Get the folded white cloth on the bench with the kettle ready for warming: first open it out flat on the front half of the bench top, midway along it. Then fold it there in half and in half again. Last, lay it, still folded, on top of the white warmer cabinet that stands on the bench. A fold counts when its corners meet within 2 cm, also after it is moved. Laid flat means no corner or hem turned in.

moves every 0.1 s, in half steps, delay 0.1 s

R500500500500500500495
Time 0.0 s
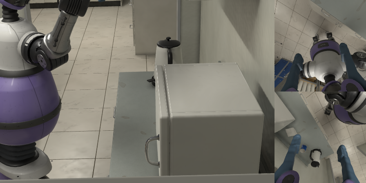C525 R454607690500600500430500571100e447590619 L417605752500600500570500429100e345577776

R516526499500516496500
R541566498501540490492
R559590496502554485500
R563594496502558485495
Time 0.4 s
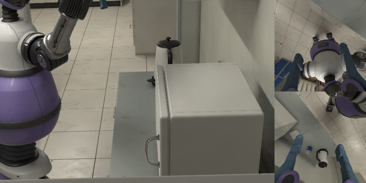C525 R462620689507600499450504587090e449593615 L417605752500600500570500429100e345577776

R562594497502558485500
R560594498503558482495e498508489
R560592498503558482500e496500498
R561592495501558483495e518506505
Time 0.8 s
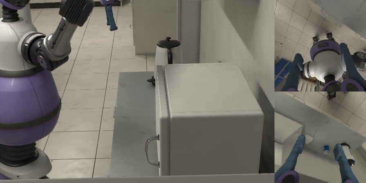C525 R476641688518598495493506600080e449596613 L417605752500600500570500429100e345577776

R562594494502558485500e532510513
R563594496504558483495e532506520
R563592496503558482500e534500531
R565588495501558483497e546508535
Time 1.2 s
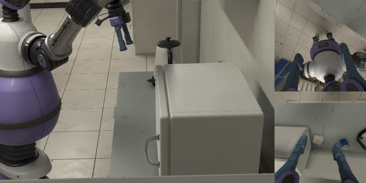C525 R489662687526596486538503593070e456597617 L417605752500600500570500429100e345577776

R570586494500546486500e555520534
R575586495499526491500
R578582493499512494500
R580578492496508493495
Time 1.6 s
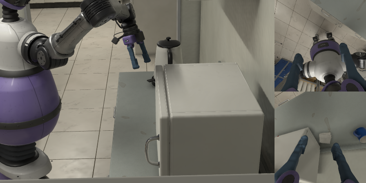C525 R505680685528594479558501581067e468601625 L417605752500600500570500429100e345577776

R582578491496508493500
R585578492496508493500
R585576492497508495500
R585576492497508495495
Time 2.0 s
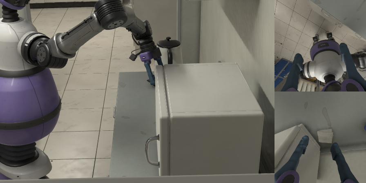C525 R523698683530592474564501577062e478607634 L417605752500600500570500429100e345577776

R586576493496508493500
R586576493496508493500
R586576493496508493500
R585576492497508492500
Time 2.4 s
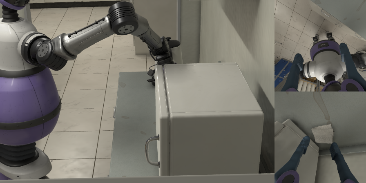C525 R539713681531590469569501573057e486614643 L417605752500600500570500429100e345577776

R562556497500506496500
R528524499501502497497
hold
R500498500
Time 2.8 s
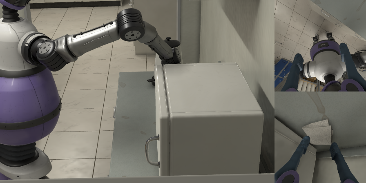C525 R549722680533588467571500570056e491623651 L417605752500600500570500429100e345577776

R500500500500500500500
hold
R501500502
hold
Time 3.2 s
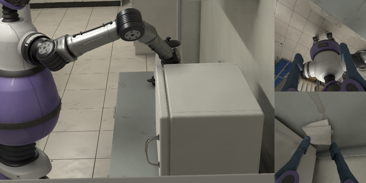C525 R549722680533588467571500570054e491623651 L417605752500600500570500429100e345577776

hold
R503502498500500500496
R519516486
R534532472500500500493
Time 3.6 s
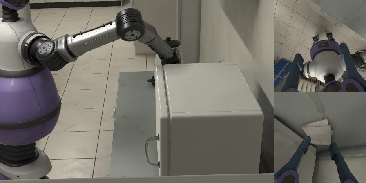C525 R551724679533588467571500570050e492624651 L417605752500600500570500429100e345577776

R541538467
R537538469
R525536480
R512532490
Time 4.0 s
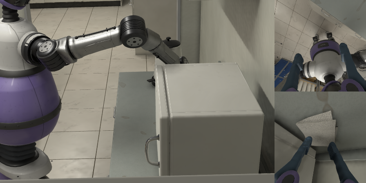C525 R558731673533588467571500570046e494629651 L417605752500600500570500429100e345577776

R505520497
hold
hold
hold
R500502500
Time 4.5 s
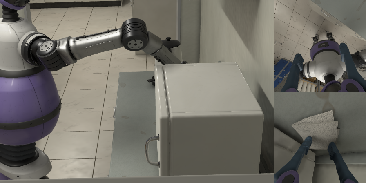C525 R559735673533588467571500570046e495633653 L417605752500600500570500429100e345577776

R500508500
R499510503
R499510503
R500510500
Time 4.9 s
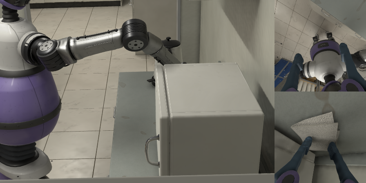C525 R559737673533588467571500570046e495634654 L417605752500600500570500429100e345577776

R500512500
R500512500
R500512500
R500512500
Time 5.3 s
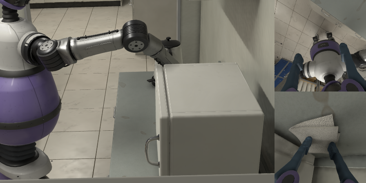C525 R559739673533588467571500570046e496635655 L417605752500600500570500429100e345577776

R498512501e501498521
R500514500e500492533
R500500500e499498498
Re501506483
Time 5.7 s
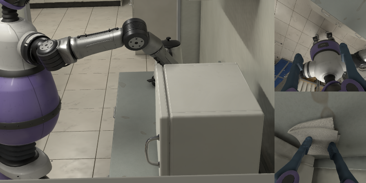C525 R559740673533588467571500570045e496634658 L416605752500600500570500429100e345577776

hold
hold
hold
hold
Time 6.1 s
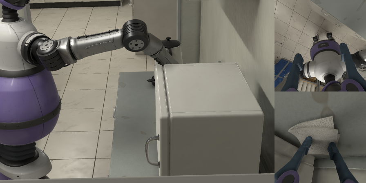C525 R559739673533588467571500570046e496635656 L417605752500600500570500429100e345577776

R480506506
R456508516501498502500
R435508524503494505500
R419508529506492510500
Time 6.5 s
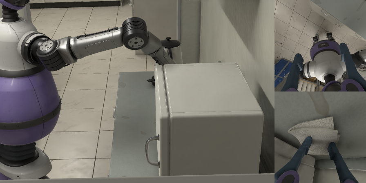C525 R553740675533589468570500571046e495633656 L417605752500600500570500429100e345577776

R412508529507492512500
R410508530507492512500
R409508531507492512500
R409508531507492512500
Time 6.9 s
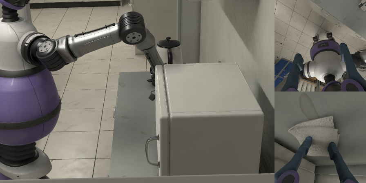C525 R532740683528593476565500576046e493626654 L417605752500600500570500429100e345577776

R410506530509492514500
R409508529509492514500
R412508525510492515500
R412506525511492517500
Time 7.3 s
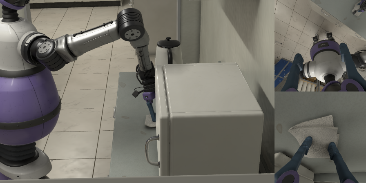C525 R514740690521596483561500580046e491623652 L417605752500600500570500429100e345577776

R413506524512494519500
R415506523512492519500
R412506522512492519500
R414506521511492517500
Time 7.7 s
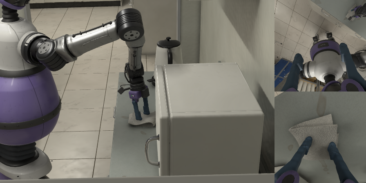C525 R496740695510599493556500583046e491623649 L417605752500600500570500429100e345577776

R417506522511492517500
R421506521509494518500
R435506517505496511500
R451506512
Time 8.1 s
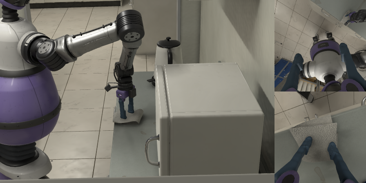C525 R480741700501600499552500585045e492624650 L417605752500600500570500429100e345577776

R468506506
R487502501
R497482499
R499460498
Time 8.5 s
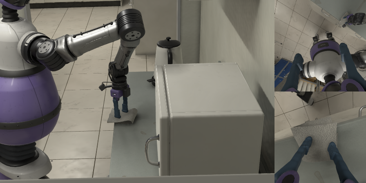C525 R476739700500600499552500585046e491622651 L417605752500600500570500429100e345577776

R497448499
R498450501
R500470500
hold
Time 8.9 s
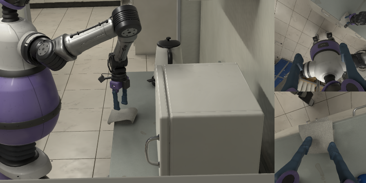C525 R476730700500600500552500585046e488618646 L417605752500600500570500429100e345577776

hold
hold
hold
hold
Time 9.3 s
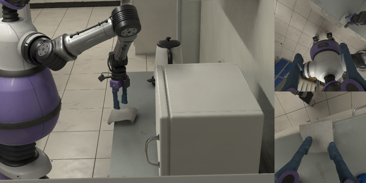C525 R476729700500600499552501585046e488617645 L417605752500600500570500429100e345577776

R500492500e500494496 L500492500e500492500
R500476500e500480496 L500478500e500478500
R500464500e501466497 L500464500e500464500
R500462500e501462502 L500462500e500460500
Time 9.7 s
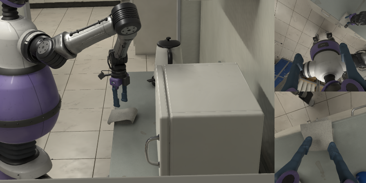C525 R476724700500600499552501585046e488613645 L417600752500600500570500429100e345572775

R500472500e501470502 L500472500e498468501
R500488500e501488502 L500488500
Re500498500
hold
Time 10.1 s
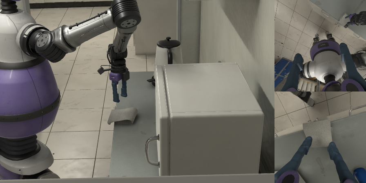C525 R476721700500600499552501585046e488609645 L417597752500600500570500429100e345568776

hold
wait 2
R503500498
R507498496500502500500
R511496491501506497500
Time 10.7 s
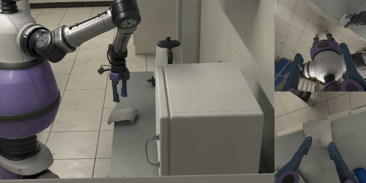C525 R476721700500600499552501585046e488609644 L417597752500600500570500429100e345568776

R513494487501506497500e493492485
R517492485501508497500e490490485
R521492480500510496500
R523490476500512496500
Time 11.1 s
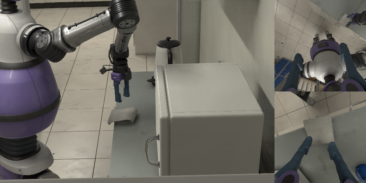C525 R480719697502600500557499582046e486608640 L417597752500600500570500429100e345568776

R525490475500512496500
R525490472501514494500e484492470
R523490469501516494500e481492467
R522490467501518494500
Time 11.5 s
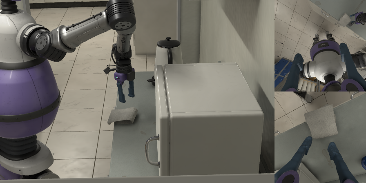C525 R485717691506600500565496576046e482607632 L417597752500600500570500429100e345568776

R521490466502520496500
R518492465503520498500e478506454
R515494467503520498500e479514452
R511498469503520498500e480516453
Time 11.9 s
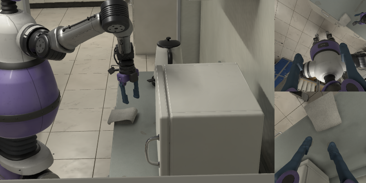C525 R489715683508600501575493565046e477608621 L417597752500600500570500429100e345568776

R505502471503520501500e481520455
R500504474506518501500e478524454
R498506478507518503500e478528454
R492510484508518505500e482534457
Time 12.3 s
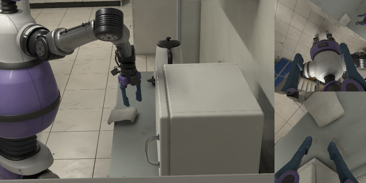C525 R490716677508600505584491553046e473613611 L417597752500600500570500429100e345568776

R487514491509516506500e485542462
R483516499509514506500e488546465
R480518506507512507500e493550469
R477518512508510509500e495552473
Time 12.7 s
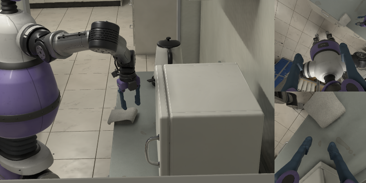C525 R488718676505599510590491543046e470620605 L417597752500600500570500429100e345568776

R474518519511508510500e497552483
R473518524508506509500e503554489
R471518530508502509500e507554496
R469516534508500509500e510548501
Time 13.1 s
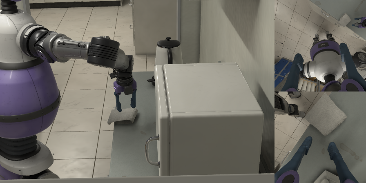C525 R482722680499599516593495537046e470632600 L417597752500600500570500429100e345568776

R467514537507498507500e514546503
R468510539507496507500e517542513
R469508541504494507500e521534518
R470506538503492505500e524530523
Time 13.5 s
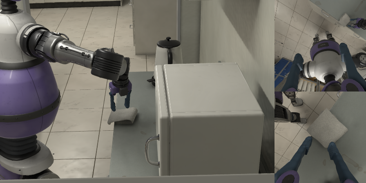C525 R475725688492597522593499538046e472642602 L417597752500600500570500429100e345568776

R473504536502492503500
R476502534501490502500
R477502531500490500500e524514530 Le502500499
R482500528499490498500e527504532
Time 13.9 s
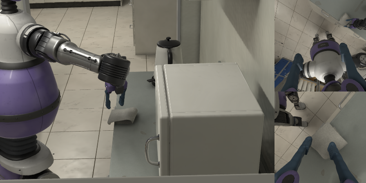C525 R469726696488597523590501544046e478649607 L417597752500600500570500429100e345568776

R484498527498486497500e531498537
R486498523497486495500e530492540
R492496517496490493500e524490534
R495496510496490493500e520488532
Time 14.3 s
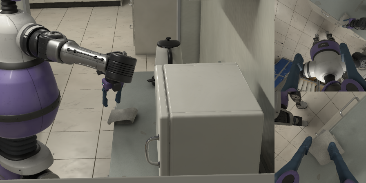C525 R465726702489597520585499552046e484648616 L417597752500600500570500429100e345568776

R499496506493490493500e519486530
R503496505495492492500e518482529
R507496503495494492500
R509494499494494490500e512478523 Le500502500
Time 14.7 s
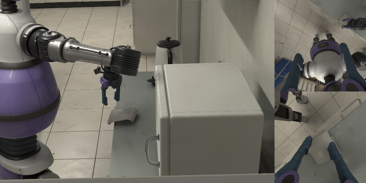C525 R466725703494599515581496558046e488645622 L417597752500600500570500429100e345568776

R510494496494494490500e509474522
R511494498495494492500e508476524
R511494495493496493500e507476519
R511494495495498492500e505480516
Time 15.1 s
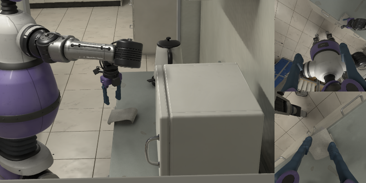C525 R468724703500599510578494562046e490639626 L417596752500600500570500429100e345568776

R511496495496498493500e503486508
R511496495496498493500e503486508
R510496496497498495500e501488506
R505498497498500497500e501488506
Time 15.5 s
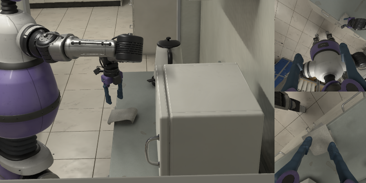C525 R470723701505600507577492563046e490636628 L417597752500600500570500429100e345568775

R505498497498500497500
hold
hold
hold
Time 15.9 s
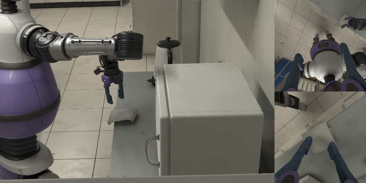C525 R471723701507600506577491563046e490635628 L417597752500600500570500429100e345568776

R496506498493526481503e517512539
R491510496488552463500e532532584
R486510497486562455500e536548614
R486510497486564455503
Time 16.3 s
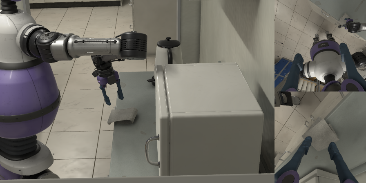C525 R469724700529595492589476539049e496641644 L417596752500600500570500429100e345568776

R483512496487562454500
R476514496489560453506
R461518501491556449500
R448526507491548444513e453566674
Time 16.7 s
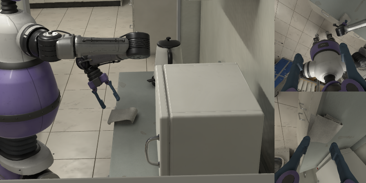C525 R465727700549581469587450506056e498649668 L417597752500600500570500429100e345568776

R447534510493538448500e434548666
R456540509496528455522e429538632
R471550502497516469500e437528596
R487554499499504479500e448520568
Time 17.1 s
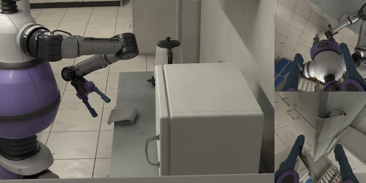C525 R454737701566556449560421490090e482663707 L417597752500600500570500429100e345568775

R497536499e470506538
hold
R502502499500500500500
hold
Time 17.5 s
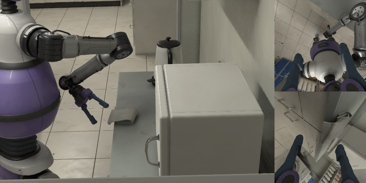C525 R454741701568553449556418490090e478664712 L417597752500600500570500429100e345568776

R500500500
R502500499501500502505
R521510496
R542520492
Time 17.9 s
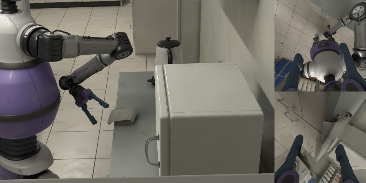C525 R456742701568553450557418490091e479663711 L417597752500600500570500429100e345568776

R553518490
R553508490
R554502492
R551498491500500500475
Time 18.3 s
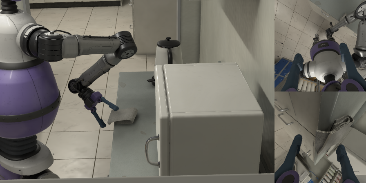C525 R466745699568553449557418490095e482661707 L417597752500600500570500429100e345568776

R532484494
R509470499500500500460
R492462503500500500460
R482464502500500500460
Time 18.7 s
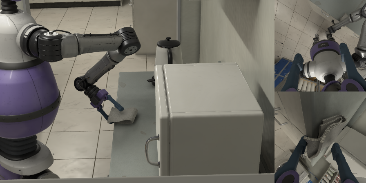C525 R471739698567554449557419490050e486654702 L417597752500600500570500429100e345568776

R481478503500500500465
R479498504500500500466
R481508503
R482512502
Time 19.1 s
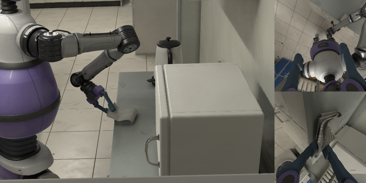C525 R466737699568554450557419489005e485655704 L417597752500600500570500429100e345568776

R488510503
R492506503
hold
hold
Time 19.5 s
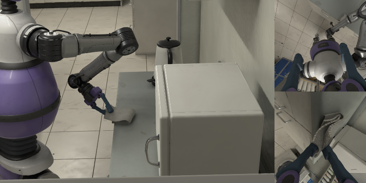C525 R464739699568554450557418490005e484657706 L417597752500600500570500429100e345568776

hold
R518476496500500523500
R536452494500498545500
R547446492497496556500
R551450491494494558500e543428362
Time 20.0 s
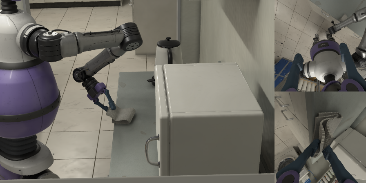C525 R470732698555567450574433490005e493642689 L417597752500600500570500429100e345568776

R560452493490494559500e532456355
R566458492488492560500
R567468491490494563500
R566478489490496563500
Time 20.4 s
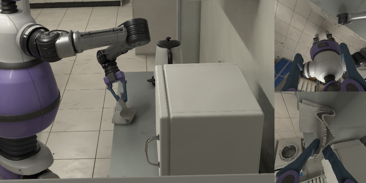C525 R481723697527581448594466496005e497635666 L417597752500600500570500429100e345568776

R565498490492500566500
R563514491493506568500
R560522491495508567500
R558524492495508564500
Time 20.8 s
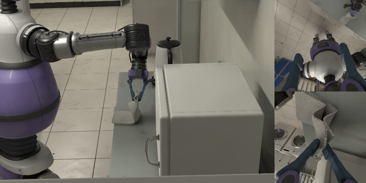C525 R497723694478579443597522494005e498640658 L417597752500600500570500429100e345568776

R554532492502510553500
R551540494508512540500
R550546492510512531500
R547548492511512529500
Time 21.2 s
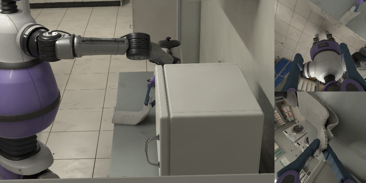C525 R509730692445567449581557487005e497654667 L417597752500600500570500429100e345568776

R542544492518516522500
R541538493527522514516
R523518495520516506500
R500496500508506502537
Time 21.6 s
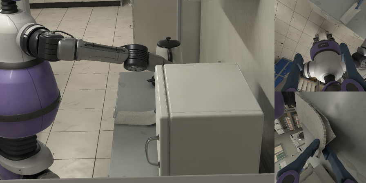C525 R518739691430564469570570487008e494666674 L417597752500600500570500429100e345568776

R490484504
R489482502499500498507
R510486496497500492500
R535492492495500484500
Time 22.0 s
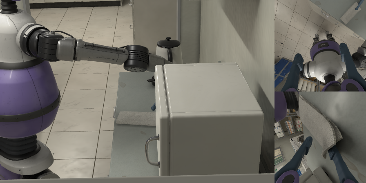C525 R516736691430565470570570487044e496662669 L417597752500600500570500429100e345568776

R545486493491500475500
R542476495487498468506
R527464497482496460500
R507456503482496452500
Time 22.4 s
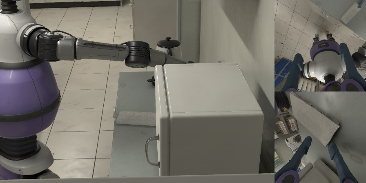C525 R524733690442574465581556484050e497657668 L417597752500600500570500429100e345568776

R480462513498496456500e503422430 Le500502500
R450476526519496467500
R430486535531494471503
R421486543539492471500
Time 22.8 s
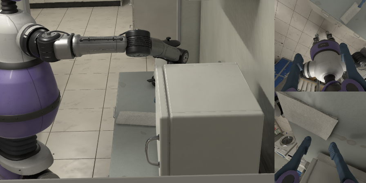C525 R519725694471590466596525487053e497640648 L417597752500600500570500429100e345568776

R416486546542492469500
R414484547542492469500
R422484542538492474500
R454492524522494486500
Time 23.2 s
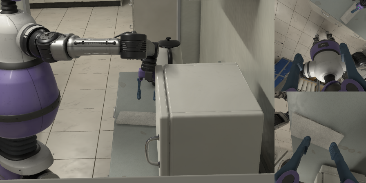C525 R501721704497600494600503497053e492639631 L417597752500600500570500429100e345568776

hold
hold
hold
R499510491501538502500
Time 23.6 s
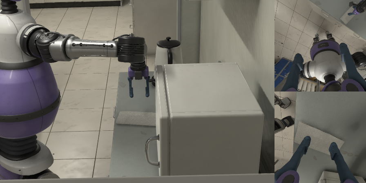C525 R497721706500600500600500499053e492639630 L417597752500600500570500429100e345568776

R499520484501576502500
R501526483500588500500
R502526485498588501503
R501524483498588501500
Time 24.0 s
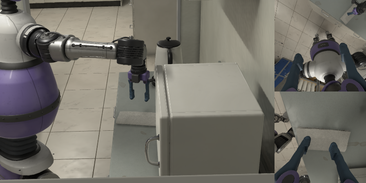C525 R497725703500600500586500448053e491642628 L417597752500600500570500429100e345568776

R501522483500588500500e495504489
R501524483500588500500e496502490
R501524483500588500500e496508490
R500526486500588500500e496508490
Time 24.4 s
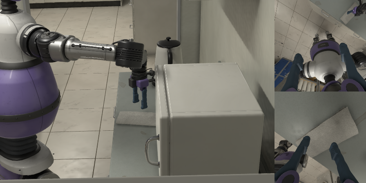C525 R497730699499600500535500406056e490643626 L417597752500600500570500429100e345568776

R500528486500584500500e498508497
R500530488500558500500
R500534493500526500500
R501538497500508500500e503518508 Le498500501
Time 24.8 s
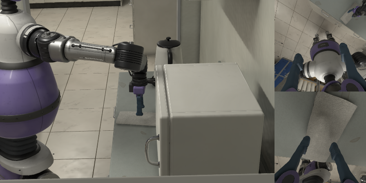C525 R497737696499600500484500401056e490645626 L417597752500600500570500429100e345568776

R501536497500498500500
R503522486500472500500
R506506472500446500500
R505504464500434500500
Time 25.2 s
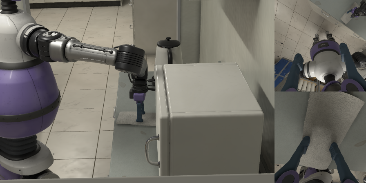C525 R498742695499600500491500400057e490647626 L417597752500600500570500429100e345568776

R505504464500432500500
R504504469500432500500
R505504473500432500500
R504504481498432501500
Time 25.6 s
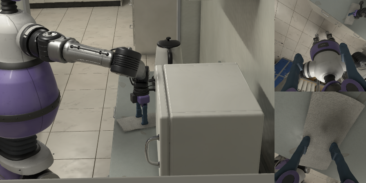C525 R499742688499600501545501411056e486647618 L417597752500600500570500429100e345568776

R503504486498432501500
R501504490500430500500
R501504490500430500500
R502504492499432498500
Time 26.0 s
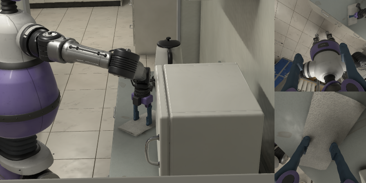C525 R500742685499600501583501444056e485648617 L417597752500600500570500429100e345568776

R503504493499432498500
R503504493500432500500
R503504493500432500500
R506504494500430500500
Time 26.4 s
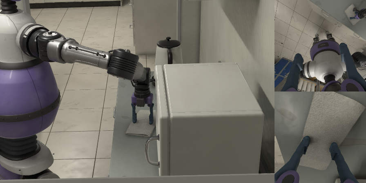C525 R500742684499600501600501491056e484648616 L417597752500600500570500429100e345568776

R507504496500430500500
R507504496500432500500
R507504496500432500500
R507504496500432500500
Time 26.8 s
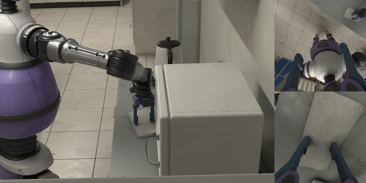C525 R501742683499600501594500535056e484648615 L417597752500600500570500429100e345568776

R508504497499430498500
R510504496499430498500e506496506
R510504496500432500500e504494507
R508504497500432500500
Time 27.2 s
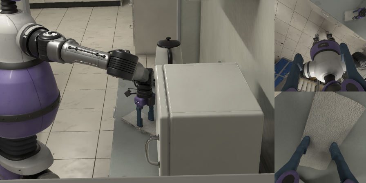C525 R503742683500600500564500577056e484648616 L417597752500600500570500429100e345568776

R508504497500432500500
R508504497500432500500
R508504497500434500500
R505504497500458500500
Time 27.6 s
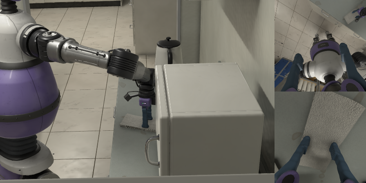C525 R505742682499600500519500598056e484647616 L417597752500600500570500429100e345568776

R502502499
R499484498
R498464497500498500496
R496450493500498500497
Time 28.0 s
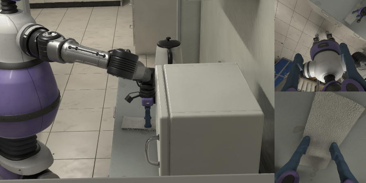C525 R505740682499600500501500600056e483647614 L417597752500600500570500429100e345568776

R491444486500500500494
R484442479
R482444476
R490466485
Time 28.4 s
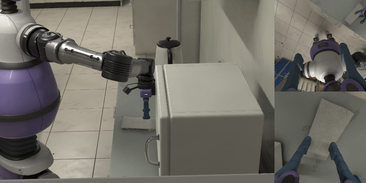C525 R503728678500600500501500600050e477647606 L417597752500600500570500429100e345568776

R497490495
hold
hold
hold
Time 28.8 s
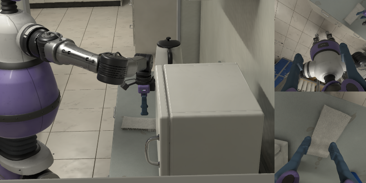C525 R502725677499600500501500600050e476647605 L417597752500600500570500429100e345568776

hold
R505534497497508499500
R509568492497514499500
R507570493497510499500
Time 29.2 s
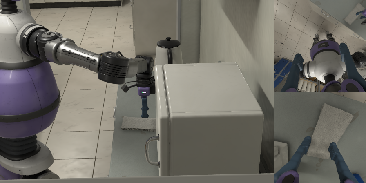C525 R503730676499600499505501600050e477647606 L417597752500600500570500429100e345568776

R504552495
R501540497500502500500
R500534500500502500487
R501520506
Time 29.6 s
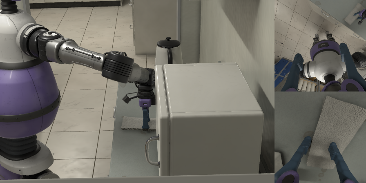C525 R503742676499600498509502600050e481648611 L417596752500600500570500429100e345568776

R501508513500500500475
R501504513
R500502512500500500490
R501500513500500500490e513494513
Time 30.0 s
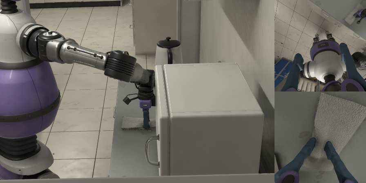C525 R504742679500600498509502600018e482648613 L417597752500600500570500429100e345568776

R501500513500500500491
R500500512500500500492
R499500506
hold
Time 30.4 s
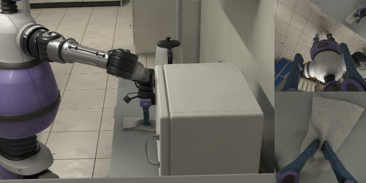C525 R504742681500600498509502600006e484647615 L417597752500600500570500429100e345568776

R501500502
hold
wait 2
R501474513493500493500
R501450528486500485500
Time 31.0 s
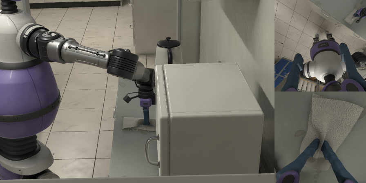C525 R504742681500600497509503600006e485647616 L417597752500600500570500429100e345568776

R500444538482500486500
R502452541478502491500
R505458549473502495500
R505466553471504499500
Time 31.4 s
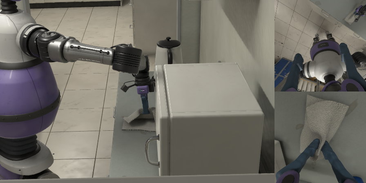C525 R504731688509598485510514599006e489645624 L417597752500600500570500429100e345568776

R505476556471504502500e534482611
R505488556471502502500e527488618
R506502558470502505500e517498621
R504518559473502510500
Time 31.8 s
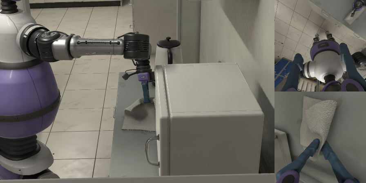C525 R506726702507592461512538592006e498642655 L417596752500600500570500429100e345568776

R502528553478502509500
R503536546482502509500
R503542536488500510500
R503548531492500510500
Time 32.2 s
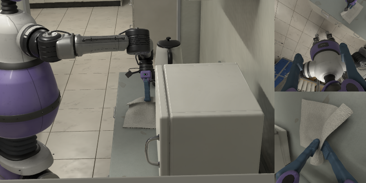C525 R506733713499584446510554584006e497649675 L417597752500600500570500429100e345568776

R504548528494500506500
R503542527498500504511
R501518521
R501496513500500500528
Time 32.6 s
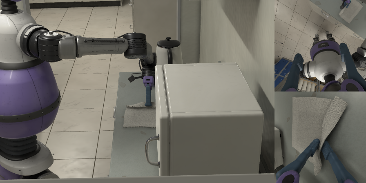C525 R507742719495582443507558581006e494655684 L417597752500600500570500429100e345568776

R501486513
R502488518502500499513
R503492531
R503496543
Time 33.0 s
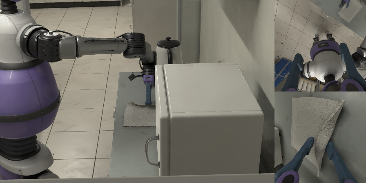C525 R507740722495582443507557582036e493655686 L417597752500600500570500429100e345568776

R502500548
R504496547500498500506
R504478540
R503460527502500499504
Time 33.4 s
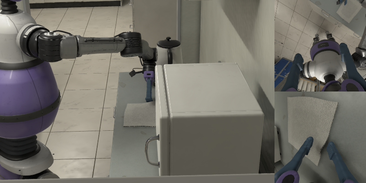C525 R508739732495582443507557582041e489657696 L417597752500600500570500429100e345568776

R498444501508500497500
R494438475518500498503
R489446448528500499500
R484454430537500498503
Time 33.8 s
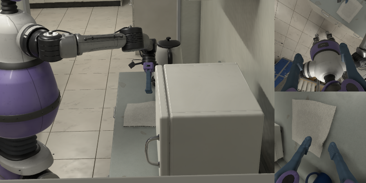C525 R508728733496586448507552585048e493649690 L417597752500600500570500429100e345568776

R482456419541500498500
R481454413544500498504e501466317
R480452411547500499500
R478454412547500499500
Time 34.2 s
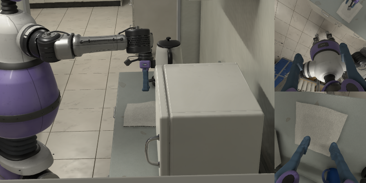C525 R504716714499598481508519598055e496639643 L417597752500600500570500429100e345569776

R482468438532500499500
R491486475
hold
R502502503
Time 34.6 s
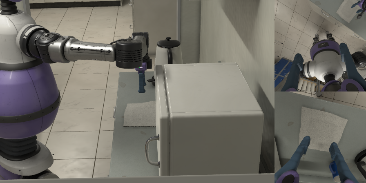C525 R501711703501600500508500600055e490641626 L417596751500600500570500429100e345569776

R503502501500502500504
R508504516499528498500
R517510542497562495508
R521512560495582492500
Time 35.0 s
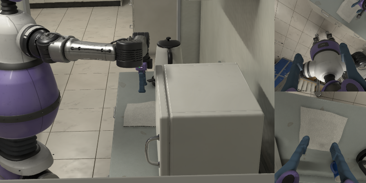C525 R501711705501600500516500599059e491641628 L417596751500600500570500429100e345569776

R523512563495590492504e525490581
R522518557495590492500e521494582
R521530553495588492500e515500576
R520550544495584492500
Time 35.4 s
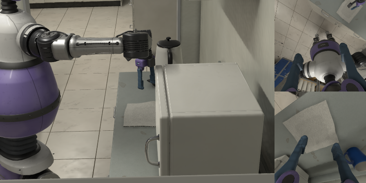C525 R507714718504600493573502568068e496639645 L417597752500600500570500429100e345568776

R520566535494578494504
R516574525493572497500
R512576519493564497500
R507566512496542498500
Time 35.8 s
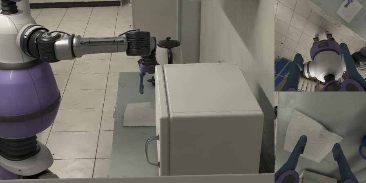C525 R511730727501599484600501509072e498647664 L417597752500600500570500429100e345569776

R504554507499516498500
R502546503
R502542499500500500507
R500528500
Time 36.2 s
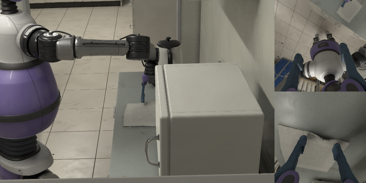C525 R512742728499598482600500496072e497653668 L417597752500600500570500429100e345569776

R500510500
R499510498
R499508498500498500508
hold
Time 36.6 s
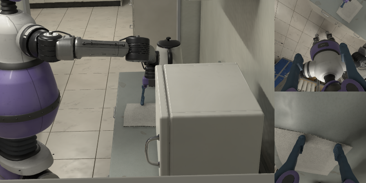C525 R512743728499598483600500495079e497653668 L417597752500600500570500429100e345569776

R498506497500500500509
R498506497
R499506498
hold
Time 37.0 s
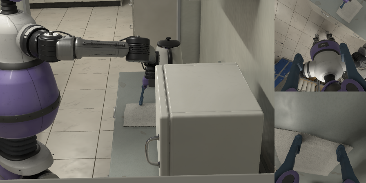C525 R512744728499599483600500495095e497653668 L417597752500600500570500429100e345569776

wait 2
R499504498
R499486498
R498458497500498500492e504474491
R493430493502482499494e504456472
R487414487503458501486
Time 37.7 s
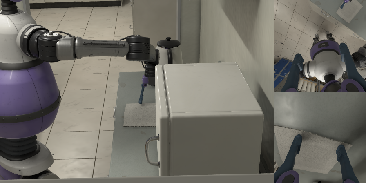C525 R512738728500599483600500498095e498648664 L417597752500600500570500429100e345568776

R482410478507438503500
R479414471509426504484
R476430458508420505500
R474456443504414507491
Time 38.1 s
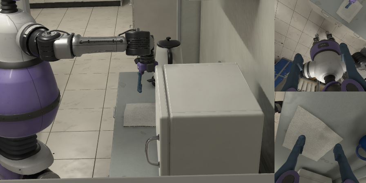C525 R508719722505599491589500545072e497640649 L417597752500600500570500429100e345568776

R474476432504410510500
R474490424504408510491
R474496422504408510500
R473498423504410510500
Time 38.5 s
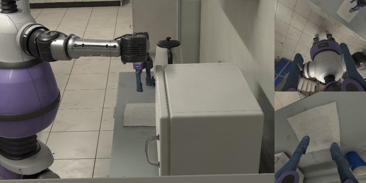C525 R502714709504600497548501588055e493641633 L417597752500600500570500429100e345568776

R480498446501436506500
R492500479499474503500
R499500498
hold
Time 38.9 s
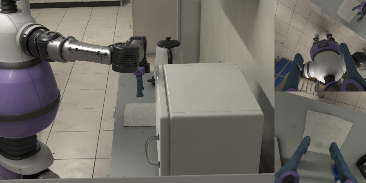C525 R498713698500600500504500600055e487643620 L417596752500600500570500429100e345568776

R502502499500500500500
R509528485501500497500
R520564464501502494497
R525584454501502494500
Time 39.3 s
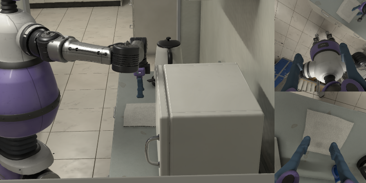C525 R499716697501600500504500600055e486643619 L417597752500600500570500429100e345568776

R527588452503500493500
R520580461503500493500
R515570472
R508558483501502497500
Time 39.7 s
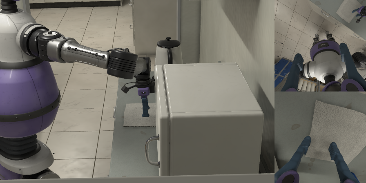C525 R504736686506600501505498600052e484647615 L417597752500600500570500429100e345568776

R503548493501502497487e510504512
R502530503e512496516
R502510511500500500490e510498515
R500510512498500501490
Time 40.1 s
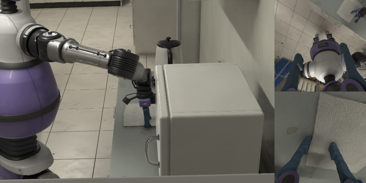C525 R505744686507600503505497600041e486648618 L416596752500600500570500429100e345568776

R500510512498500501490
R501510516498500501490
R500508512496500500490
R500508512497500499490
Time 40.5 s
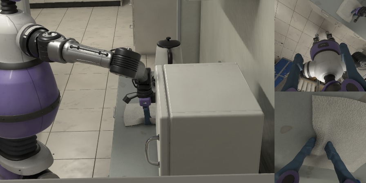C525 R505744689507600503505497600028e487648620 L416597752500600500570500429100e345568776

R501508509498500501490
R501508502498500501491
R500508500498500501492
R500508500498500501491
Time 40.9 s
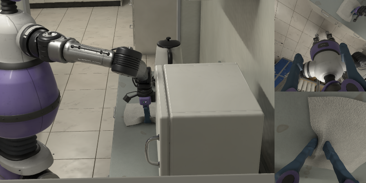C525 R505744690507600503505497600017e488648621 L417597752500600500570500429100e345568776

hold
hold
R500506496
hold
R499498498494502499500
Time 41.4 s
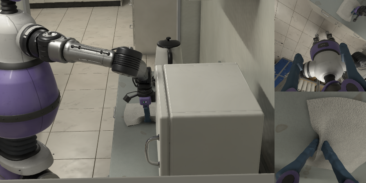C525 R506744691507600503505497600008e488648622 L417597752500600500570500429100e345568776

R500472507485502495500
R504448521475502494500
R507440533467504492495
R507450541461504491500
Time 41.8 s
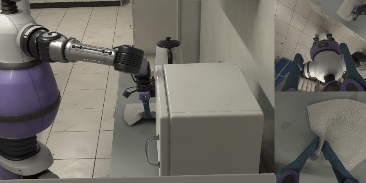C525 R506738692509599493506507600007e490646626 L417597751500600500570500429100e345568776

R508462547457506492500
R509474551455508495500
R509494556453508501500
R509512556455506504500
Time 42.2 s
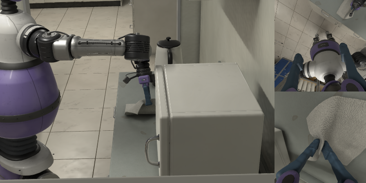C525 R508730702513592462511537592005e497644652 L417596752500600500570500429100e345568776

R506526551463504505500
R506536543472504504500
R505542535483502503500
R504536526492500503512
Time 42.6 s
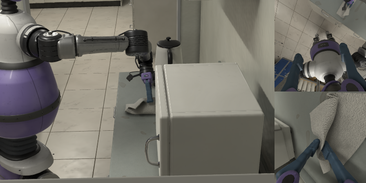C525 R510734713507577437513562577005e495651680 L417597752500600500570500429100e345568776

R503514517
R503492512501500502529
R501484513501500502500
R500488519500500500516
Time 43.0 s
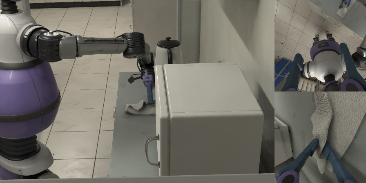C525 R510737718505575434512565575031e493655688 L417597752500600500570500429100e345568776

R501494532500500500500
R503498543
R502500548
R503496546500500500504
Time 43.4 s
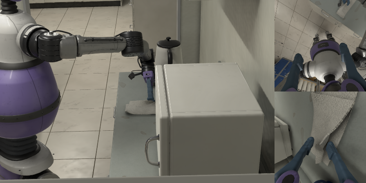C525 R511736724505575434512565575035e491656693 L417597752500600500570500429100e345568776

R503490543
R502478537500500500505
R502452525
R499438510506506494506
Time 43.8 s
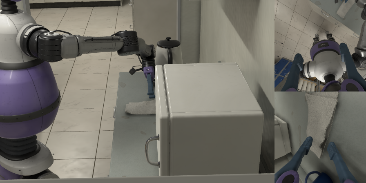C525 R511732735505575433512566574044e486656703 L417597752500600500570500429100e345568776

R491452486520526483500
R484474470531546474507e544448409
R481482462536554470500
R482482464537554469506
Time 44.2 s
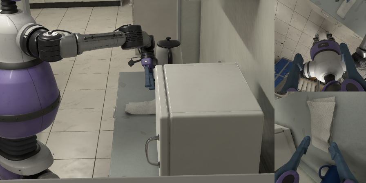C525 R509724732503582443533553578057e492647691 L417597752500600500570500429100e345568776

R482482464536554470500
R483480466536556470507
R485480465536556470500
R485482469532548473500
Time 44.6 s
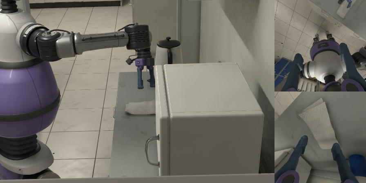C525 R505719724507595470576515563070e498640662 L417597752500600500570500429100e345568776

R491492482519528486500
R498498497
hold
hold
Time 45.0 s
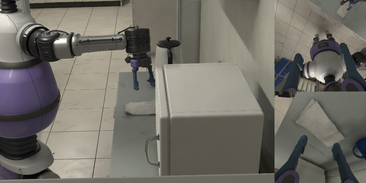C525 R503717720512597480587500549070e498639655 L417596751500600500570500429100e345568776

R507532493494528499504
R513562487492556498509
R516572488492564498500
R515566490493560497500
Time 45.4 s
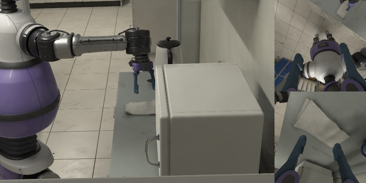C525 R505726719506596473597501524079e498645660 L417597752500600500570500429100e345568776

R509558492496542498500e500524519
R504550495499522498500e500518514 Le501504497
R503542498
R496538498500502500500
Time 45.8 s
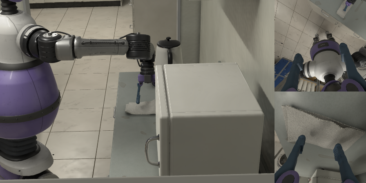C525 R507738717499595470600500497079e498650664 L417596752500600500570500429100e345568776

R475524490497500499500
R452506488493500500500
R440500483491500501500
R437502483491500501500
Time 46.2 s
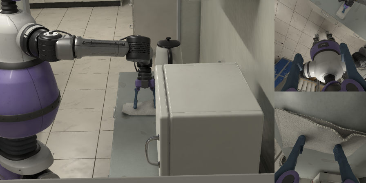C525 R502742716499594467600500496079e498651664 L417597752500600500570500429100e345568776

R439502482491500501500
R443500484491500501500
R463500490494500501500
R485498495496500500496
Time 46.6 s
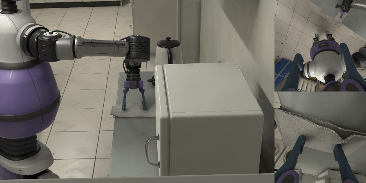C525 R488742712499592461600499496079e498651665 L417597752500600500570500429100e345568776

R490480499498500497500
R481462503499500487490
R455462507500500462480e500470533
R428472510499498439472e492482578
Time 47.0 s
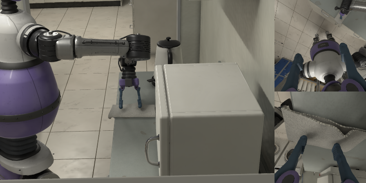C525 R486737712503592460600495496069e498649665 L417597752500600500570500429100e345568776

R419480511500498432500e478504615
R419486511499500434505e461520638
R422494507499500442500
R426504502500500448521e433544630
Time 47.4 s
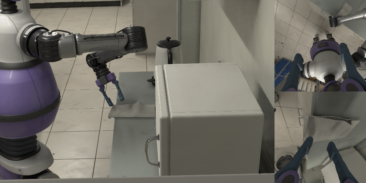C525 R467732715550577459583445498044e490651695 L417597752500600500570500429100e345568776

R439516501500502455500e425536618
R453528501499502465530e424532597
R473542498498500475500e433526573
R491548496499500484500e446522550
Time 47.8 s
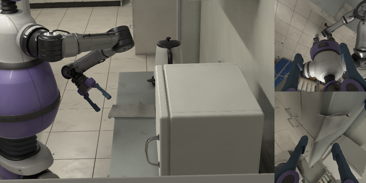C525 R455737715571557459562422498088e474659717 L417597752500600500570500429100e345568776

R498532497500500493500e473518521
R499510498501500497500
hold
hold
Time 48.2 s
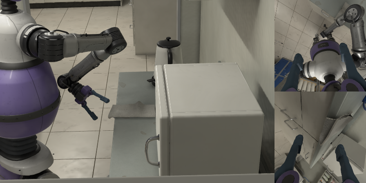C525 R454742714575552459557418498091e471661720 L417597752500600500570500429100e345568776

R526510500501500502505
R549518500
R557514497
R556504498
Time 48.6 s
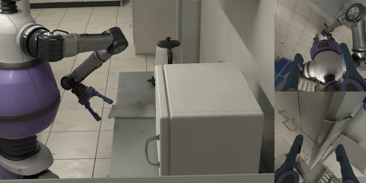C525 R461745714574553459557418498095e475659717 L417597752500600500570500429100e345568776

R554500499
R548498498500500500475
R529484498
R507472500500500500460
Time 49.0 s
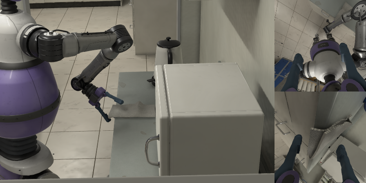C525 R471745714574553459557418498095e478656713 L417597752500600500570500429100e345568776

R489476502500500500463
R484490501499500498460
R484500501499500498471
R487504501499500498473
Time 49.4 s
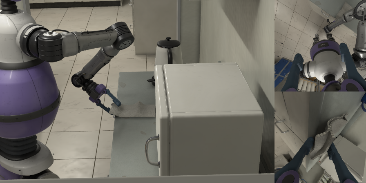C525 R470741714574554459558419498027e479653713 L417596752500600500570500429100e345568776

R484510501
R483512499
R488510500
R494508501
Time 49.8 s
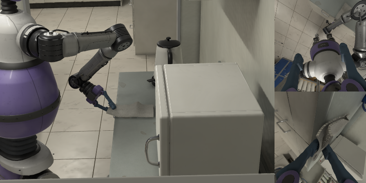C525 R467743714574553459557418499005e477656715 L417597752500600500570500429100e345568776

hold
R497502499
hold
hold
hold
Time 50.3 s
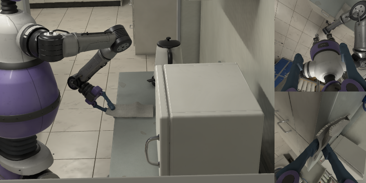C525 R466743714575552459557418499006e476657715 L417597752500600500570500429100e345568776

R511478498500500523500
R522456501503500546500
R531450500503502557500
R535454499501502558500e571444365
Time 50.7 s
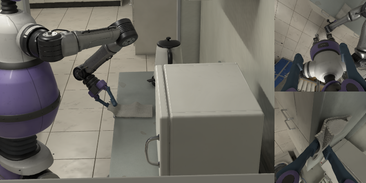C525 R469737714561568460574433497005e483648708 L417597752500600500570500429100e345568776

R542460499501502561500e559464354
R548466498500500564500
R551470499500500564500
R551478499501502566500
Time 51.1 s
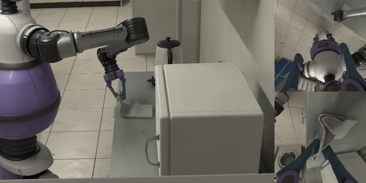C525 R478729714523589460596473496005e496638678 L417597752500600500570500429100e345569776

R551492499502502567500
R551506499502500567500
R551514499502500567500
R551518499504500566500
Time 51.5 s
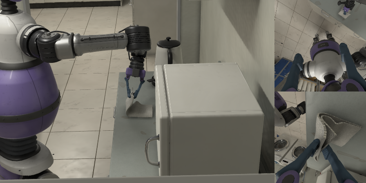C525 R490728714476589462597524494005e498641664 L417597752500600500570500429100e345569776

R547522499506500562500
R542528499506500555500e490556556
R537530498507500545500
R532530499506500536500
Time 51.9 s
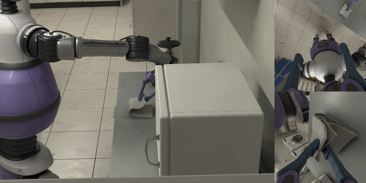C525 R501733713436569466574567496005e496657674 L417597752500600500570500429100e345568776

R521524499504500526511
R504506500503500512500
R493492500499500503527
R493486500
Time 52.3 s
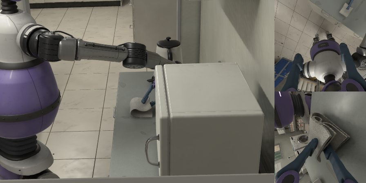C525 R503736713427561468565576497023e493664681 L417597752500600500570500429100e345568776

R504486500500500496500
R525492498500500488500
R540492496497498481504
R543486497494498475500
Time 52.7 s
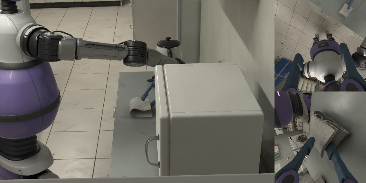C525 R505733713431565468569572497036e494661679 L417597752500600500570500429100e345568776

R537476498490498466504
R525460498484498451500
R510454501483508447503
R488466507492528450500
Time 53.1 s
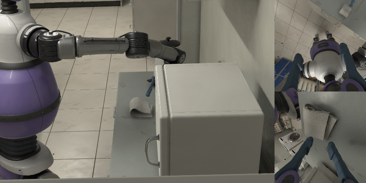C525 R512725713457581460590543489043e497647673 L417597752500600500570500429100e345568776

R471480511503544456504e506444435
R464484513507550458500
R462484515507550458503
R462484515507550458500e496474446
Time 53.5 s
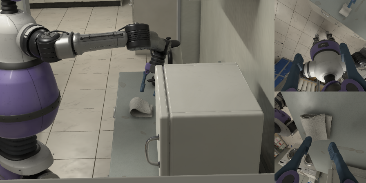C525 R505721715475593475590513458050e497636660 L417597752500600500570500429100e345568776

R470488512506542468500e498494459
R484494505502522485500e499502479
hold
R500502500500500500500
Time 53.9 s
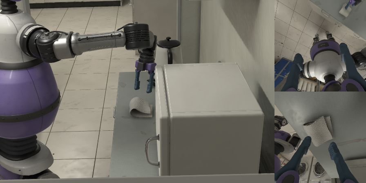C525 R501720717486597481581500442050e497636654 L417597752500600500570500429100e345568776

hold
R500500500
R492506503500488500484
R473522510500462500500
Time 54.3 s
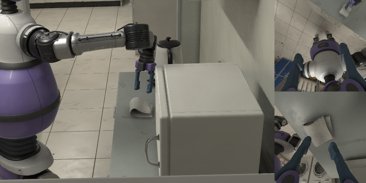C525 R501720717486597481582500443050e497636654 L417597752500600500570500429100e345568776

R458532517500442500467
R457534518500436500500
R465536515500446500496
R479536508500466500500
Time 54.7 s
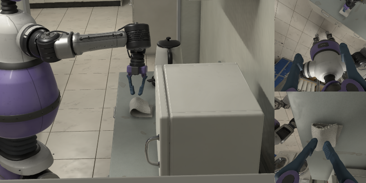C525 R492728721496597476599500485014e498638662 L417597752500600500570500429100e345568776

R493536504500484500500
R501534502
R506528499500502500500
R515518498500510500500
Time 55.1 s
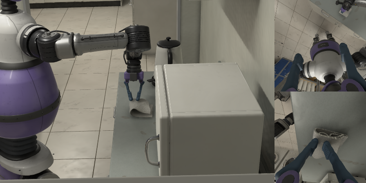C525 R491734721498597476600500492014e498641665 L417597752500600500570500429100e345568776

R521510496500514500500
R523508495500516500500e500500493
R518506496500514500500e500498493
Re500498500
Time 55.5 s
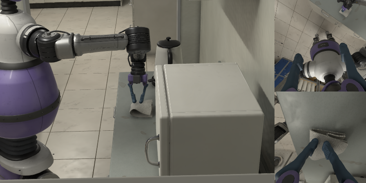C525 R495737720495597476598500482014e498642664 L417597752500600500570500429100e345568776

R502500499500502500500
R500500500
hold
hold
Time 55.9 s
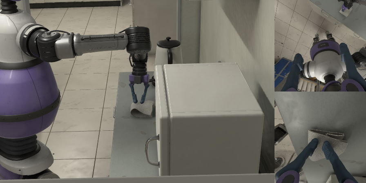C525 R496737720495597476598500480014e498642664 L417597752500600500570500429100e345568776

hold
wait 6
R500484500
R500468500500500500508
R502458499
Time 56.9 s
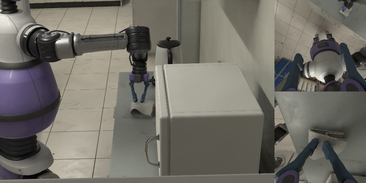C525 R496733720495597476598500480014e498641663 L417597752500600500570500429100e345568776

R506454499496500500536
R514448496491498501500
R518446496489496502500
R511466495492498503500
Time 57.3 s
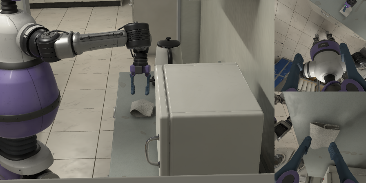C525 R498724719495596473598500481050e498637662 L417597752500600500570500429100e345568776

R503488498
hold
hold
R521532480501490506505
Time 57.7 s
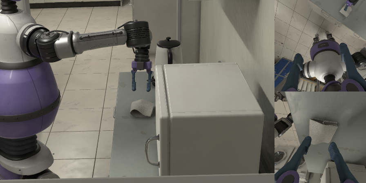C525 R499721719494595470598501482050e497636662 L417597752500600500570500429100e345568776

R538562462503482512500
R534568464502486511500
R522558479501492506500
R509548492e500514507
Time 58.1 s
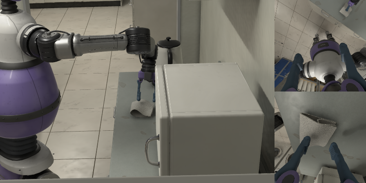C525 R506734712490595471599508492055e498643660 L417597751500600500570500429100e345568776

R501540497
R498524501
R500510500
hold
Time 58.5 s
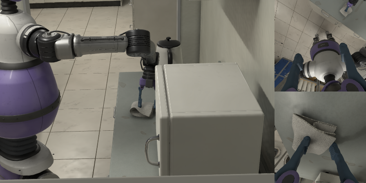C525 R506739712490595471599508492055e498644662 L417597752500600500570500429100e345568776

hold
hold
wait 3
R494500499499500498490
R486500497499500498490
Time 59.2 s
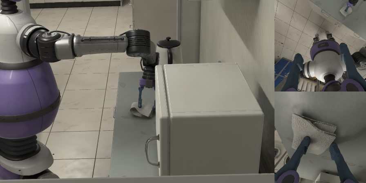C525 R505739712490595471599508492055e498644662 L417597752500600500570500429100e345568776

R483498499502498499490
R484498501
R485498502500500500490
R487498501498502501490
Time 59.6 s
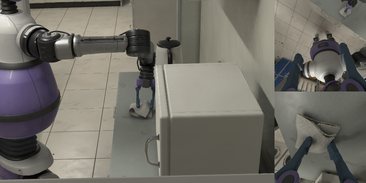C525 R502739712491595472599507493040e498644660 L417597752500600500570500429100e345568776

R491498501500500500490
R494498501500500500490
R497498499500500500490
R500500500500500500490
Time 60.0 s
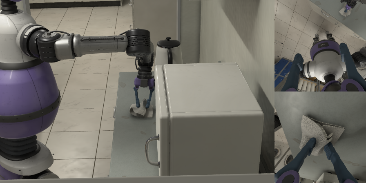C525 R500738712491595471599508492020e498643661 L417597752500600500570500429100e345568776

R500500500500500500492
R501500502500500500492
R501500502500500500494
R500502500500500500494
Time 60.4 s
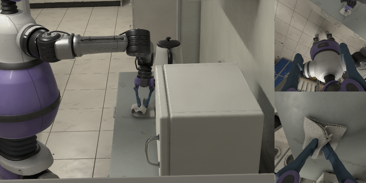C525 R500738712491595471599508493011e498643661 L417597752500600500570500429100e345568776

R500502500500500500495
hold
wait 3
R487480499499496479500e500496493
R474460500496494460500e500484496
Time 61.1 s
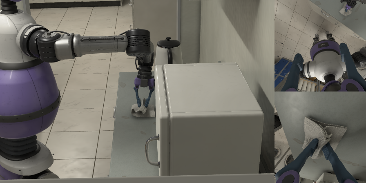C525 R499737712496595471600502494010e498643660 L417597752500600500570500429100e345568776

R463454502495496454500
R455460504493498455500
R451470505494500457500
R447478502493502459500
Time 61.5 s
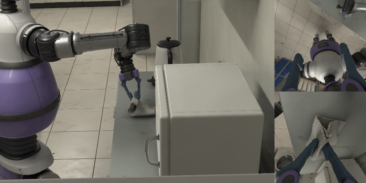C525 R490728713529590467595468497010e498638666 L417597752500600500570500429100e345568776

R444492502493502459500
R444506502493502459500
R447520502495504463500
R453530504496504467500e469540597
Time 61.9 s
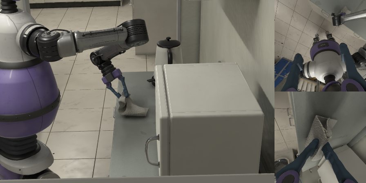C525 R479728714551577463583444498009e495640681 L417597752500600500570500429100e345568776

R461538501497502473500e464536589
R468542501498502482500
R472544501498502489500
R478540499500500496512
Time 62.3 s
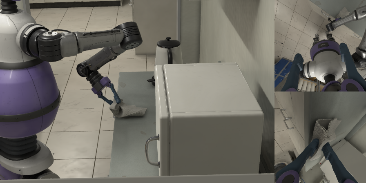C525 R471736714563566460572430498009e489649699 L417597752500600500570500429100e345568776

R491518501
R507498500500500500533
R512488500
R508486497500500500508
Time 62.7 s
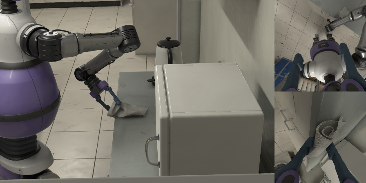C525 R470739714565565460570429498042e487652702 L417597752500600500570500429100e345568776

R484490501
R459496502
R446498501
R446500501500500500516
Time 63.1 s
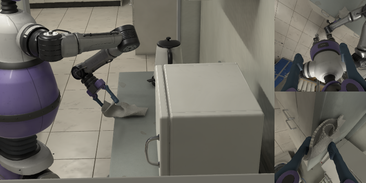C525 R465737714565565460570429498045e486653704 L417597752500600500570500429100e345568776

R452506502501500494500
R457516499499500487532e456522554
R464526499498500478500e437526568
R469532500500498474500e432530564
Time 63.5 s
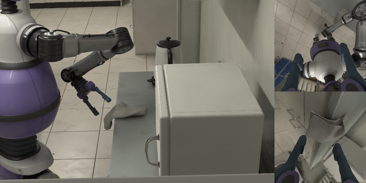C525 R455740714569560460565424498086e479658712 L417597752500600500570500429100e345568776

R481520500501498483500e453522539
R493506500e484506512
hold
hold
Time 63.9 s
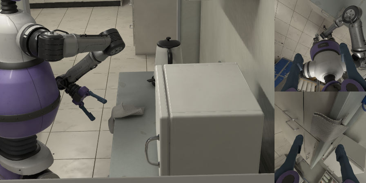C525 R451743714576553461557418499090e469662721 L417597752500600500570500429100e345568776

hold
hold
hold
hold
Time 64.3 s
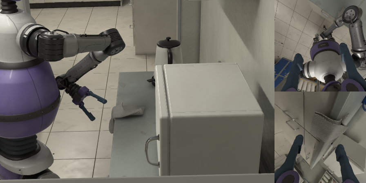C525 R451743714575553461557418499090e469662721 L417597752500600500570500429100e345568776

hold
hold
hold
hold
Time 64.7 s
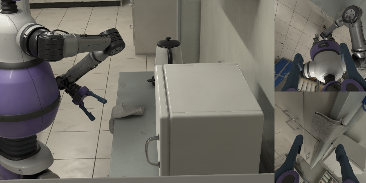C525 R451743714575553461557418499090e469662721 L417597752500600500570500429100e345568776

hold
hold
hold
hold
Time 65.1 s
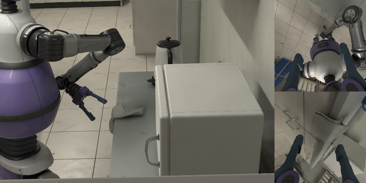C525 R451743714575553461557418499090e469662721 L417597752500600500570500429100e345568776

hold
hold
hold
hold
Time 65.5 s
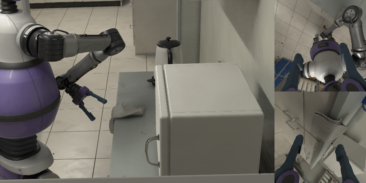C525 R451743714575553461557418499090e469662721 L417597752500600500570500429100e345568776

hold
hold
hold
hold
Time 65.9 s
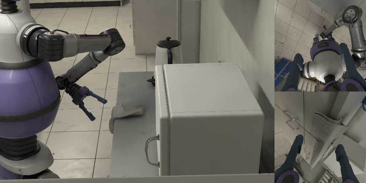C525 R451743714575553461557418499090e469662721 L417597752500600500570500429100e345568776

R514468503499500510478
R528438504499502522460
R542432502500502531500
R554442499500500538460
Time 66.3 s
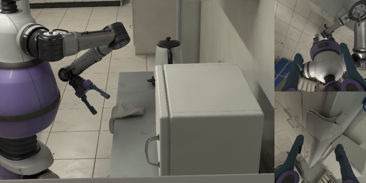C525 R455735715569561460566425498078e475654717 L417597752500600500570500429100e345568776

R570456494502500548470
R582470491503500557482
R581490489504498559500e560474332
R576510490504498559500e539514348
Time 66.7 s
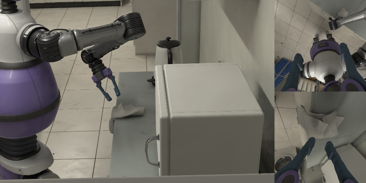C525 R473726713536586463592460497029e495636681 L417597752500600500570500429100e345568776

R571530489502498556500e520528386
R562542489503498550500
R543544494503498536500
R526544496502498522500
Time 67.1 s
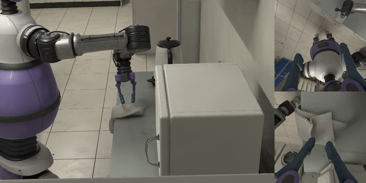C525 R485733711505594465600493497029e498641664 L417597752500600500570500429100e345569776

R511544498
R506540499
R515524502500500500500
R531508504
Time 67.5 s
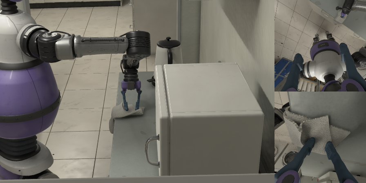C525 R489742711498594466600501497029e498647663 L417597752500600500570500429100e345569776

R539502506500500500497
R541504505
R541504505
R538502504
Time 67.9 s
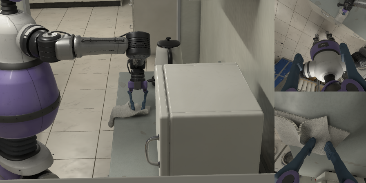C525 R496742712498594466600501497026e498647664 L417597752500600500570500429100e345569776

R525502503
R510498501
R500476500
R493454504501502497517
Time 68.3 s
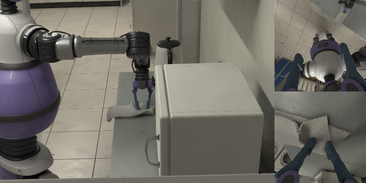C525 R500740713498594466600501497026e498646663 L417597752500600500570500429100e345569776

R475446516503508498500e500468496
R455452530506516499534
R443456538509520499500
R445462537507520500500
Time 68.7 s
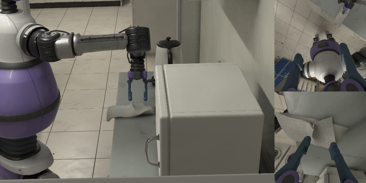C525 R493730718497595469599500489060e498641663 L417597752500600500570500429100e345568776

R466476521506512501500
R488492507
hold
hold
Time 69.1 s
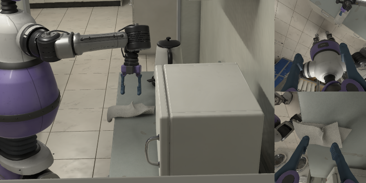C525 R487726722495596473598500482060e498640664 L417597752500600500570500429100e345568776

hold
hold
hold
hold
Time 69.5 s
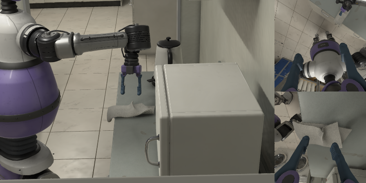C525 R487726722494596473598501482060e498640664 L417597752500600500570500429100e345568776

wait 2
R504528510510474496490
R506556517519450493500
R504558514515462493500
R503548505507486496500
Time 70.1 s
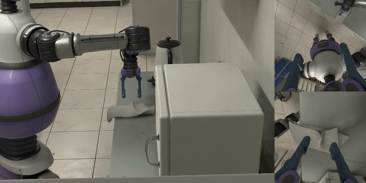C525 R488734724503598480600498504050e498643664 L417597752500600500570500429100e345568776

R501542502
R501536502501500502511
R504522500501506502500
R511508498500512500522
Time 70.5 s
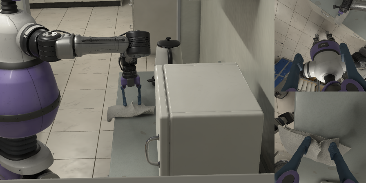C525 R489742724503598482600498506051e498647666 L417597752500600500570500429100e345568776

R513502494500512500500e501494497
R512502493500512500512
R513502494500510500500
R512502497500508500512
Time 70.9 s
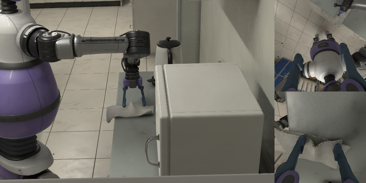C525 R491742723502598482600498498083e498647665 L417597752500600500570500429100e345568776

R514502496500508500500
R511500495500508500500
R508500497
R504498500
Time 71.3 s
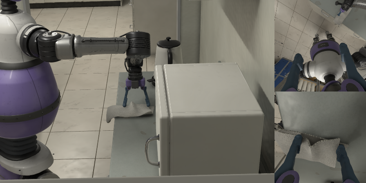C525 R493742723500598482600498492095e498647664 L417597752500600500570500429100e345568776

R503482501
R500462500498500501493
R495452496496500500495
R492450491492500503485
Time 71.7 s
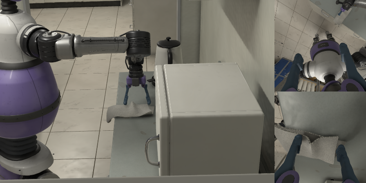C525 R494737722500598481600498492095e498644662 L417597752500600500570500429100e345568776

R487448487488500503500
R485450483484500505500
R490468488
R498490497496500500500
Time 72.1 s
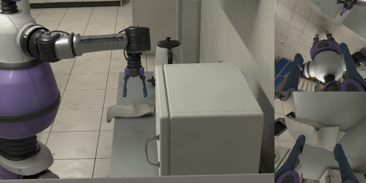C525 R491727720498596474600500492080e498640662 L417597752500600500570500429100e345568776

hold
R500502500
hold
hold
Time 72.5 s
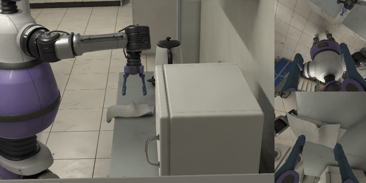C525 R491726719498596472600500492080e498640662 L417597752500600500570500429100e345568776

R483510506506498499477
R465522512511496495460
R459526514513496494460
R464526513513496494460
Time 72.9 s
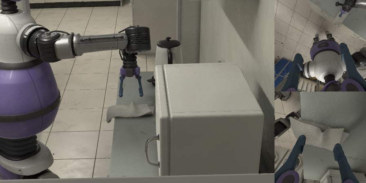C525 R486729721500597477600498494070e498641662 L417597752500600500570500429100e345568776

R478528509508496495473e500504512
R489530505503498498495
R498532504
R503536501501500502510
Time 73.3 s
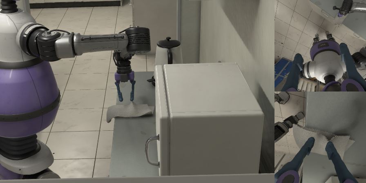C525 R482735723504598482600496495035e498642664 L417597752500600500570500429100e345567776

R506534499
R508530497502498499513
R509518499500500500500
R514506500500502500514
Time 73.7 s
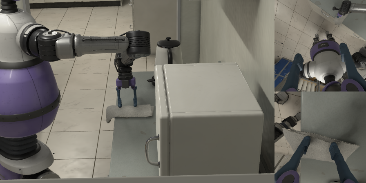C525 R483742723503598482600496496056e498647665 L417597752500600500570500429100e345568776

R516502499500502500500
R515502498499502503514
R518502498
R513502499
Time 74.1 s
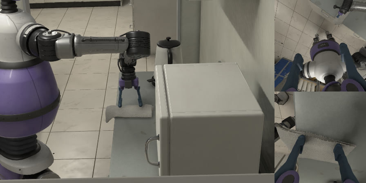C525 R487742722501598482600498494081e498647664 L417597752500600500570500429100e345568776

R508502497500500500500
R503502498501500502500
hold
hold
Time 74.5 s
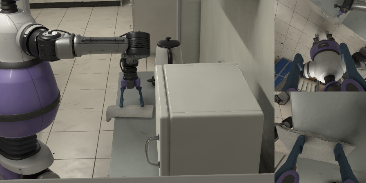C525 R488742722500599483600499494081e498647664 L417597752500600500570500429100e345568776

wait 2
R505502497498498501500
R507502496499496503500
R508502495501494502500
R508500495500494500500
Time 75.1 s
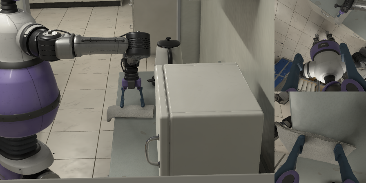C525 R489742721499599483600500497081e498647663 L417597752500600500570500429100e345568776

hold
R500498500499500498496
R493478497499500494500
R482456495494502487490
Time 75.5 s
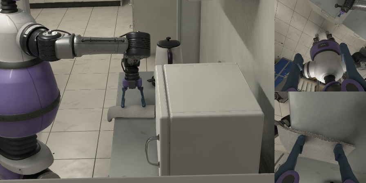C525 R489740721502598482600498498080e498646662 L417597752500600500570500429100e345568776

R451456486484506467480
R422470478475510445474e491474598
R412476477473510434500
R415480480477510434500
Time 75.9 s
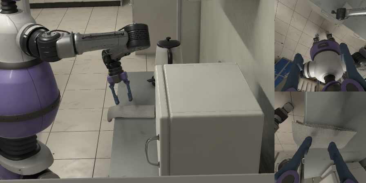C525 R477733717528591469595469495045e497642672 L417597751500600500570500429100e345568776

R415492489486506440503
R421506498494502445517
R433518502497502454500e422552620
R448530500498502463540e417542602
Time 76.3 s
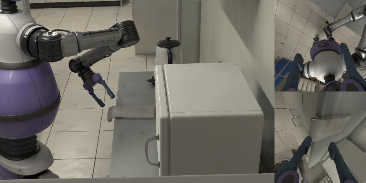C525 R459732716563567460572431497057e486648704 L417597752500600500570500429100e345568776

R470546498499500472528e434546568
R489552497500500481500
R498536497
hold
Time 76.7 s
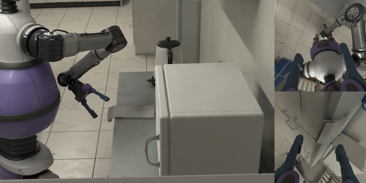C525 R454742715574553459557418497090e471660720 L417597752500600500570500429100e345568776

R500502500500500500500
hold
R500500500
R504500500501500502505
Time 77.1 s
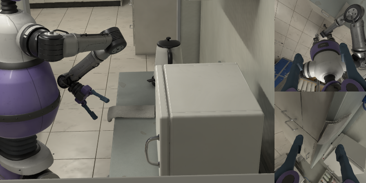C525 R454742715574553459557418497090e471661720 L417597752500600500570500429100e345568776

R525508498
R547516499500500500500
R556512498
R556506498
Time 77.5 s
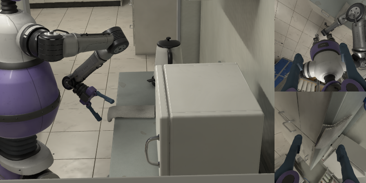C525 R461745715574553459557418497095e473660718 L417597752500600500570500429100e345568776

R554502499
R548498498500500500475
R531482500
R507472500500500500460
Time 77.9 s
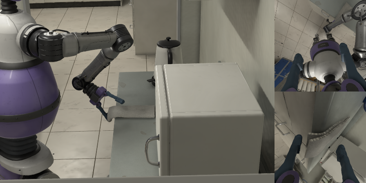C525 R472744714574553459557418497095e478656714 L417597752500600500570500429100e345568776

R491478501500500500460
R483492499500500500460
R481502500500500500460
R481506500500500500460
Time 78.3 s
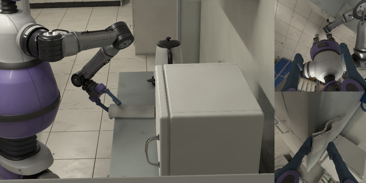C525 R470741714574553459558418497032e479653713 L417597752500600500570500429100e345568776

R482510502
R484512501
R488510500
R494508501
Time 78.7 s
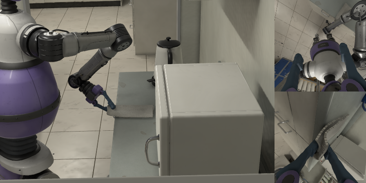C525 R466743715574553459557418497006e477656715 L417597752500600500570500429100e345568776

hold
R499504498
hold
hold
R511480498499500524500
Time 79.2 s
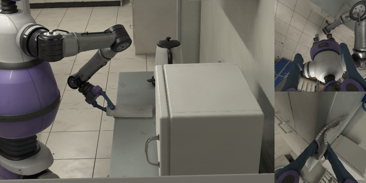C525 R466743715574553459557418497006e476657715 L417597752500600500570500429100e345568776

R522456498499500548500
R531450497501500558500
R534456498501500561500e571442365
R541462498499502562500e561466353
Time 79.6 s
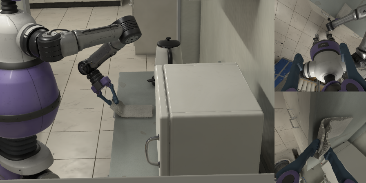C525 R471735714552575459581442497005e487643702 L417597752500600500570500429100e345568776

R550466497499502562500
R551472499502502563500
R548480498503502564500
R550492497504500566500
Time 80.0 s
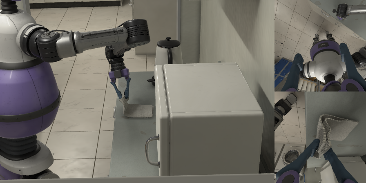C525 R481728714510591460599486494005e497637673 L417597752500600500570500429100e345568776

R552506496502500567500
R552514496502500567500
R550516497504502566500
R546520497506502562500
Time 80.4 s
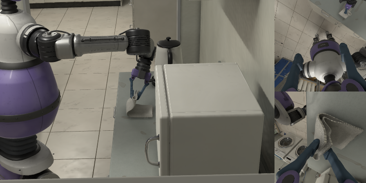C525 R492729713464585462593536493005e498644664 L417597752500600500570500429100e345568776

R541526498506500555500e490560549
R536530497508500547500e487558562
R532532499507500538500
R521526499504500526500
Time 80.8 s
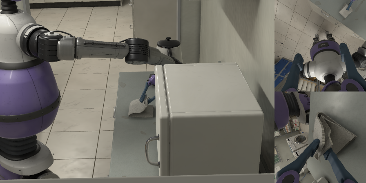C525 R502735712430564468569573495005e495661677 L417597752500600500570500429100e345568776

hold
R502502499501498502500
hold
hold
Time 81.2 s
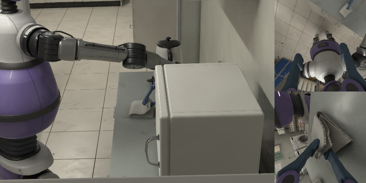C525 R503737712427561469565576497005e493664680 L417597752500600500570500429100e345568776

hold
R503500501
R508500505
R511498507500500500511
R506494506
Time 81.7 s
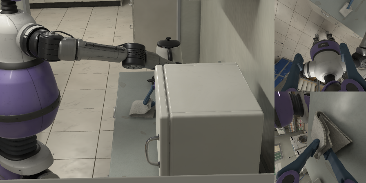C525 R504737713427561469565576497005e493665682 L417597752500600500570500429100e345568776

R497490502500500500527
R491486501
R494486499499500498509
R516490499497500492500
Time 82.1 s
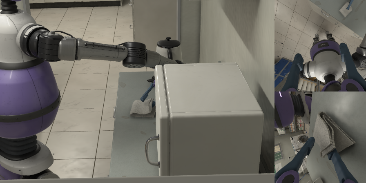C525 R503734713428561468566575496034e494663681 L417597752500600500570500429100e345568776

R538492497498500485503
R545486496497500476500
R540478496491498468504
R527464497486500455500
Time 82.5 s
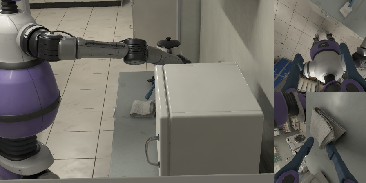C525 R512731713440572465578563494041e495657680 L417597752500600500570500429100e345568776

R511452503483504442505
R484458508492516442500
R457474515504528443505
R443480519511534446500
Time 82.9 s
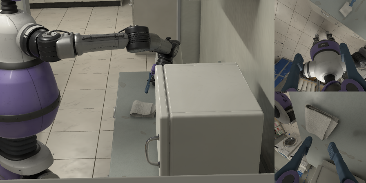C525 R509723714471589465595523480050e498640666 L417597752500600500570500429100e345568776

R440480521512534448500e498464444
R460486516509522466500e499486468
R484494508e500500488
hold
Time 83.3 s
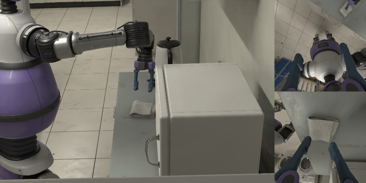C525 R501720718491596475594500466050e497635659 L417596752500600500570500429100e345568776

hold
R470522509502492499496
R438542522504482500493
R426550525506478499500
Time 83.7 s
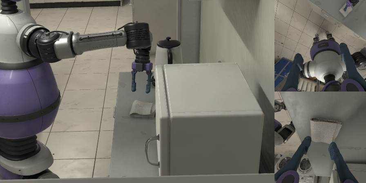C525 R496723719492596475595500470050e497636659 L417597751500600500570500429100e345568776

R431548525506480499500
R445544521507484500500
R464542513506490501500
R483540506503494501500
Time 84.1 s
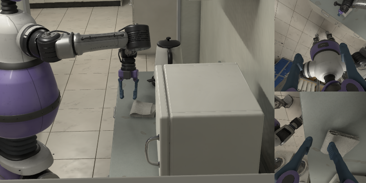C525 R482734724496598479599501484043e498642667 L417597752500600500570500429100e345568776

R498534501e499512517
R508520497 Le499498498
R511508498
R513500499
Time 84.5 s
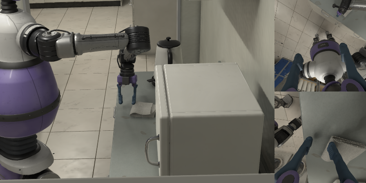C525 R483740724496598479599501485043e498643669 L417597752500600500570500429100e345568776

R514498500
R509500499
hold
hold
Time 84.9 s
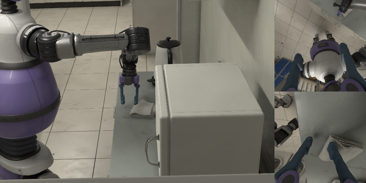C525 R485739724496598479599501485043e498644668 L417597752500600500570500429100e345568776

hold
R500488500
R504476500500500500484
R522472501
R543474501499500498477
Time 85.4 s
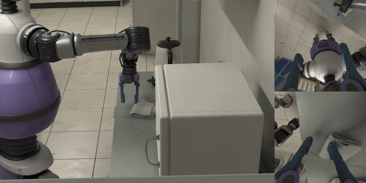C525 R486736724496598479599501485032e498642666 L417597752500600500570500429100e345568776

R548486498499500491500
R540502496499500487503
R524518497e499498510
R512528500499500498510
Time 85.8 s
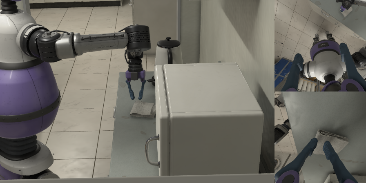C525 R495734724501598479599495485017e498641666 L417597752500600500570500429100e345568776

R507530500
R505526497500500500512
R508514497
R512504500501500502512
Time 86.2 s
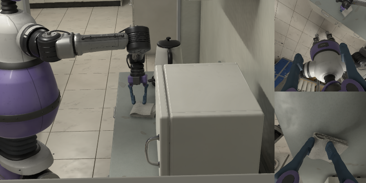C525 R497740723502598478599495485039e498643668 L417597752500600500570500429100e345568776

R513502499
R512502497499500503500
R508502497
R504496500501500502500
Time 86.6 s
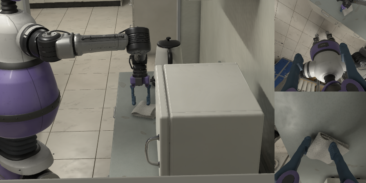C525 R499740723500598478599496485051e498644667 L417597752500600500570500429100e345568776

R500474500
R501454497500506500500
R501448487499536503500
R500450477499566506500
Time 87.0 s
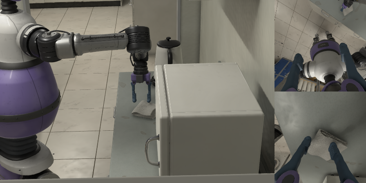C525 R500733722499598479598497480051e498640663 L417597752500600500570500429100e345568776

R501454471497580507500
R502460473497578507500e497486454
R502474485498548504500e497488473
R499492494499516503500
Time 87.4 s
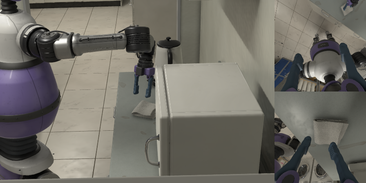C525 R500724717483597483572500431051e497638654 L417597752500600500570500429100e345568776

hold
hold
R500514512487482480491
R500526523476466458482
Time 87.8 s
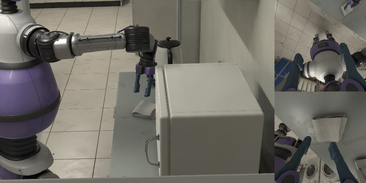C525 R500724717484597482571499430051e497637657 L417597752500600500570500429100e345568776

R500530531471460450500e497508601
R502528529472462452496
R503530524478468462500
R503530517486478474500e490524556
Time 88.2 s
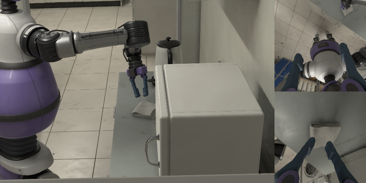C525 R500730722521591464580463454029e497638674 L417597752500600500570500429100e345568776

R501530506493488485500e495538527
R503528501e500532504
R508518497
R511506495499500498500
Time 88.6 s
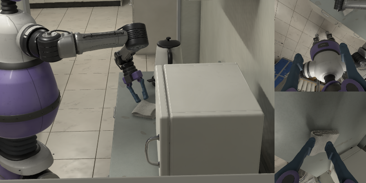C525 R501737724537584461579450465029e495645681 L417597752500600500570500429100e345568776

R510500494497500495500
R508502495498500497496
R508508497505500511500
R505516497513500528500
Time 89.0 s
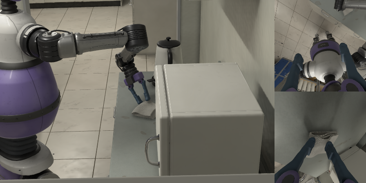C525 R503737723538584460579449466025e496646680 L417597752500600500570500429100e345568776

R505518497520500547500
R505516497523500556500
R504508500518500536500
R503504501507500512500
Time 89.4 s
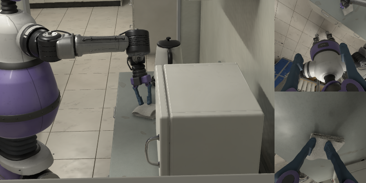C525 R504740723510595472590479461025e497647669 L417597752500600500570500429100e345568776

hold
hold
hold
R499478498495502503500
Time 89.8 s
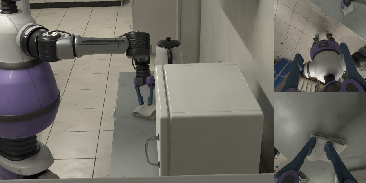C525 R504741723505597475591485460025e498648667 L417597752500600500570500429100e345568776

R500454496489502509515
R499436484479502516500
R500430474472502520500
R500454481480502513500
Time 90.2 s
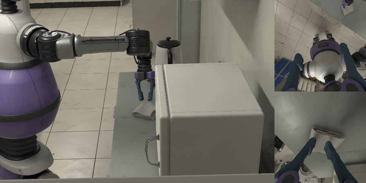C525 R504732721498594467591488460029e498645667 L417597752500600500570500429100e345568776

hold
R499500498
R499502498498500501500
hold
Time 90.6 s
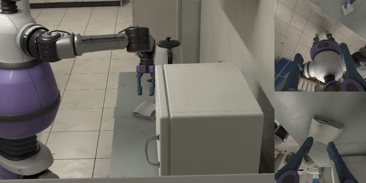C525 R504726719492591459591490461040e498643669 L417597752500600500570500429100e345568776

R500500500
hold
hold
R502524485499510510495
R505546471497518521494
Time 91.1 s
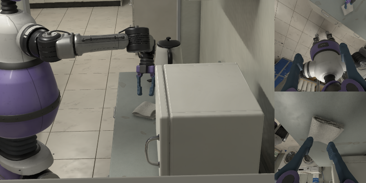C525 R504728717488590458591493458040e498645669 L417597752500600500570500429100e345568776

R508548471497516518500
R508540483499508510500e498516501
R508534490
R505530497500496500500
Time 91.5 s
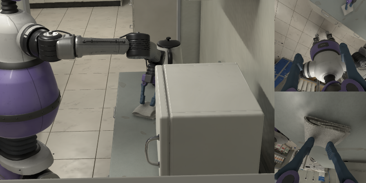C525 R506737713476588459587500451034e497649668 L417597752500600500570500429100e345568776

R491520501504476500500
R476508503507452500500
R467504507507440500500
R465504508507438500500
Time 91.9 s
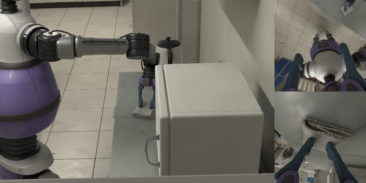C525 R502740714489590457598502479034e497650669 L417597752500600500570500429100e345568776

R465504508507438500500
R465504508508438502500
R465504508508438502500
R465504508508440502500
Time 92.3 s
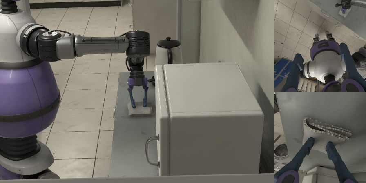C525 R496740715506592461598502520034e498648669 L417597752500600500570500429100e345568776

R465504508507440503500e501486502
R465504508505438504500
R465504508506438506500
R464504506504438507500
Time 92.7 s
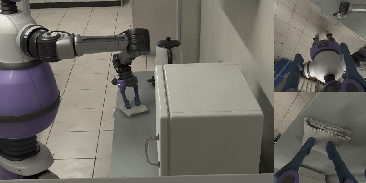C525 R489740717521594472579501561034e498645668 L417597752500600500570500429100e345568776

R464504506503438508500
R465504508503438508500e503504489
R465504508504438510500e501512478
R464504506504440510500e502508480
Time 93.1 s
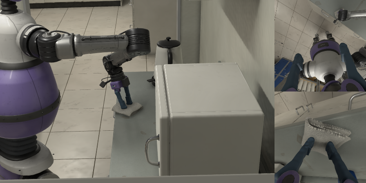C525 R480740719526596487538502592034e498646665 L417597752500600500570500429100e345568776

R465504508504440507500
R465504508504442507500
R477502505503464505500
R491500501501486502500
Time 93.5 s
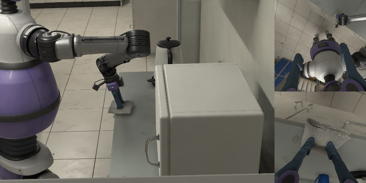C525 R474740721524597500502500600034e498645663 L417597752500600500570500429100e345568776

R496480498
R494460499500504500503
R488458503511532495500
R478468507522560491504
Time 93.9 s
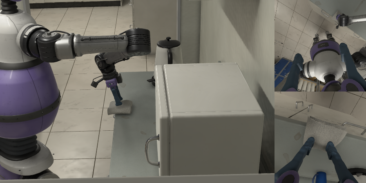C525 R473733721525597501510497599036e498643661 L417597752500600500570500429100e345568776

R474478507526572488500
R471482506528576487503e499518529
R471486506530576484500e498522542
R468492506529576479504e492536562
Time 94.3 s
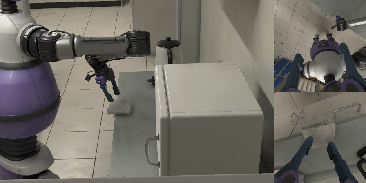C525 R467729723537593503560474576041e498647667 L417597752500600500570500429100e345568776

R464502503526572470500e482552592
R462508503522568460504e467550625
R460512504522568456500e447532649
R462514503521564454517e431518650
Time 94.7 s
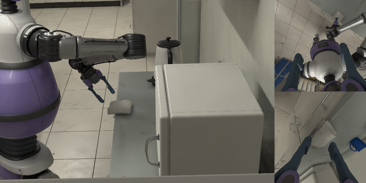C525 R459730723557582495577448537049e494655684 L417597752500600500570500429100e345568776

R471524499517554459500e427518621
R482536497511542465527e434518591
R493548497505530471500e440518571
R502550499504522476500e446522553
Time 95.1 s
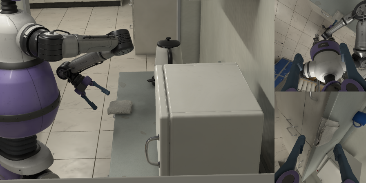C525 R454738723576560476562422502090e476661715 L417597752500600500570500429100e345568776

R502532499501512487500e469512529
hold
hold
hold
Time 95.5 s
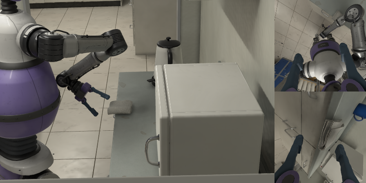C525 R454742723578556473558418498090e472662719 L417597752500600500570500429100e345568776

R524512511500500500505
R545522519
R555516513506504499500
R555508505514510496500
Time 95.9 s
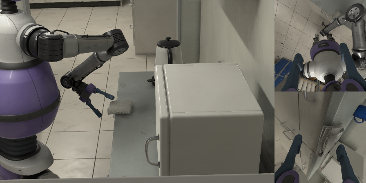C525 R462745725578556472557418496095e474661717 L417597752500600500570500429100e345568776

R552504500520514494500
R547498499525516491475
R525482498530520491500
R503470501531522490460
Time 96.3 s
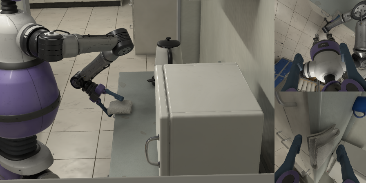C525 R472744725578556473550418474092e480659711 L417597752500600500570500429100e345568776

R488472500530522488460
R483482499525518491460
R484492501514510496462
R487504501503504498464
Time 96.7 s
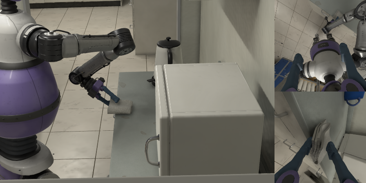C525 R469739725578556473541421454024e481659710 L417597752500600500570500429100e345568776

R486510500
R484512501
R488510500
R493508500
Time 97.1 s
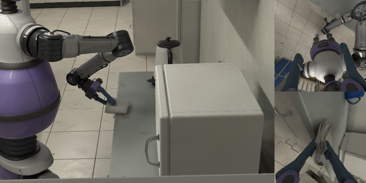C525 R466741726578556472540421453011e479661711 L417597752500600500570500429100e345568776

hold
R497504499
hold
hold
hold
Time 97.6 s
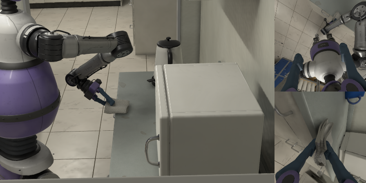C525 R465742726579555472539420454011e478662712 L417597752500600500570500429100e345568776

R504484500480484510500
R507466500461470517500
R514454500452466518500
R521448499453466515500
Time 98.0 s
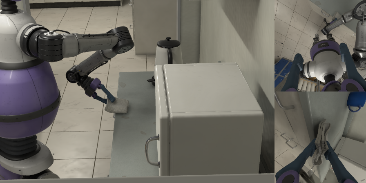C525 R466737726578557473551418475010e479657712 L417597752500600500570500429100e345568776

R536440497472474513500
R550430492492484510500
R560424491501490509500
R565422490501492509500
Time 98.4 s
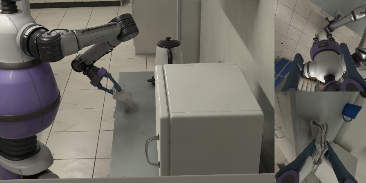C525 R477721724576561478562421498010e487637701 L417597752500600500570500429100e345568776

R565422490501492509500
R564418488503490508500e522418399
R557408485501492506500e512420395
R548396482500496504500e502430397
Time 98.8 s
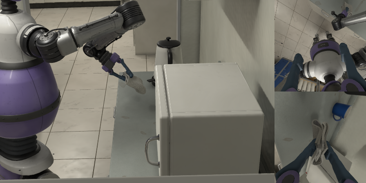C525 R489705722574565484566425501010e491624685 L417597752500600500570500429100e345568776

R539386480499498503500e492436401
R534380476e484444404
R532376475e480454408
R532374475e476462413
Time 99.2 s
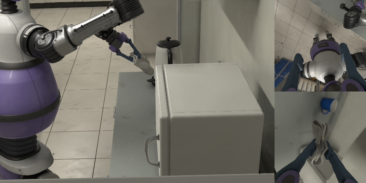C525 R499675716573567485568426501010e489607657 L417597752500600500570500429100e345568776

R532376475e474470424
R532378475e475478431
R534388467e477490434
R538402452499498498500e480504430
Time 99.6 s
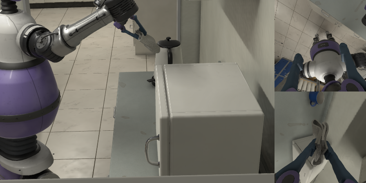C525 R506649710573567485568426501010e483603641 L417597752500600500570500429100e345568776

R545432429501496497500
R551460409501494497500e496576396
R554474398501492497500e497608398
R556478394501492494500e490622409
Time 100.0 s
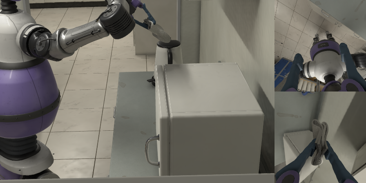C525 R515638695574566489567425503010e481611625 L417597752500600500570500429100e345568776

R556478394501492494500e482622422
R554476395500492496500e476608439
R553478393500492496500
R554480395500492496500
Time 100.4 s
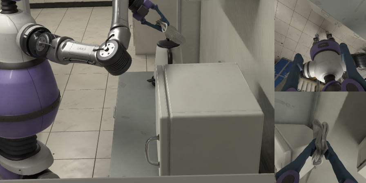C525 R528633668577564496564423505010e476642605 L417597752500600500570500429100e345568776

R556488397500492496500
R554498398500494496500e462558470
R555506399499494494500e462554474
R553510400499494494500e467552481
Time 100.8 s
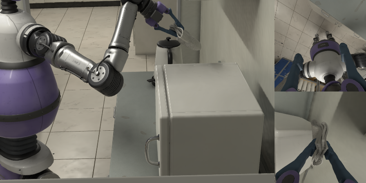C525 R540632645579562501562422508010e468656598 L417597752500600500570500429100e345568776

R554512402500494493500e475546490
R552516406499494494500e480538494
R541520415499496494500
R529526430499496494500
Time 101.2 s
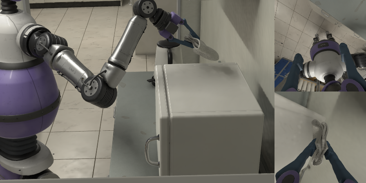C525 R551636624581559504558419510010e463665597 L417597752500600500570500429100e345568776

R507536455
R488546477
R478550491e467546497
R474550493e468548501
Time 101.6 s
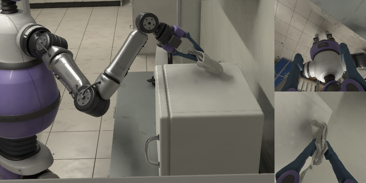C525 R549645617582557505557418511010e456674595 L417597752500600500570500429100e345568776

R474546493
R474542493
R474538493
R477534493e472530504
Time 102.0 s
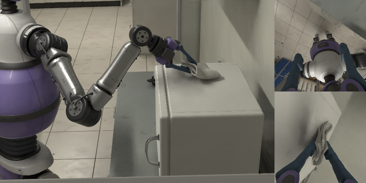C525 R544655615582557505557418511010e448682595 L417597752500600500570500429100e345568776

R488520496
hold
R500506500
hold
R500506500499500503510
R504500500
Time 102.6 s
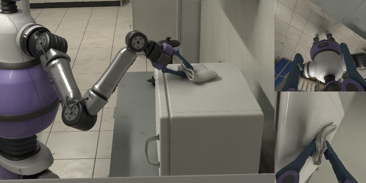C525 R542656615582556505556418511010e446685596 L417597752500600500570500429100e345568776

R508492502499500503530
R511490503
R507496500499500506509
R486498497
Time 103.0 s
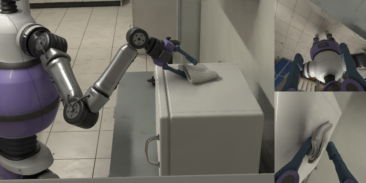C525 R543653615582557505556418511040e448682595 L416597752500600500570500429100e345568776

R462496496e487514501
R448492497e483520503
R448486497500500500506
R458464498e491482486
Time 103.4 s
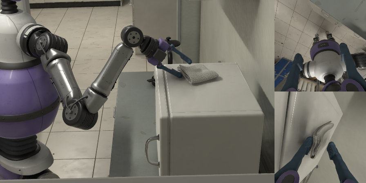C525 R535652615582557505557418511046e445685595 L417596752500600500570500429100e345568776

R466440498501500502511e509460480
R456426497e513450480
R439424493500500500512e500450477
R429424495e484444470
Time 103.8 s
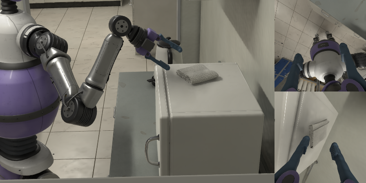C525 R527641614581558505557419511058e446678592 L417597752500600500570500429100e345568776

R430432494e483446473
R458458498e490466485
R488486500
hold
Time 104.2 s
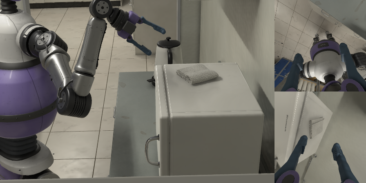C525 R513627613582558505557418511070e443667587 L417596752500600500570500429100e345568776

hold
R520510490531520509493e476480484
R539520483563542517486e461458475
R546524478573550523500e482468486
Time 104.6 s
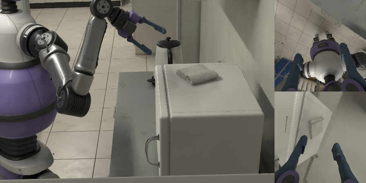C525 R515628613580559505559420500070e441666585 L417597752500600500570500429100e345568776

R545524481575552521480e510488501
R546526483574552520500e518500505
R545524481574550520493e521502508
R545522481574550520500e522504509
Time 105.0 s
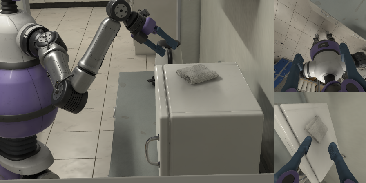C525 R527634608572568513555454431044e442661585 L417597752500600500570500429100e345568776

R545522481574550520493e520504509
R543522482574550520500e516502507
R543522485569548520500e514508508
R538526493546534513500
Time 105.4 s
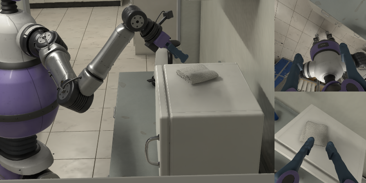C525 R536639604569568525526509404034e447662587 L417597752500600500570500429100e345568776

R531532500523516507500
R525534506508506502500
R521532508
R512520504
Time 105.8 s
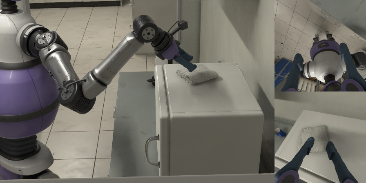C525 R542645604569567528513527405034e447663587 L417597752500600500570500429100e345568776

hold
R498500501
hold
R501502502
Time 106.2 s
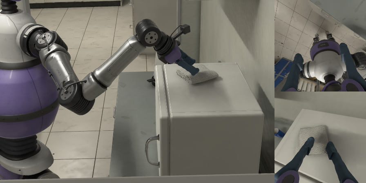C525 R544648604569567528513526404034e446664587 L417597752500600500570500429100e345568776

R507506503506506501500
R510512505509510504500
R508512505510510505500
R503508505509508504500
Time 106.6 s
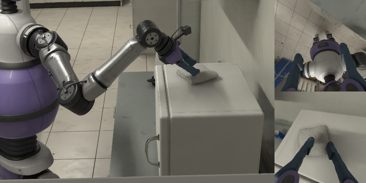C525 R545649605569567528509530405034e446664587 L417597752500600500570500429100e345568776

R498504508503504501500
R495502510497498499500
R493502511e501506502
R493502511
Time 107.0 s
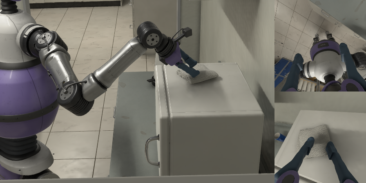C525 R545650606569567528506533406034e445664587 L417597752500600500570500429100e345568776

R497502507
hold
hold
hold
R498492504483492492509
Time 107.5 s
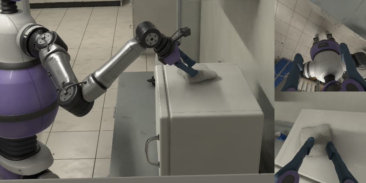C525 R544651608569567528507532406034e445665587 L417597752500600500570500429100e345568776

R496486509467484485537
R492490517463478486500
R489498524465474489538e497500499
R488504526472476494500
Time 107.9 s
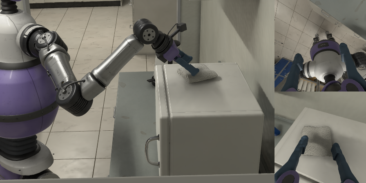C525 R543649610571566522519513403071e444664586 L417597752500600500570500429100e345568776

R489510524481482496500
R494514513485490495500
R498514504490496495500
R498514501491498496500
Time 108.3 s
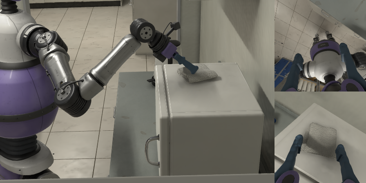C525 R541651615572567520532493406091e442665585 L417597752500600500570500429100e345568776

R500514500491500496500
R500510500
hold
hold
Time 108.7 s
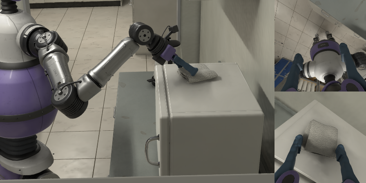C525 R541653615573566517532488406091e440665585 L417597752500600500570500429100e345568776

hold
R500502500501500502500
R500502500502500503494
R501502502
R500502504500500500490
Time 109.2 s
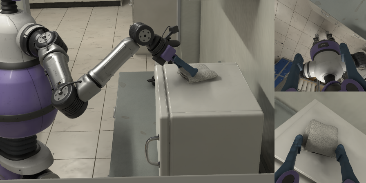C525 R541654615572567517532489406086e441665585 L417597752500600500570500429100e345568776

R499500506
R498500504
R498500504
hold
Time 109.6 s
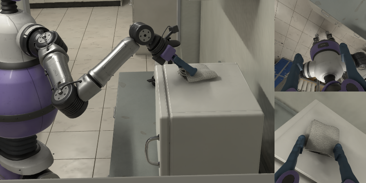C525 R541654616572567517532489406080e440665585 L417597752500600500570500429100e345568776

R500500500
hold
R500500500499500498503
R500498500493500497500
R500494500487498494500
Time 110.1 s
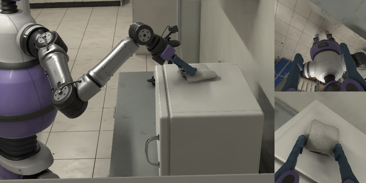C525 R541654616573566517532488406080e440665585 L417597752500600500570500429100e345568776

R500490500483498492500e503500501
R500488500484500493500
R501482502494502499500
R500476500507500503500
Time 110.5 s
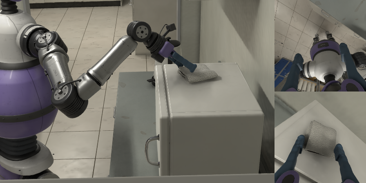C525 R541651616576565510532477408083e441664585 L417597752500600500570500429100e345568776

R500474500520498509500
R498474501525496510500
R498482501516496507500
hold
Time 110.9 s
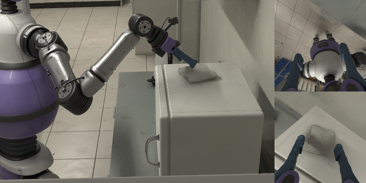C525 R540646616572567520535491407083e444663586 L417597752500600500570500429100e345568776

R500500500501500502500
hold
hold
R477476493500500500503
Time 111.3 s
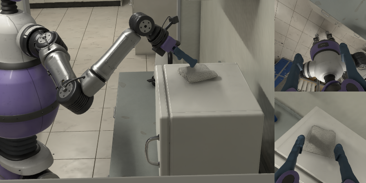C525 R540645616571567521535493407083e445662586 L417597752500600500570500429100e345568776

R454450487500500500504e504502502
R440444483
R433450480
R426456476e480494491
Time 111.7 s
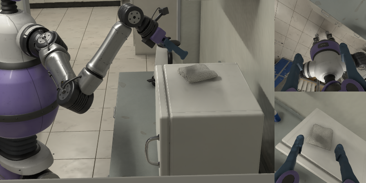C525 R528634613571567521535492407087e444662586 L417597752500600500570500429100e345568776

R422458473500500500504e458484482
R419460476e436470474
R422462478e430466475
R454476487e455476485
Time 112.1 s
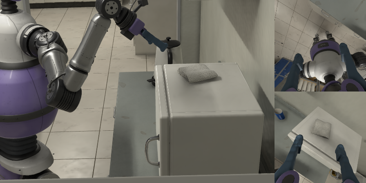C525 R511625607571567521535492407091e433657581 L417597752500600500570500429100e345568776

R485492495e482490495
hold
hold
hold
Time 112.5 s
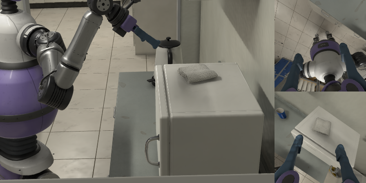C525 R509624607571567521535492407091e430656581 L417597752500600500570500429100e345568776

hold
hold
hold
hold
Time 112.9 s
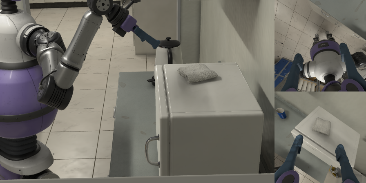C525 R509624607571567521535492407091e430656581 L417597752500600500570500429100e345568776

hold
hold
hold
hold
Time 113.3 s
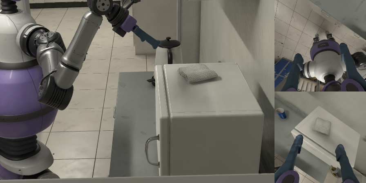C525 R509624607571567521535492407091e430656581 L417597752500600500570500429100e345568776

hold
hold
hold
hold
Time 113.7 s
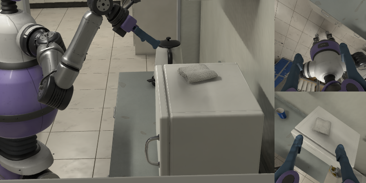C525 R509624607571567521535492407091e430656581 L417597752500600500570500429100e345568776

done
